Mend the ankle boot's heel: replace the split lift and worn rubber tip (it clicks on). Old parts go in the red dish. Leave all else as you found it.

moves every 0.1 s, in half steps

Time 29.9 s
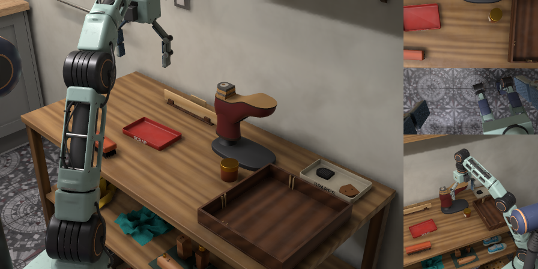C531 R460646591500600500587499451138e438621519

hold
B504502494
B513506481
B525511463
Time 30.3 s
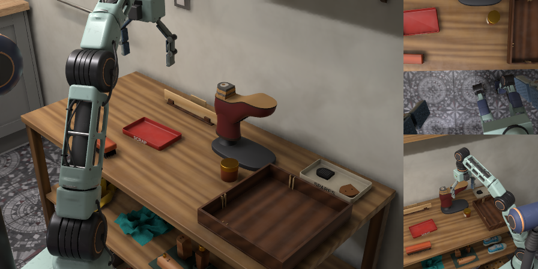C531 R464645593501600500585499448138e440621521

B535514448
B540516440
B540517440
B536515447
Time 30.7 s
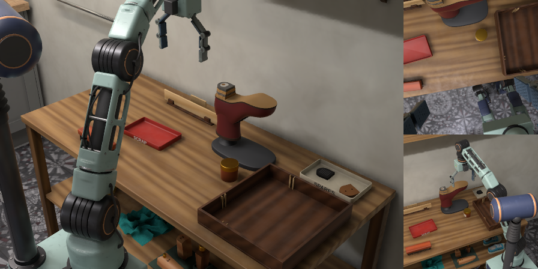C531 R489646603500600500575500433138e451621535

B526511461
B514506478
hold
hold
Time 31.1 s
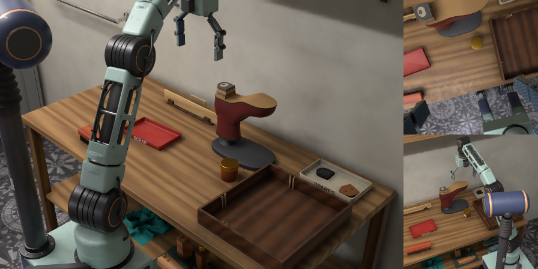C531 R497646605500600499571500429138e458621542

hold
hold
hold
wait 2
Re505494493
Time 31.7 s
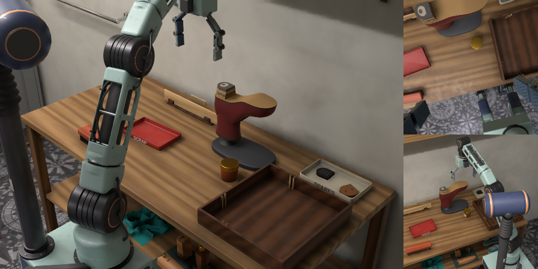C531 R497646605500600500571499429138e457621541

R500502500e502486487
Re496480488
Re492474489
Re493470486
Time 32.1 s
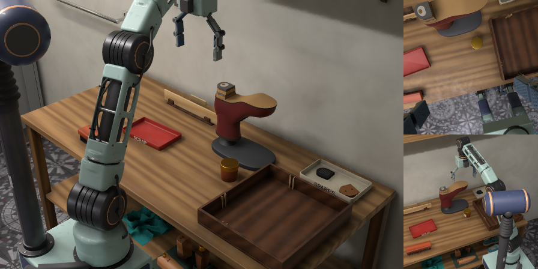C531 R497646605500600499571499429138e457617539

Re492466484
Re490464485
Re490460485
Re492460484
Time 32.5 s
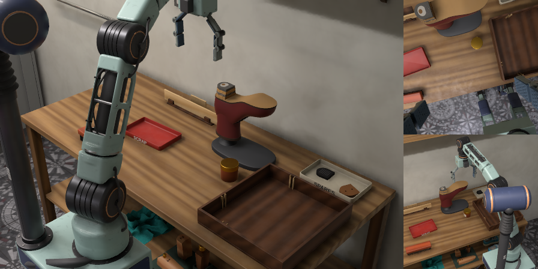C531 R497646605500600499571499430138e455609536

Re493460486
Re493458486
Re493458488
Re494460489
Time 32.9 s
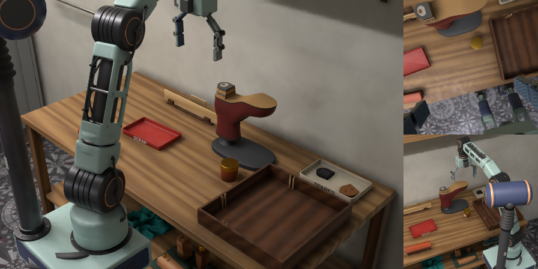C531 R497646605500600499571499430138e453600533

Re494462492
Re494464492
Re496464493
Re497468495
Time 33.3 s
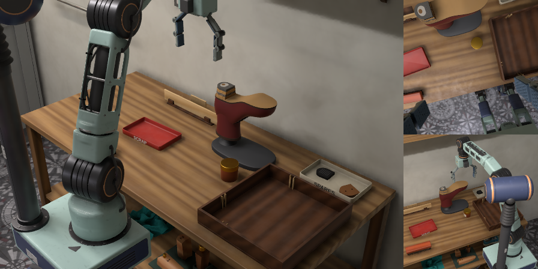C531 R497646605500600499571499430138e452592531

Re497472495
R500498500e498476496
Re498480496
Re499484498
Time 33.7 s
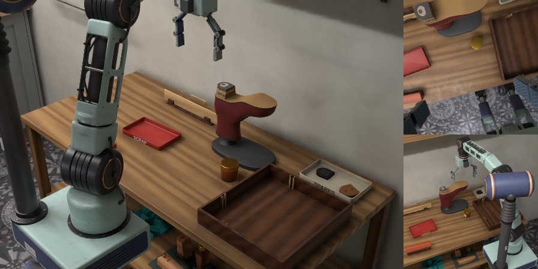C531 R497646605500600500571499430138e452587531

hold
hold
hold
hold
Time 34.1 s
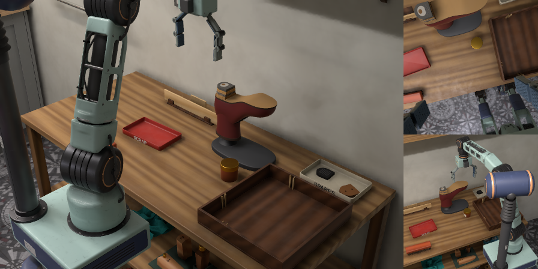C531 R497646605500600499571499430138e452586530

R500522504500500500460
R504548512503500501460
R512570532504500498460
R522582554504500495460
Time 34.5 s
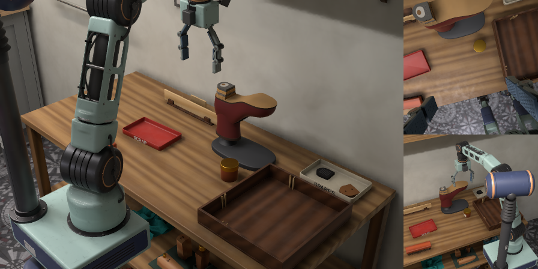C531 R499657610501600501571500430111e453587532

R529578582508500494460
R536564599509500491465
R540548606511500490500
R542542611512500489500
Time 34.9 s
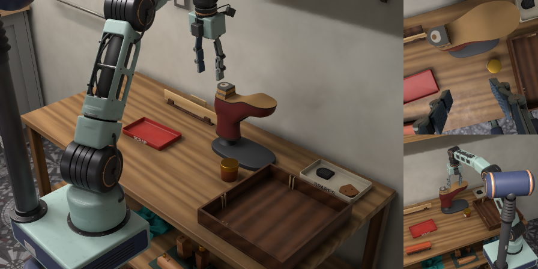C531 R507671631507600507571500430069e459596547

R544536610512500489500
R543536613512500489500
R541540607512500489500
R536544594511500490500
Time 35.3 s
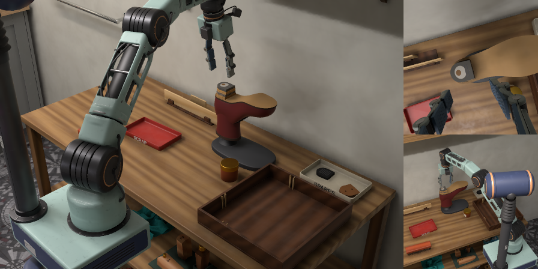C531 R516679654514598514571500430069e465612564

R525542566508500494500
R515538537506500495500
R506520515
hold
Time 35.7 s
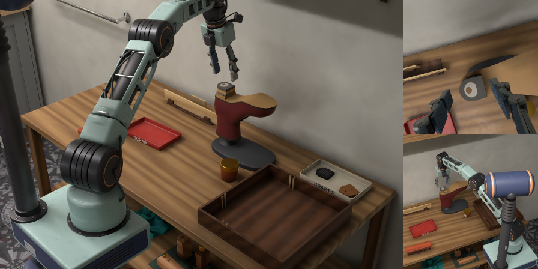C531 R519686661517597517571500430069e468622571

hold
hold
hold
R500522500
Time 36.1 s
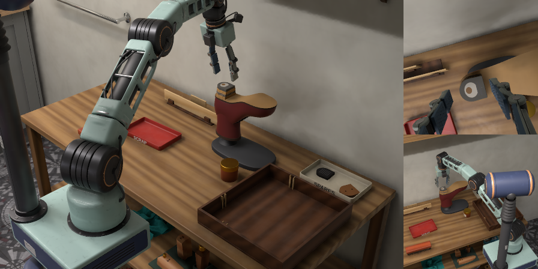C531 R519686661517597517571500430069e467621571

R500542500
R500544500
R500530500
R500514500
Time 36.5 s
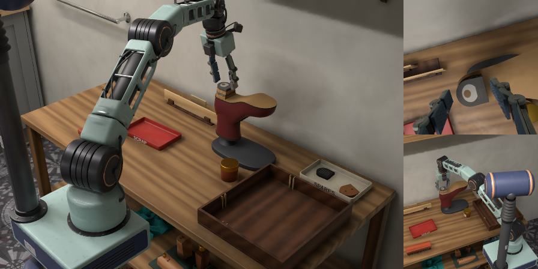C531 R519695661517597517571500430069e467621571

hold
hold
R502500499500500500470
hold
hold
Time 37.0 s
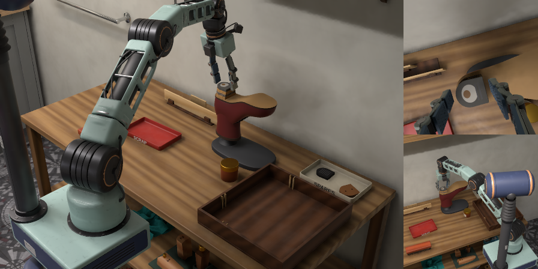C531 R519695661517597517571500430061e467621571

hold
hold
hold
hold
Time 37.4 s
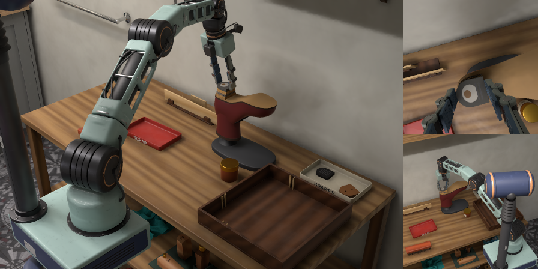C531 R519695661517597517571500430051e467621571

hold
R500492500
R500484500
R502476499
R502466499
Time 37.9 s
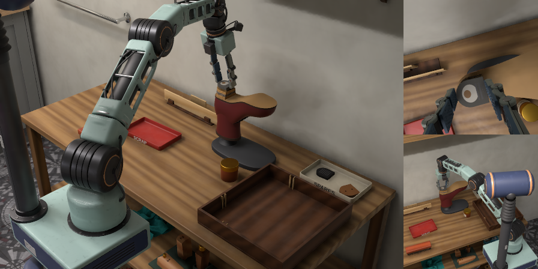C531 R519692661517597517571500430051e467621571

R498480501
R498482501
hold
R500494500
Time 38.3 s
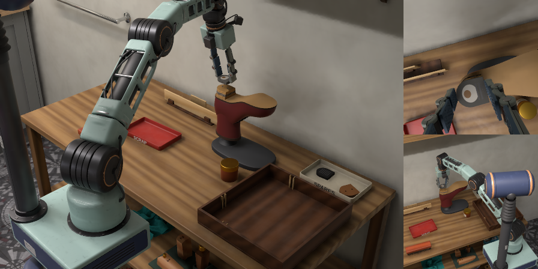C531 R519688661517597517571500430051e467621571

hold
hold
R486486503
R466476509
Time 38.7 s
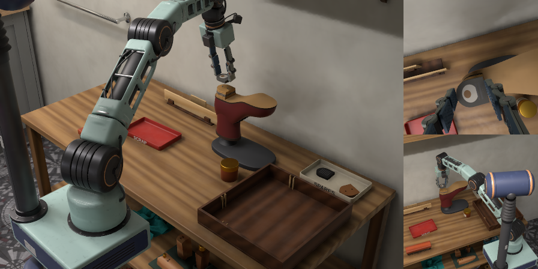C531 R517686662517597517571500430051e467621571

R434490517
R409518525
R395540528
R391552528
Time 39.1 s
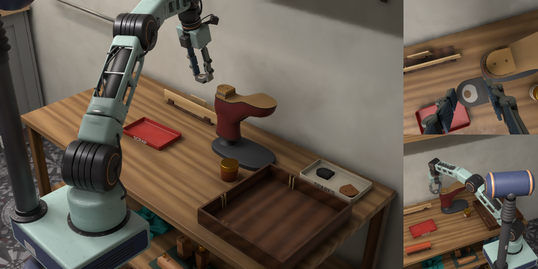C531 R497691667518597517571499430051e458618572

R396560525
R399566526
R401568527501500502500
R399572526
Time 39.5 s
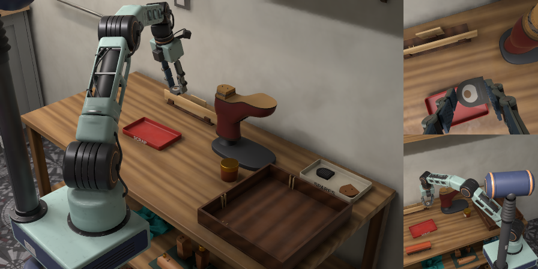C531 R475705673517597517571500429051e447620576

R402576524
R407578524
R409586525
R416588521
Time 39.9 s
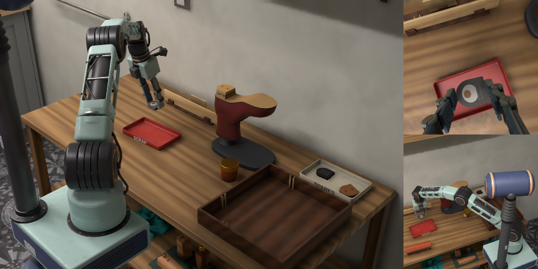C531 R454723679517597517571500429051e437629582

R431592518
R447588514
R466574509
R486550503
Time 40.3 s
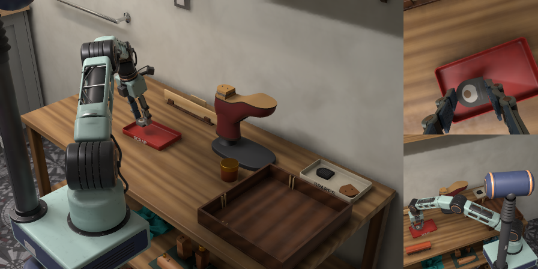C531 R444741681518597517571500430051e431642587

R496524502
hold
hold
hold
R502516499
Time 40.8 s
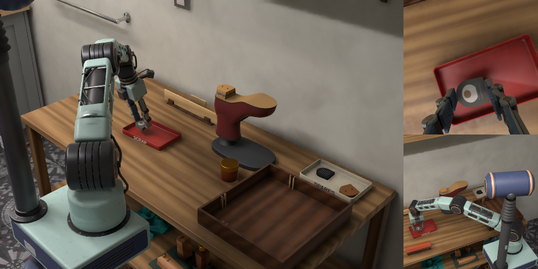C531 R444743681517597518571500430051e431643587

R500530500
R500530500
R500520500
R500516500
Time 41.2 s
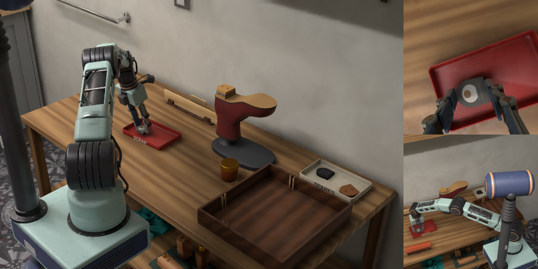C531 R444748681517597518571500430051e431646588

R500514500
hold
R500502500
R500500500
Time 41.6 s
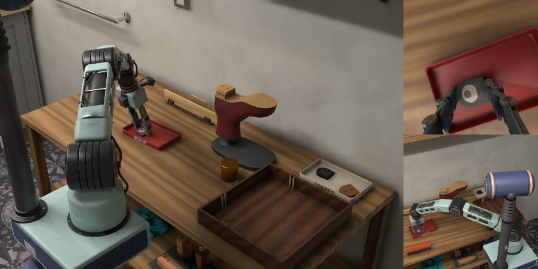C531 R444750681517597518571500430051e431648588

hold
R500500500500500500510
hold
hold
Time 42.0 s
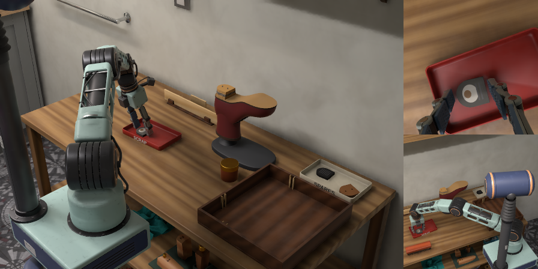C531 R444750681517597518571500430061e431648588

hold
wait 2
R500476500500500500504
R502448499
R508418498
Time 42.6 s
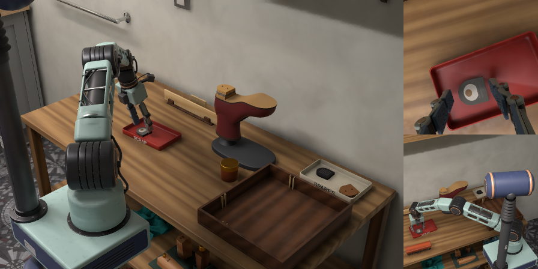C531 R444745681517597518571500430065e431644587

R516400496
R528390492
R539394488
R555400485
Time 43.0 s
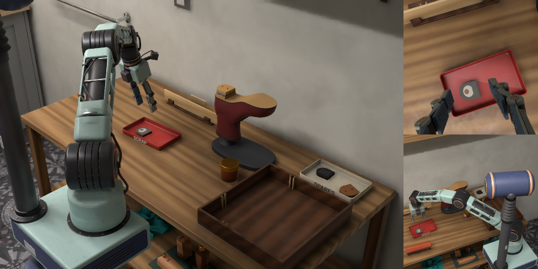C531 R450722680517597518571501430065e434631583

R568408483
R579420479
R590426478
R595436475
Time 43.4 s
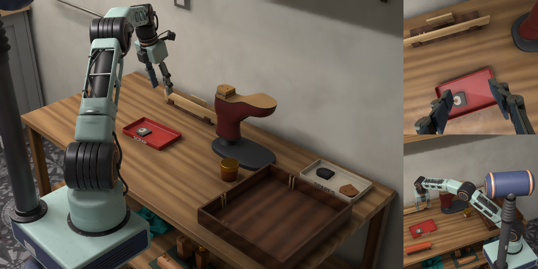C531 R467704675517597518571501430065e442621577

R601444474
R605456472
R609460472
R611468471
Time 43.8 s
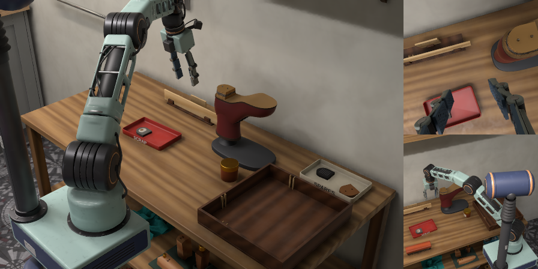C531 R489693669517597518571501430066e453617573

R609474470
R605482472
R597490474
R574504482
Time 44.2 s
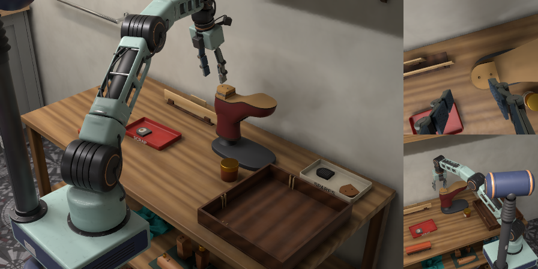C531 R510689663517597518571501430066e464619570

R546512489
R522510495
hold
hold
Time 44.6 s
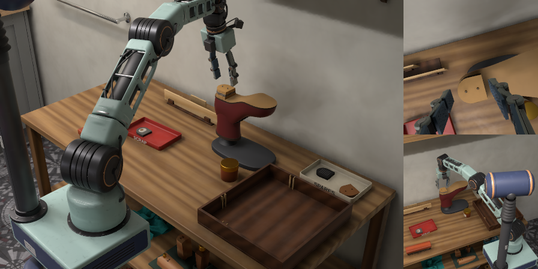C531 R519691661517597517571500430066e468621570

hold
hold
R499516503
R499532503
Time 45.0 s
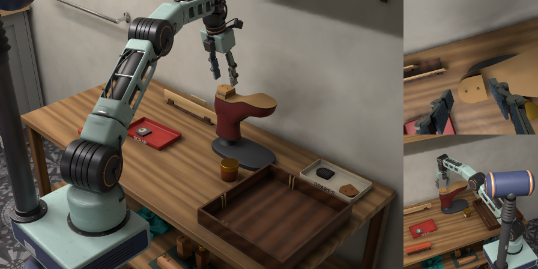C531 R519692661517597517571500430065e467621570

R499534503
R500522500
R500510500
hold
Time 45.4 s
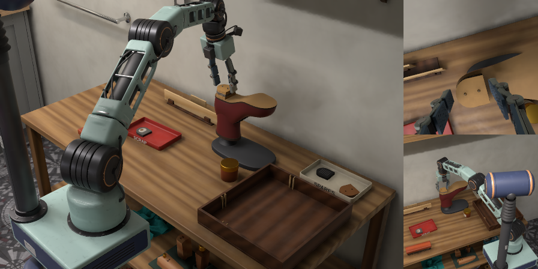C531 R518697661517597517571500430066e467622571

hold
hold
R500500500500500500474
hold
hold
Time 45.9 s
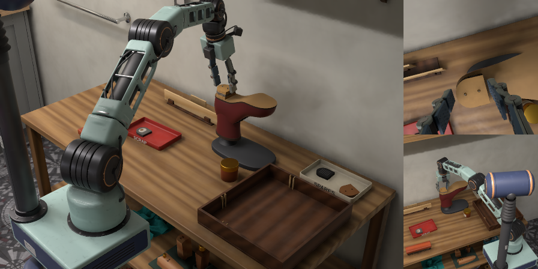C531 R518697661517597517571500430057e467622571

hold
hold
hold
hold
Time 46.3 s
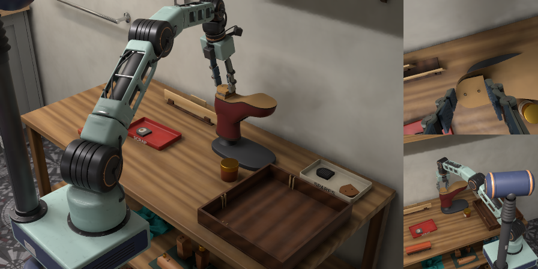C531 R518697661517597517571500430052e467622571

hold
R500486500
R502474499
R504462495
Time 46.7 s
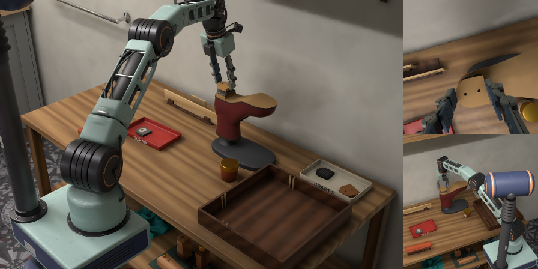C531 R519693661517597517571500430052e467621571

R511458487
R532456467
R555460446
R572472431
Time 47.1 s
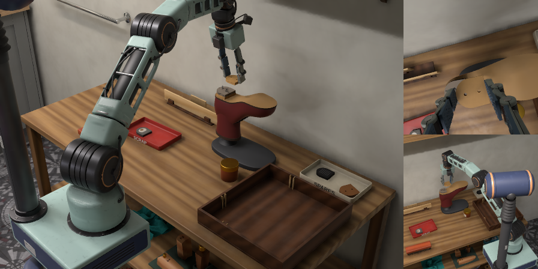C531 R527684652517597518571500430052e470616566

R576488426
R576504426
R572518431
R554530449
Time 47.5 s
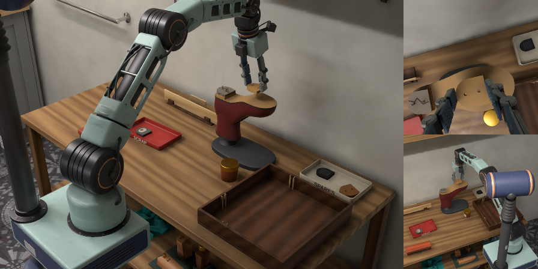C531 R543686637517597518571501430052e476611557

R532540467
R513534486499502498500
R503522496
R500510500
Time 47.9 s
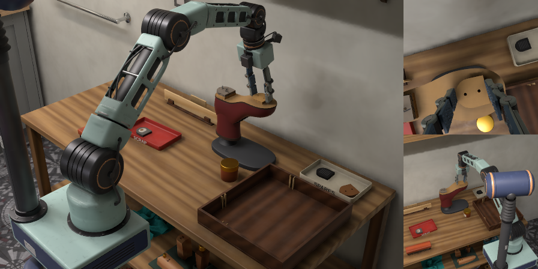C531 R546693634517597517571500429052e478611556

R500504500
hold
hold
R500500500500500500513
hold
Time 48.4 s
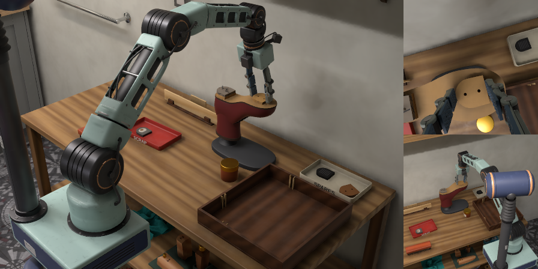C531 R546693634517597517571500429058e478611556

hold
R500500500
hold
hold
R497480504
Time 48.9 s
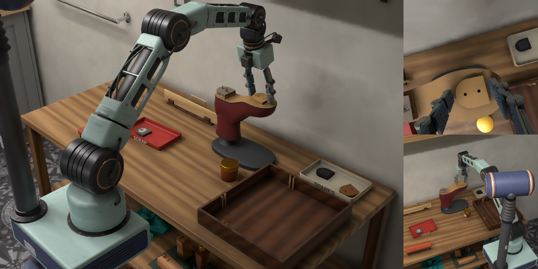C531 R546692634517597517571500429065e478611556

R489464510
R468464530
R445476554
R427492572
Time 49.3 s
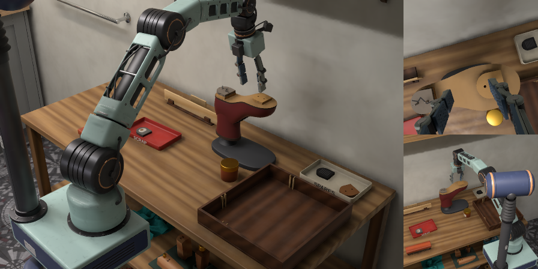C531 R538686642517597517570500429065e475611558

R418504581500498500500
R418516579
R426522570
R447528550
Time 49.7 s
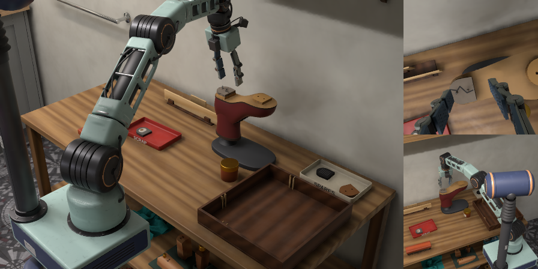C531 R521689659517597517571500430065e469618568

R469530532
R489520513
hold
hold
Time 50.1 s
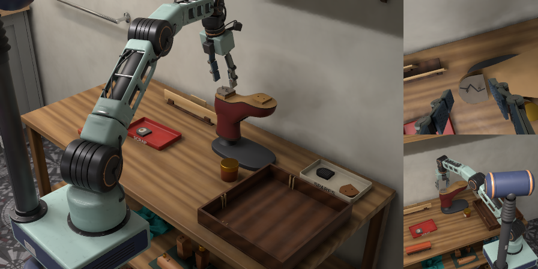C531 R518693661517597517571500430065e467621571

R502500499
hold
hold
R500518500500504500500
R501534502500508500500
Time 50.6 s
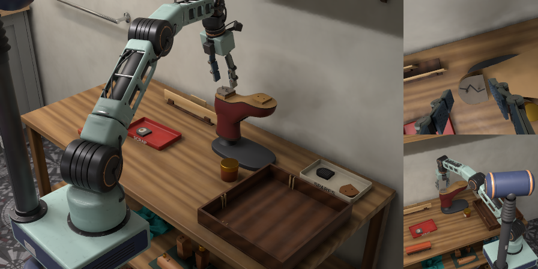C531 R518694661517597517570500429065e467621571

R501534502
R500522500500502500500
hold
R500504500
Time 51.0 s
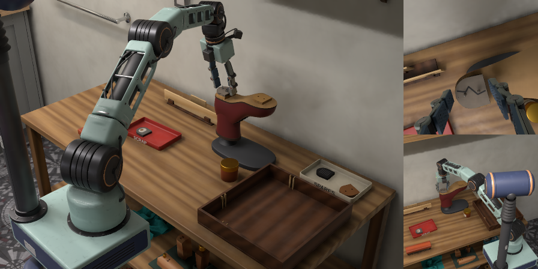C531 R518699661518597517568500427065e467622572

hold
hold
R500500500500500500475
hold
hold
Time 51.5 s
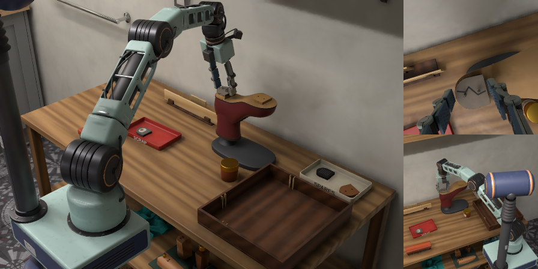C531 R519700661518597517568500427055e467622572

hold
hold
hold
hold
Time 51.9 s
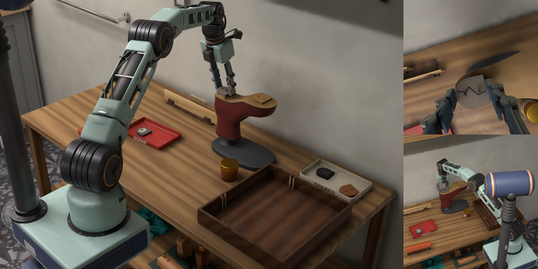C531 R519700661518597517568500427053e467622572

hold
R500486500
R500472500
R500464500
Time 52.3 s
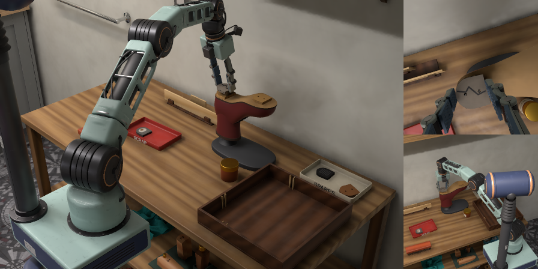C531 R518696661518597517568500427053e467622571

R500466500
R494454501500496500500
R483444502500490500500
R459454504500476500500
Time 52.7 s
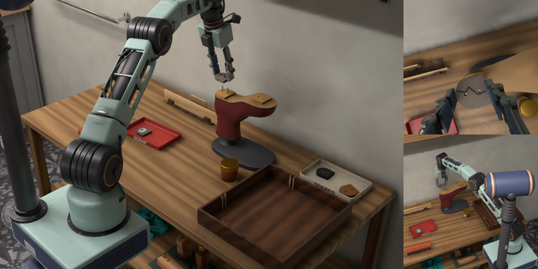C531 R516685662517597518572500431053e467620570

R436480507500462500500
R415516511500450500500
R405546512500444500500
R404568510498442501500
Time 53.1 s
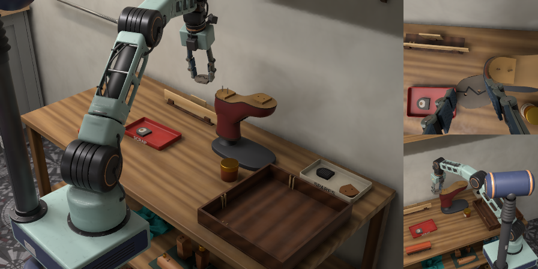C531 R497691664509597523593500463053e462613566

R410574509500444500500
R414580509501448502500
R416582508501452502500
R421588508500454500500
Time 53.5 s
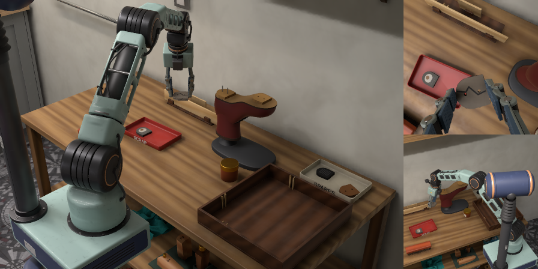C531 R478708666500597524600500502053e461613567

R425592508500454500500
R431594507500458500500
R440594507501464502500
R450594504501470502500
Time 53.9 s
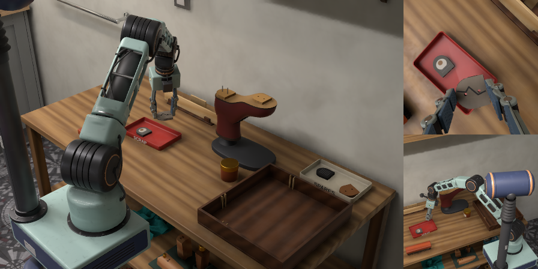C531 R464729668492597523595500532053e461621573

R462588504500478500500
R479568502500488500500
R491546500500494500500
R499522498
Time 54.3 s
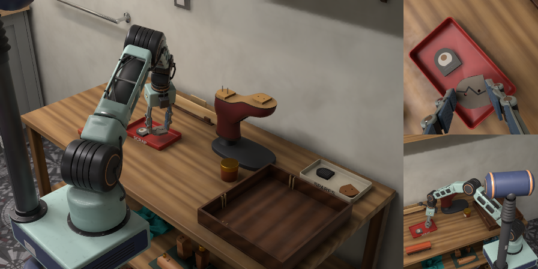C531 R460743668490597522592500540053e462629578

R500506500
hold
hold
R502514504
R504530507
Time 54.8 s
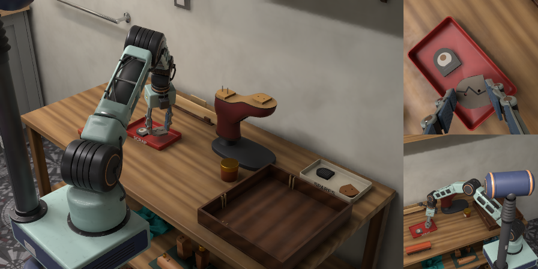C531 R460744668490597522592500540053e462631578

R505534504
R504522503502500499500
R500516500
R498512501
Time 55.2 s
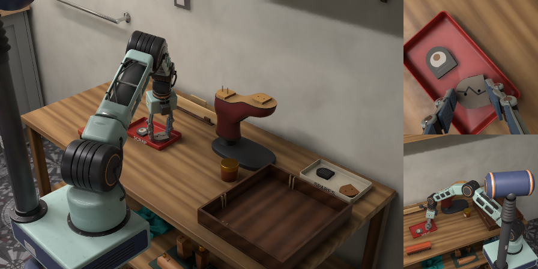C531 R461750669490597522592500540053e462634580

R500508500
hold
hold
R500502500500500500510
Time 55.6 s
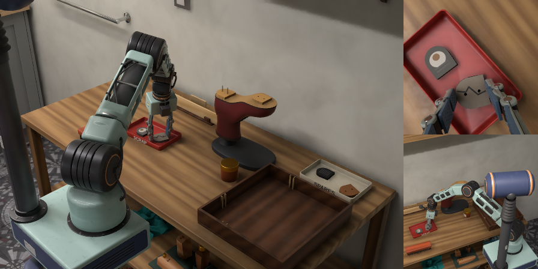C531 R461751669490597522592500540053e462635580

hold
hold
hold
hold
hold
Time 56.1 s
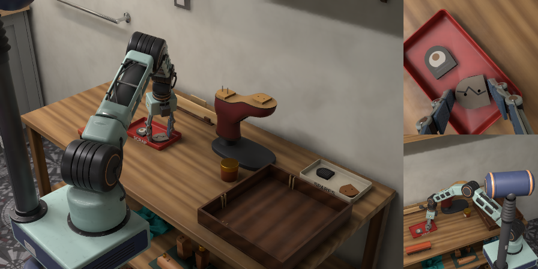C531 R461751669490597522592500540063e462635580

R500476500
R500452500
R500428500
R500420500
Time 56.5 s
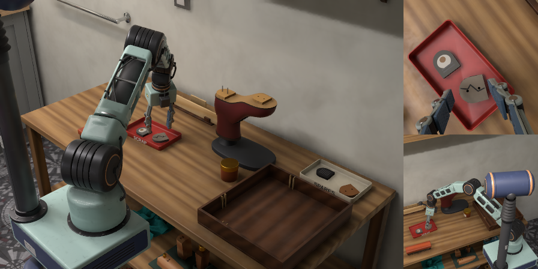C531 R461739669490597523592500540063e462630578

R500430500
R500450500
R500474500
hold
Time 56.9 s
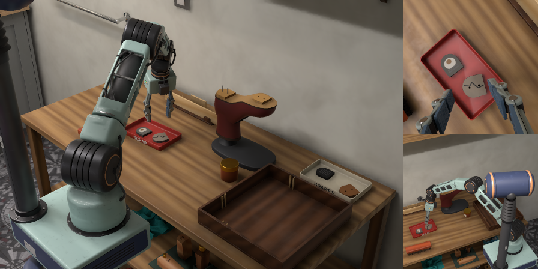C531 R461730669490597522592500540063e461624575

hold
hold
B500499500
B500495500
B500491500
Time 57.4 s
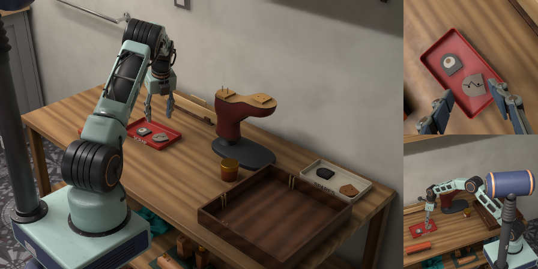C531 R461730668490597522592500540063e462624574

B500486500
B500481500
B500477500
B500474500
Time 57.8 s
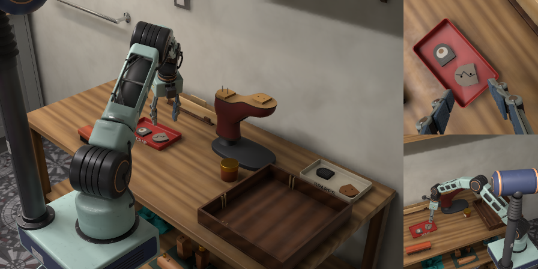C531 R468730662491597522592500540063e467624569

B500471500
B500468500
B500465500
B500464500
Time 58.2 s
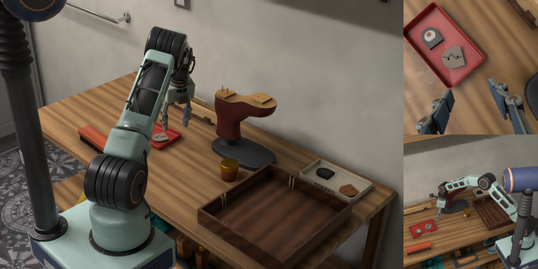C531 R478730652490597522592500540063e477624559

B500463500
B500463500
B500463500
B500464499
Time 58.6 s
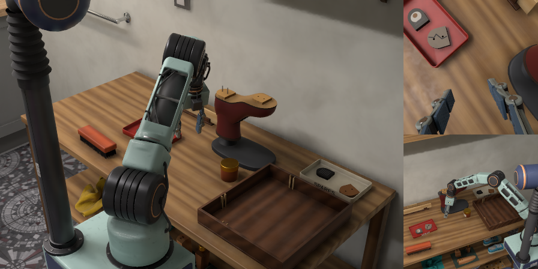C531 R489730640490597522592500540063e488624548

B501466499
B501468500
B500471500
B500474500
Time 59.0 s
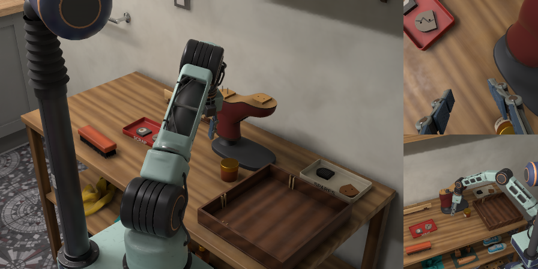C531 R499730631490597523592500540063e499624538

B500478500
B500482500
B500486500
B500491500
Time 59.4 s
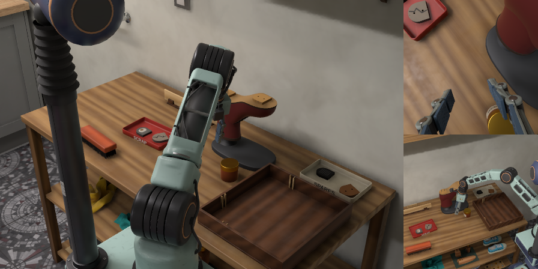C531 R505730626490597523592500540063e505624532

B500496500
hold
hold
hold
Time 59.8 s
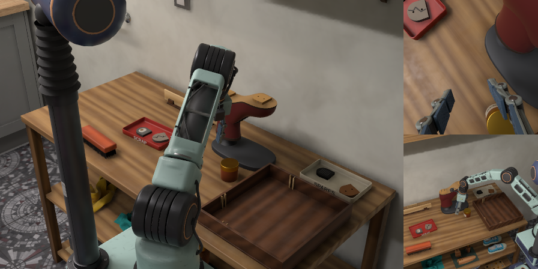C531 R505730625490597522592500540063e505624531

R517498480500502500500
R536494456500504500500
R559490435501506502500
R575488427501508502500
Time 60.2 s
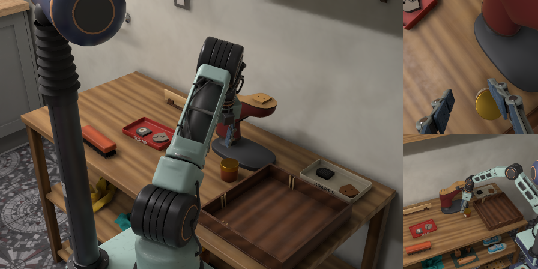C531 R514729615491597523593500536063e509618525

R590488421500508500500
R594488426500508500500
R601490431500510500500
R607490437500510500500
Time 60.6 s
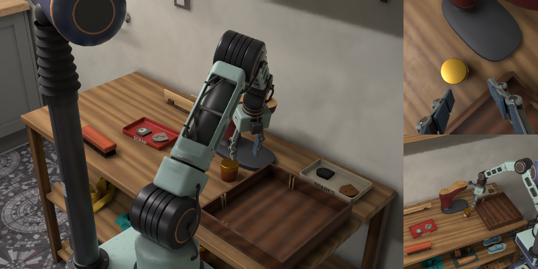C531 R535726599493597525595500530063e519610513

R607492446498510501500
R612492450498510501500
R615496460500510500500
R617498465502510499500
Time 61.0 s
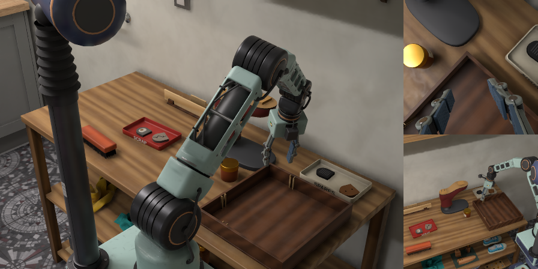C531 R560725589494596526597500523063e529610505

R618502474502508499500
R620504480500510500500
R625510489500510500500
R622518497502510499500
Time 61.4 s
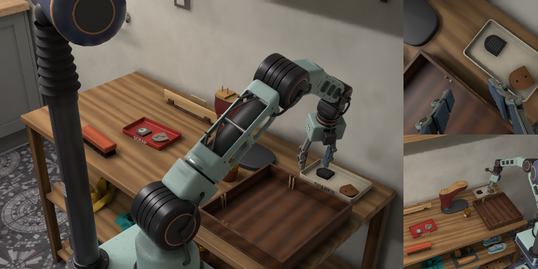C531 R586726585495596526599501516063e540620503

R617528504502508499500
R611538509502508499500
R593554514501508497500
R572566516501506497500
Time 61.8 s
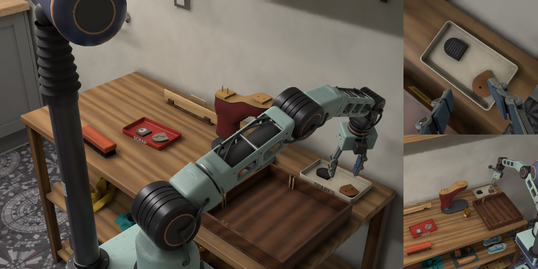C531 R609736587496596527599501510063e550641508

R541558513
R519544506
R505520504
hold
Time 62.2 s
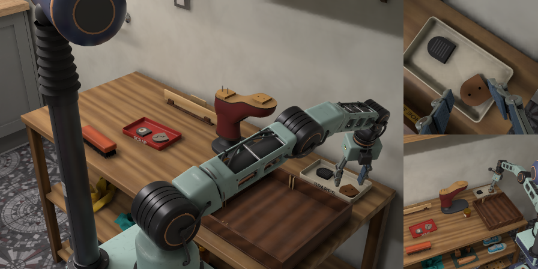C531 R612744588497596527600500510063e552655511

hold
hold
R505514502
R509528504
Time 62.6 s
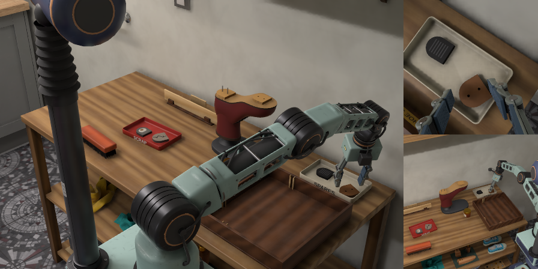C531 R613746588497596527600500510063e552656511

R505534504
R501526502
R500514500
hold
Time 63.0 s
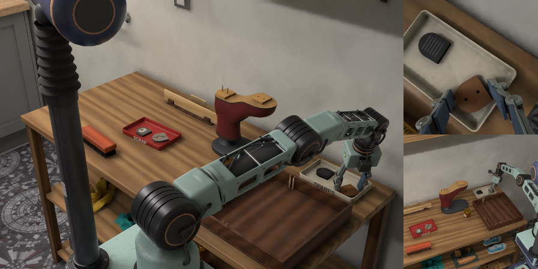C531 R614751588497596527600500510063e553661512

hold
hold
R500500500500500500489
hold
hold
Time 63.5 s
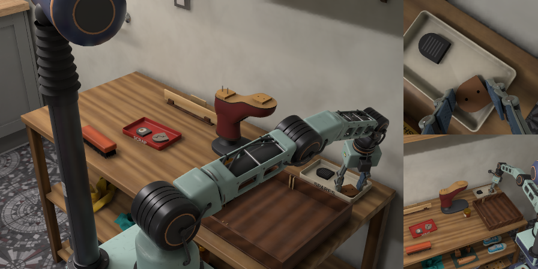C531 R614751588497596527600500510056e553661512

hold
hold
R500500500500500500495
hold
hold
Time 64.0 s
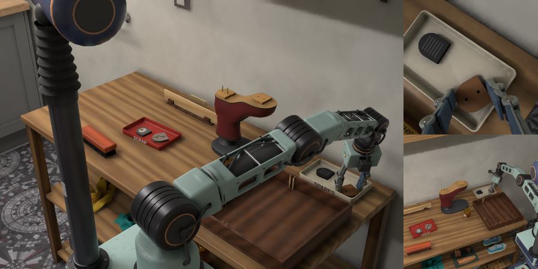C531 R614750588497596527600500510056e553661512

R498498505500512500500
R497496511500526500500
R494496514500534500500
R495498516500538500500
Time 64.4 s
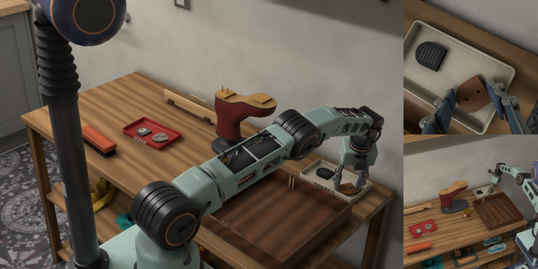C531 R613750590502596528600500493056e551657513

R496502514500536500500
R496504514500530500500
R497502508500518500500
hold
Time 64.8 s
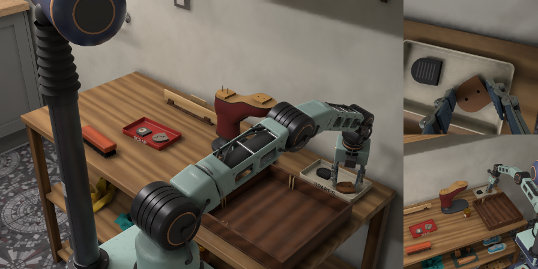C531 R612750593508596526596500472056e548654516

hold
hold
R500500500500500500510
R500500500500500500508
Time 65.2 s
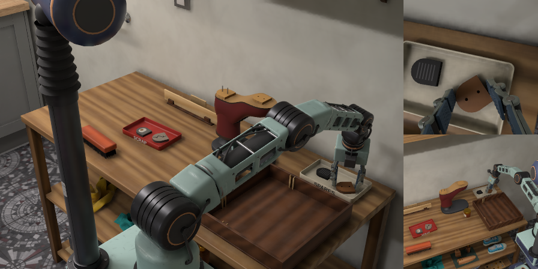C531 R612750593508596526596500471063e548654516

hold
hold
hold
hold
R499500498500488500500
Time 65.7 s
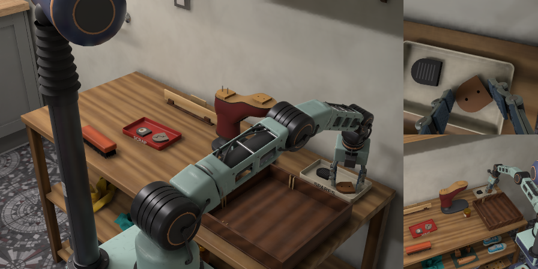C531 R612750593508596527596500473064e548654516

R498500496500476500500
R499502494500470500500
R497502495500470500500
R500500496500472500500
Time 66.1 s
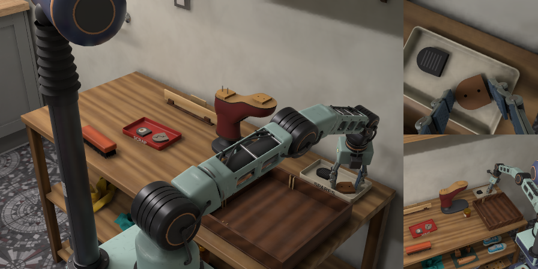C531 R612750592502596528600500494064e550657514

R498500496500476500500
R499500498500486500500
R500500500500494500500
hold
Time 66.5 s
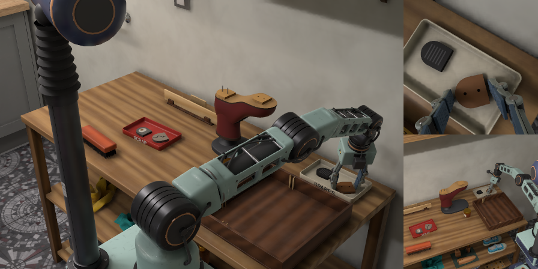C531 R612751591499596527600500504064e551660514

hold
R498498501500500500477
hold
R500500500
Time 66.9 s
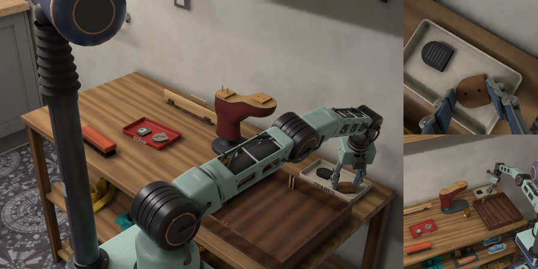C531 R611750592499596527600500504054e551660514

hold
hold
hold
hold
hold
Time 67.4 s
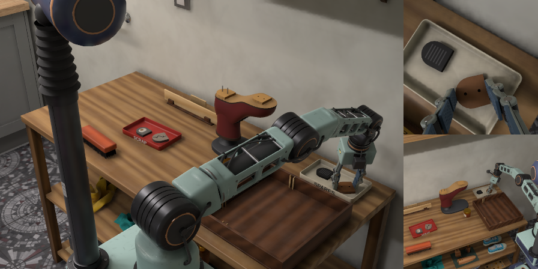C531 R611750592499596527600500504053e551660514

R496476502500502500500
R491448505500506500500
R473418514500514500500
R454406524500520500500
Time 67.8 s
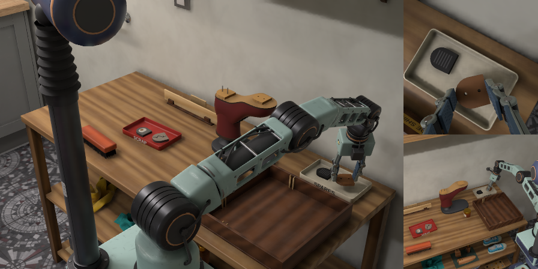C531 R609741593501596528600500498053e549650513

R440400532498526501500
R434404533498530501500
R428406535498532501500
R426408536501534502500
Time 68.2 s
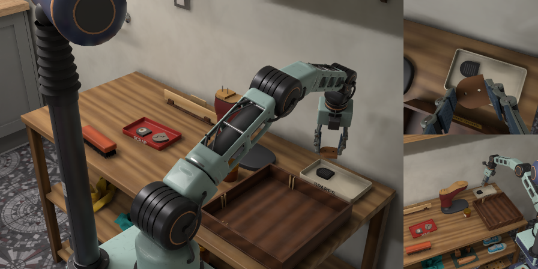C531 R595719600507596527597500476053e537629515

R428410535501534502500
R427410538498536501500
R424412540498536501500
R422416541498536501500
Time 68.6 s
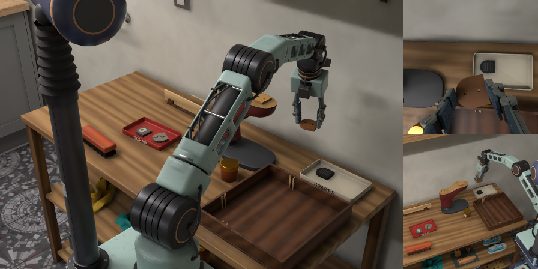C531 R579700609514596524587500451053e523618519

R427424538500534500500
R433436535500530500500
R446460526500524500500
R465484519501516502500
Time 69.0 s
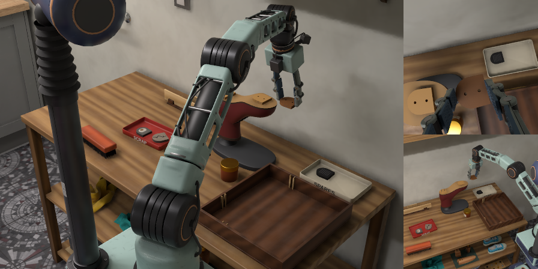C531 R564686616519596520574499433053e512616523

R482496509501508502500
R496500502
hold
hold
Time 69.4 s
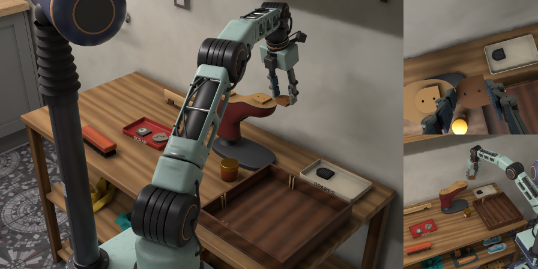C531 R562685617519596520571500430053e511617524

hold
B500503500
B500507500
B500512500
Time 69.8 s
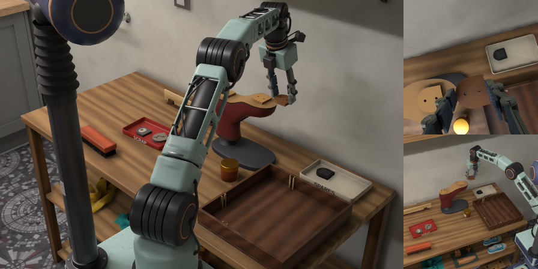C531 R561685618519596520571500430053e510617525

B500516500
B500521500
B500525500
B500528500
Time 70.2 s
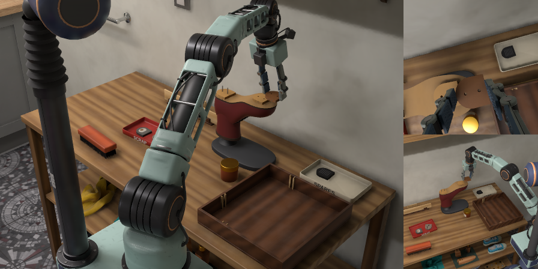C531 R554685625519596520572500430053e504617531

B500530500
B500533501
B500535501
B500537500
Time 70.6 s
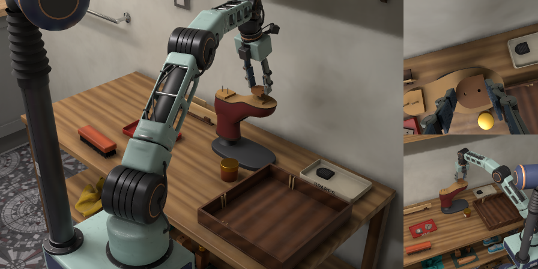C531 R543685636519596520572500430053e493617541

B500537500
B500537500
B500536500
B500535500
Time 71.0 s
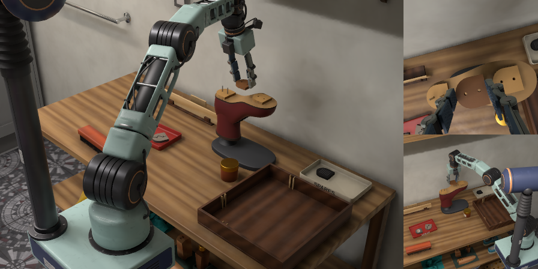C531 R532685647519596520572500430053e482617553

B500533500
B500530500
B500527500
B500523501
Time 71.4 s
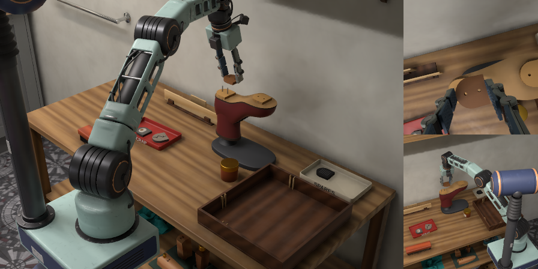C531 R523685656519596520572500430053e472617562

B500519501
B500515500
B500511500
B500506500
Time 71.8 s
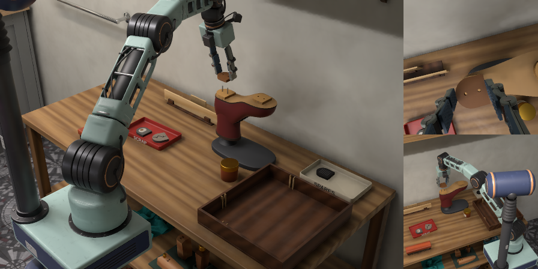C531 R518685661519596520572500430053e467617567

hold
hold
hold
hold
hold
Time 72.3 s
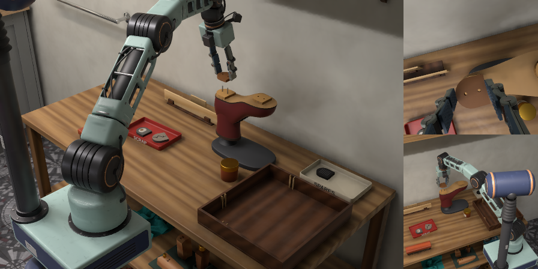C531 R518685661519596520572500430053e467617567

R499504503
R499508503
R499510503
R498510501
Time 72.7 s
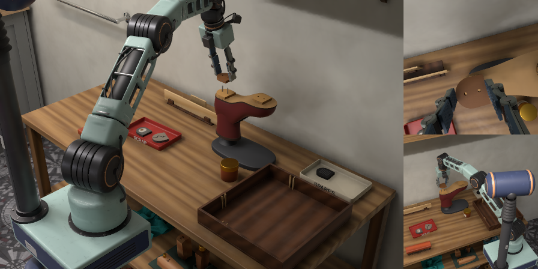C531 R518687661519596520572500430053e467617568

R500512500
R500512500
R500510500
R500510500
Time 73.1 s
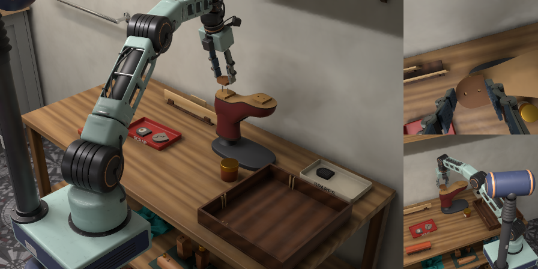C531 R518689661519596520572500430053e467618568

R500510500
R500512500
R500510500
R500510500
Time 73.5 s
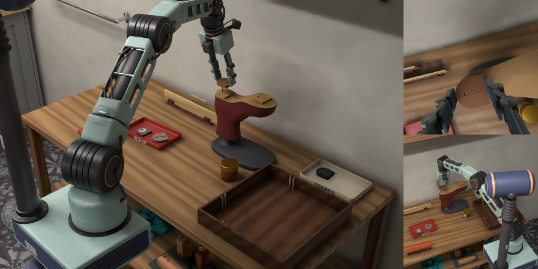C531 R518691661519596520572500430053e467618568

R500510500
R500512500
R500512500
R500510500
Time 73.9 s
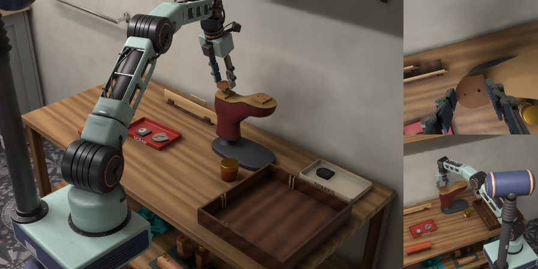C531 R518694661519596520572500430053e467618568

R500510500
R500510500
R500512500
R499510498
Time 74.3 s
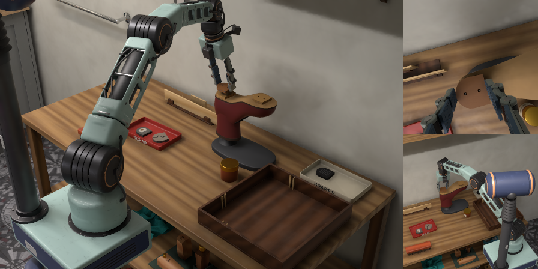C531 R518696661519596520572500430053e467618569

R500510500
R500510500
R500512500
R500510500
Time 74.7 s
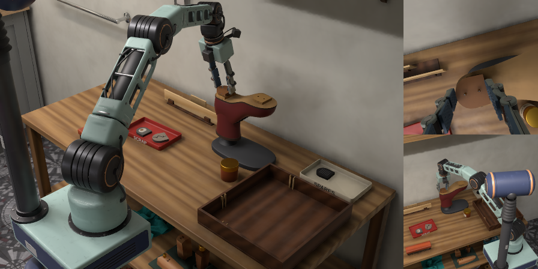C531 R518699661519596520572500430053e467619569

R500506500
hold
hold
R500502500500500500512
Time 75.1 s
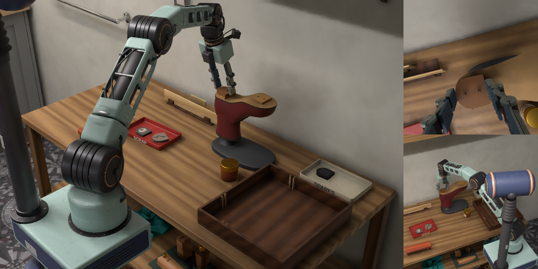C531 R518699661519596520572500430053e467619569

hold
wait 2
R500498500
hold
hold
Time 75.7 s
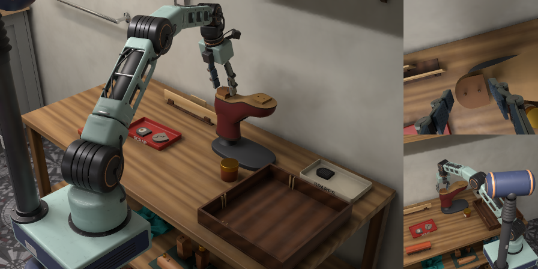C531 R518699661519596520572500430065e467619569

hold
R504474498
R508446494
R526424473498500501500
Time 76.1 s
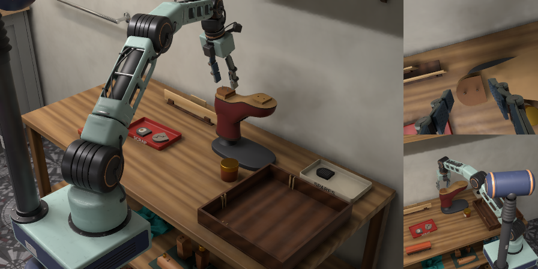C531 R519692660519596520572500430065e467617568

R547422453
R571440433499500503500
R582468421497500504500
R588494418
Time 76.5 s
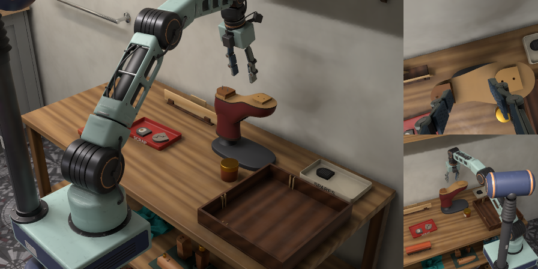C531 R535681645518597519572500430065e473612560

R578512425496502502500
R557524445
R535528468
R515520485
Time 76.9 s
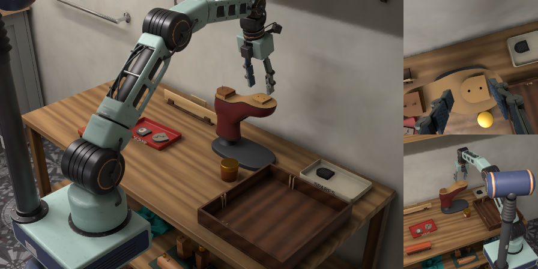C531 R546686634517597517571500430065e479610554

hold
hold
hold
R500516500
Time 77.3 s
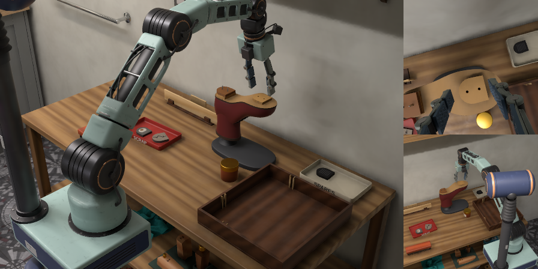C531 R546686634517597517571500430065e479610554

R499532498500502500500
R499534498
R498522501
R500510500
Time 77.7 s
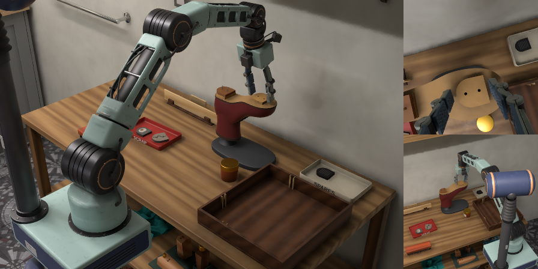C531 R546692634517597517571500429065e479611555

R500504500
hold
hold
R500500500500500500475
hold
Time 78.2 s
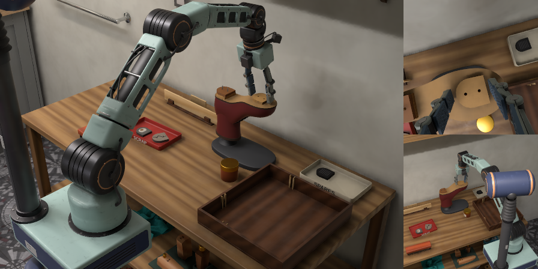C531 R546693634517597517571500429061e479611555

hold
hold
hold
hold
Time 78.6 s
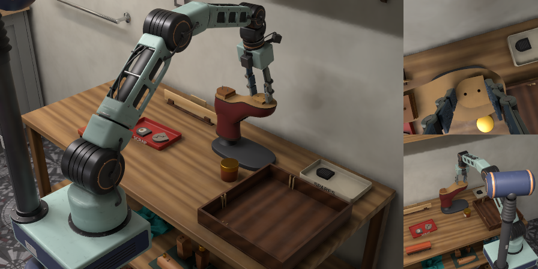C531 R546693634517597517571500429052e479611555

hold
hold
R489482510
R476466524
R453462545
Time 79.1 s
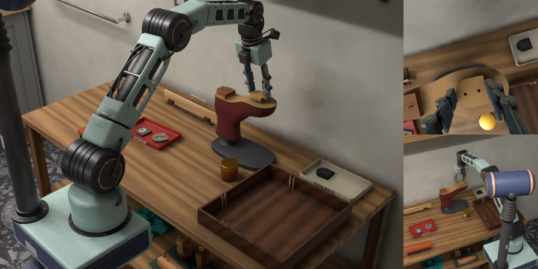C531 R544689636517597517571500429052e478611555

R436470563
R424480574
R419492579
R425508573500498500500
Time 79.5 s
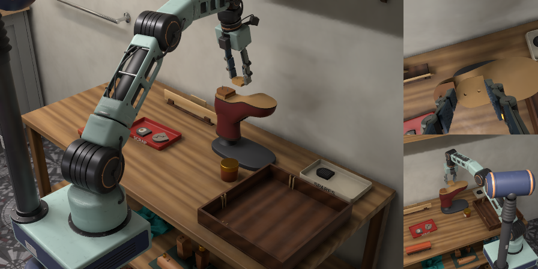C531 R528684652518597517570500429052e472615564

R436524563
R459534542
R482536518
R497522504
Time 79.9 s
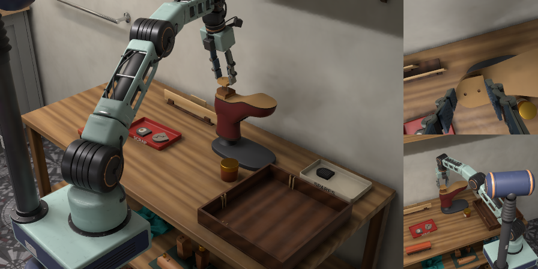C531 R519691661518597517571499430052e468621570

R498508501501500502500
hold
hold
hold
R502504499
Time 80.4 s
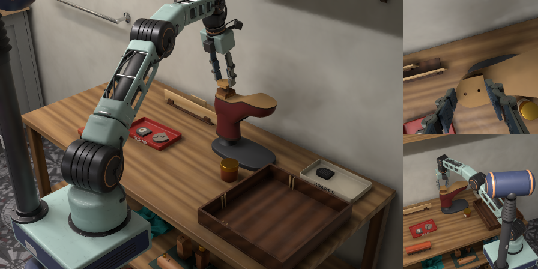C531 R518692661517597517571500430052e469621570

R502508499500498500500
R502510499
R500510500
R500510500
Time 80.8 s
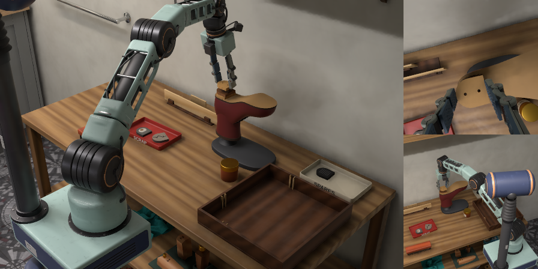C531 R519694661517597517572500430052e469621570

R500510500
R500510500
R500510500
R500510500
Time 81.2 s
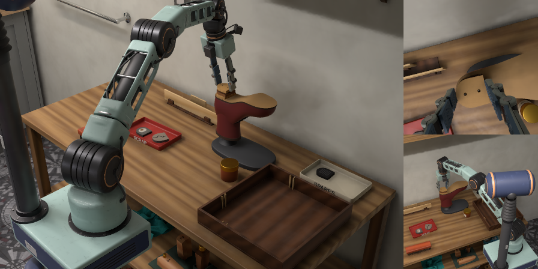C531 R519696661517597517572500430052e469622570

R500508500
R500504500
R500502500
hold
hold
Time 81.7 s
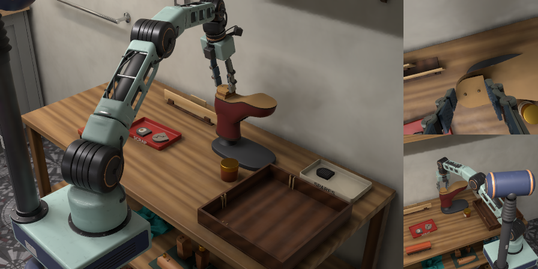C531 R519697661517597517572500430052e469622570

R500502500500500500512
hold
hold
hold
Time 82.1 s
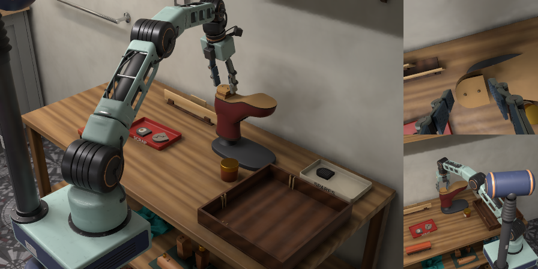C531 R519697661517597517572500430064e469622570

hold
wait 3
R505474497
R517446489
R544432472
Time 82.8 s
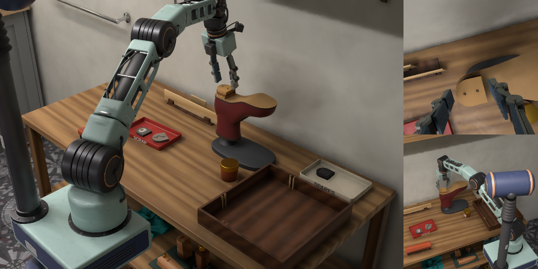C531 R520692660517597518572500430064e469621569

R572438456502500499500
R595452444502498499500
R601466438502498499500
R606482435501498497500
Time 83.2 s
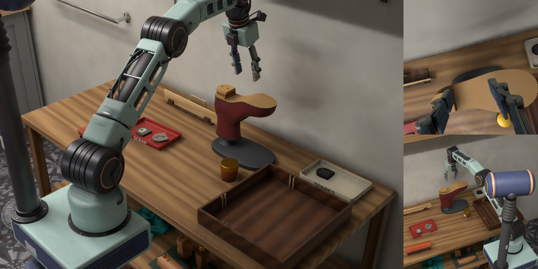C531 R539681649517597519572500431064e478618563

R606494435501498497500
R607506433503498496500
R607518433
R604530436
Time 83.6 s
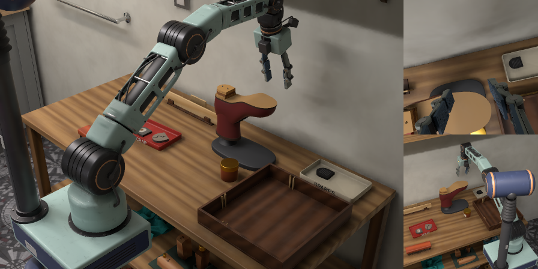C531 R562681634519596520573500432064e489620556

R602542440501500497500
R595558441503498496500
R590568444
R577582453
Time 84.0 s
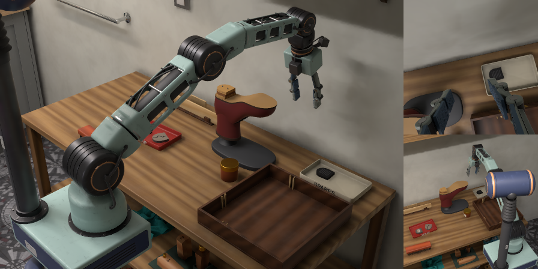C531 R582693621519596522574500433064e500629551

R567598460501500497500
R553608468
R542612473501500497500
R533620481
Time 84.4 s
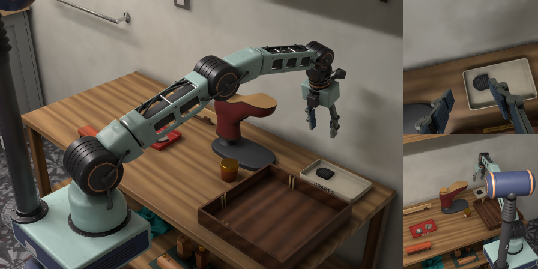C531 R595716613520595522574500433064e509641548

R521618489
R512604493
R505584497
R502556499
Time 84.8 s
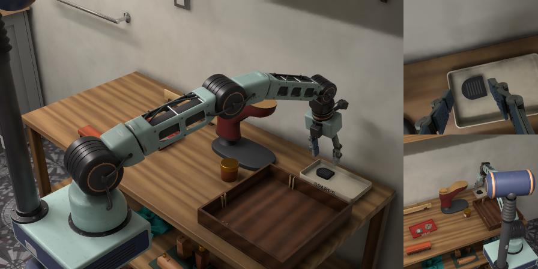C531 R598739611520595522574500433064e512653549

R500534500
R500514500
hold
hold
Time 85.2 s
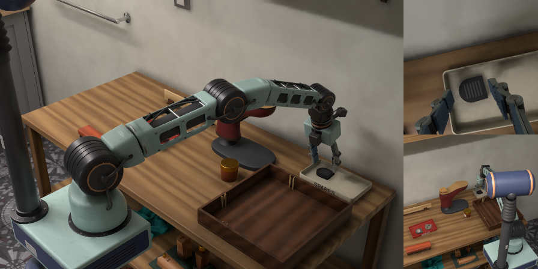C531 R598744611521595523574500433064e513655549

hold
R503516501
R505530502500498500500
R504534500
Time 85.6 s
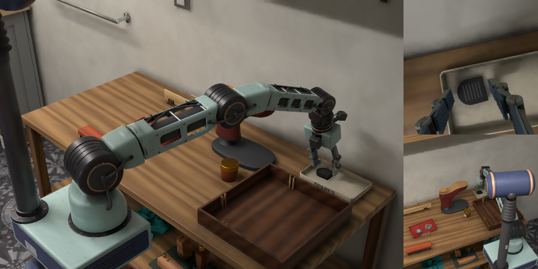C531 R599748611520595523575500434064e513659549

R503524501
R500512500
hold
hold
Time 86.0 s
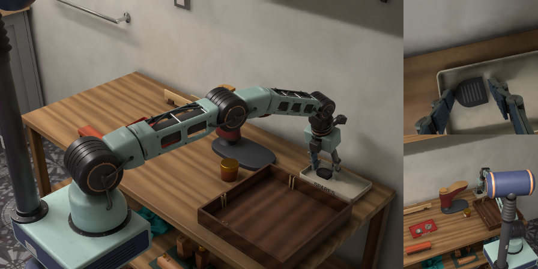C531 R599750611520595523575500434064e513661549

hold
R500500500500500500475
hold
hold
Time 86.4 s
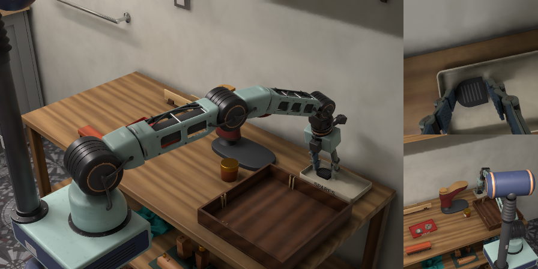C531 R599750611520595523575500434052e513661549

hold
hold
hold
hold
hold
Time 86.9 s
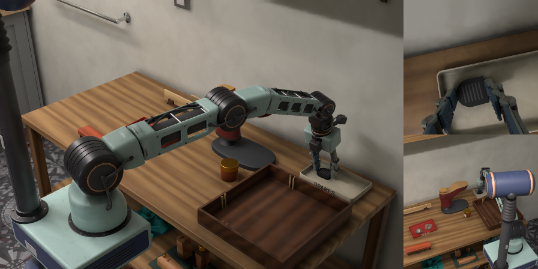C531 R599750611520595523575500434051e513661549

R500474500
R498444501
R496412502
R492394506
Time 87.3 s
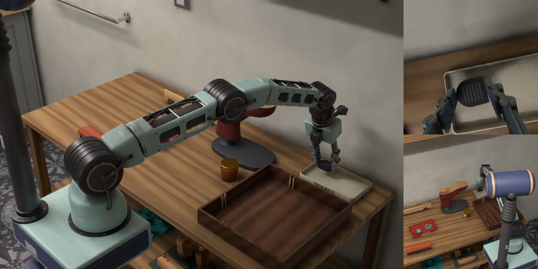C531 R599739612521595523575500434051e512653549

R485384510
R476380515
R467382519
R457388525
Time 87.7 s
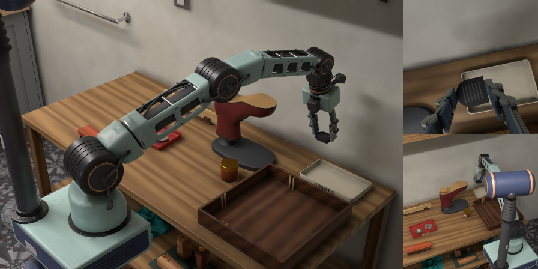C531 R594714615521595523575500434051e507639549

R445398533
R435406539500502500500
R425418546
R416428551501502502500
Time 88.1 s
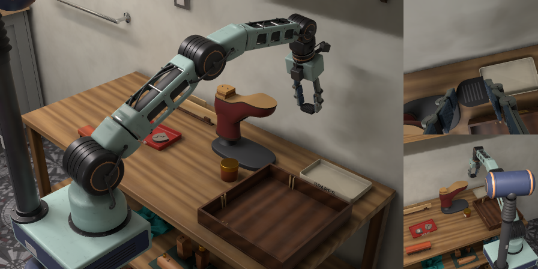C531 R580693623521595523574500433051e498625551

R407442556
R404454557498502501500
R399466562
R397476563500502500500
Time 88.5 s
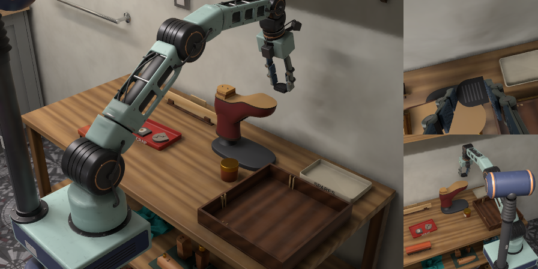C531 R559682636522595522573499432051e485616555

R397486561501502502500
R395492562
R394502565
R397514563500502500500
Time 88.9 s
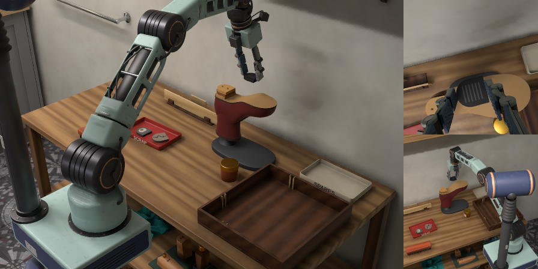C531 R536680650521595522572500431051e474613560

R405528556
R416540551501502502500
R447546532
R476542515
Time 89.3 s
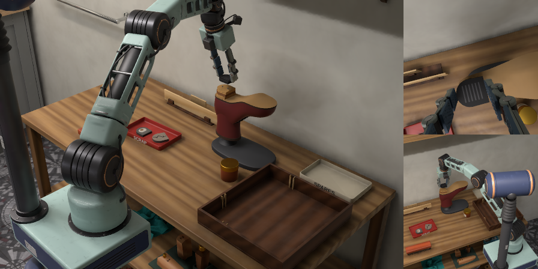C531 R519688660522595522571500430051e466615566

R493524504
hold
hold
hold
hold
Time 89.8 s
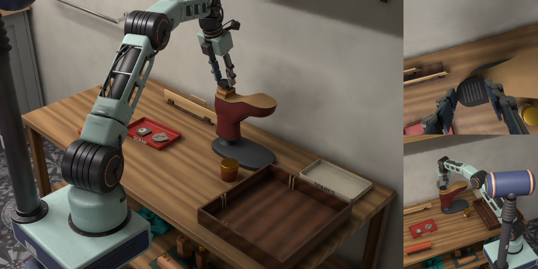C531 R518691661521595522571501430051e466615566

hold
R500502500
R500506500
R500510500
R500510500
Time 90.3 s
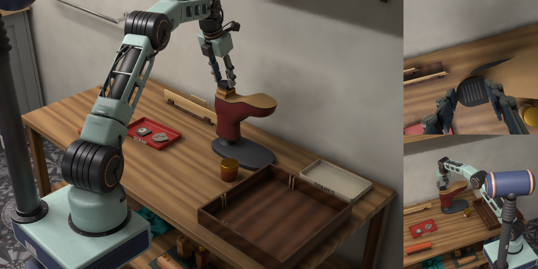C531 R518693661521595522571501430051e466615567

R500510500
R500510500
R500508500
R500504500
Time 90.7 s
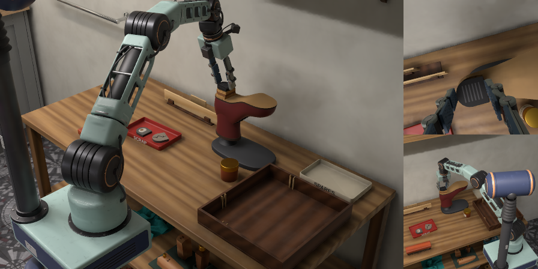C531 R518694661521595522571500430051e466615567

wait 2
R500518500
R500532500
R500544500498500501500
R500554500
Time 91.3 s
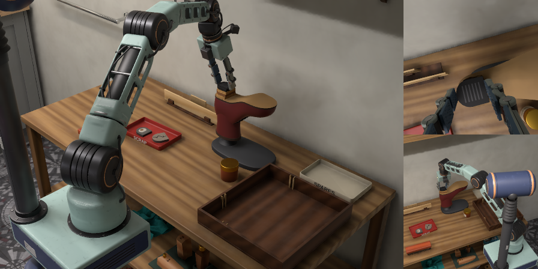C531 R518695661522594524571501430051e466615567

R500556500
hold
hold
R500536500
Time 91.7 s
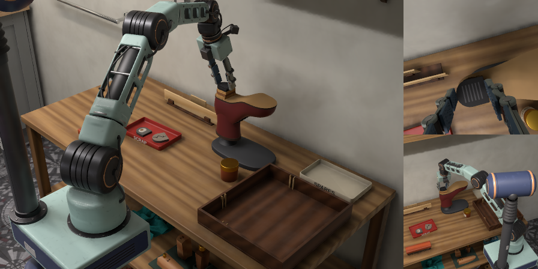C531 R518695661523594524571501430051e466615567

R500516500
R500506500
R500498500
R500496500
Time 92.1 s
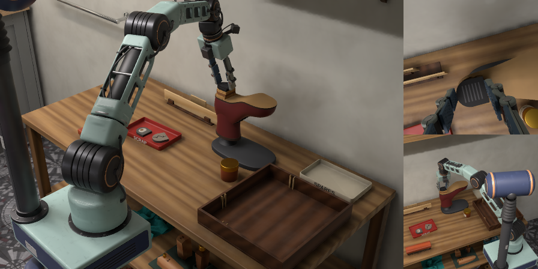C531 R518695661522595522571500430051e466616567

hold
hold
R500496500500500500515
R500498500
hold
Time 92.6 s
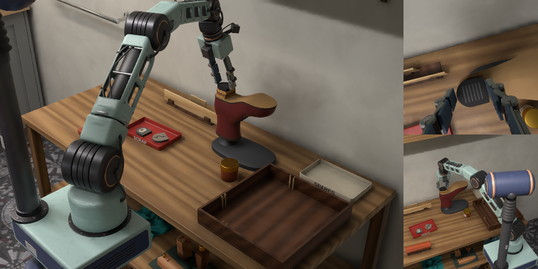C531 R518694661522595522572500430059e466616567

hold
hold
hold
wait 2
R498476496500500500540
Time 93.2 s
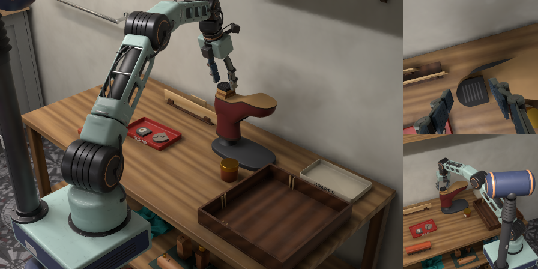C531 R518694661522595522571500430067e466616567

R494450489500500500540
R486426469500500500540
R474420446500500500535
R465424428
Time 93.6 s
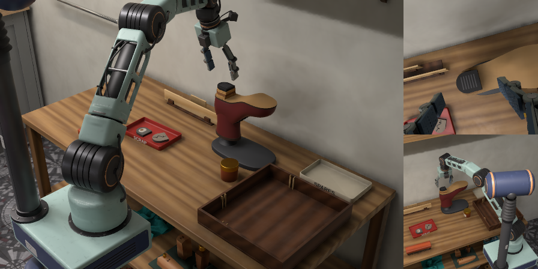C531 R515680655522595522571500430101e463606560

R461438421
R468456435
R476472454
R488488477
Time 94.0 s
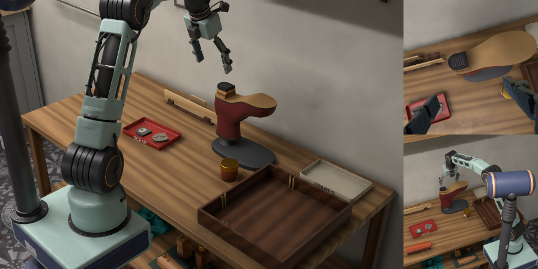C531 R508670640522595523572500430110e456594546

hold
hold
hold
hold
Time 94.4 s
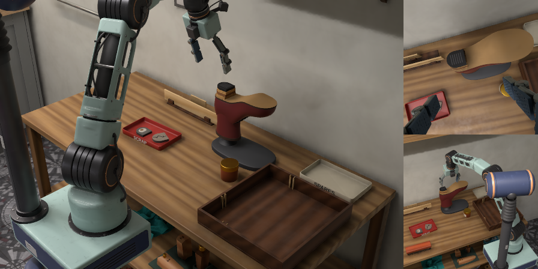C531 R508669640522595522571500430110e456593545

hold
hold
hold
hold
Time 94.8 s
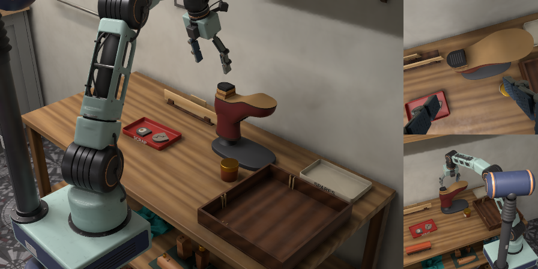C531 R508669640522595522571500430110e456594545

hold
hold
hold
hold
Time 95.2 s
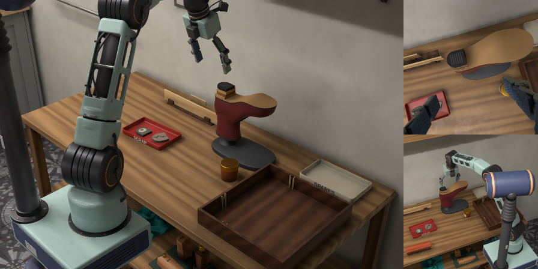C531 R508669640522595522571500430110e456594545

done
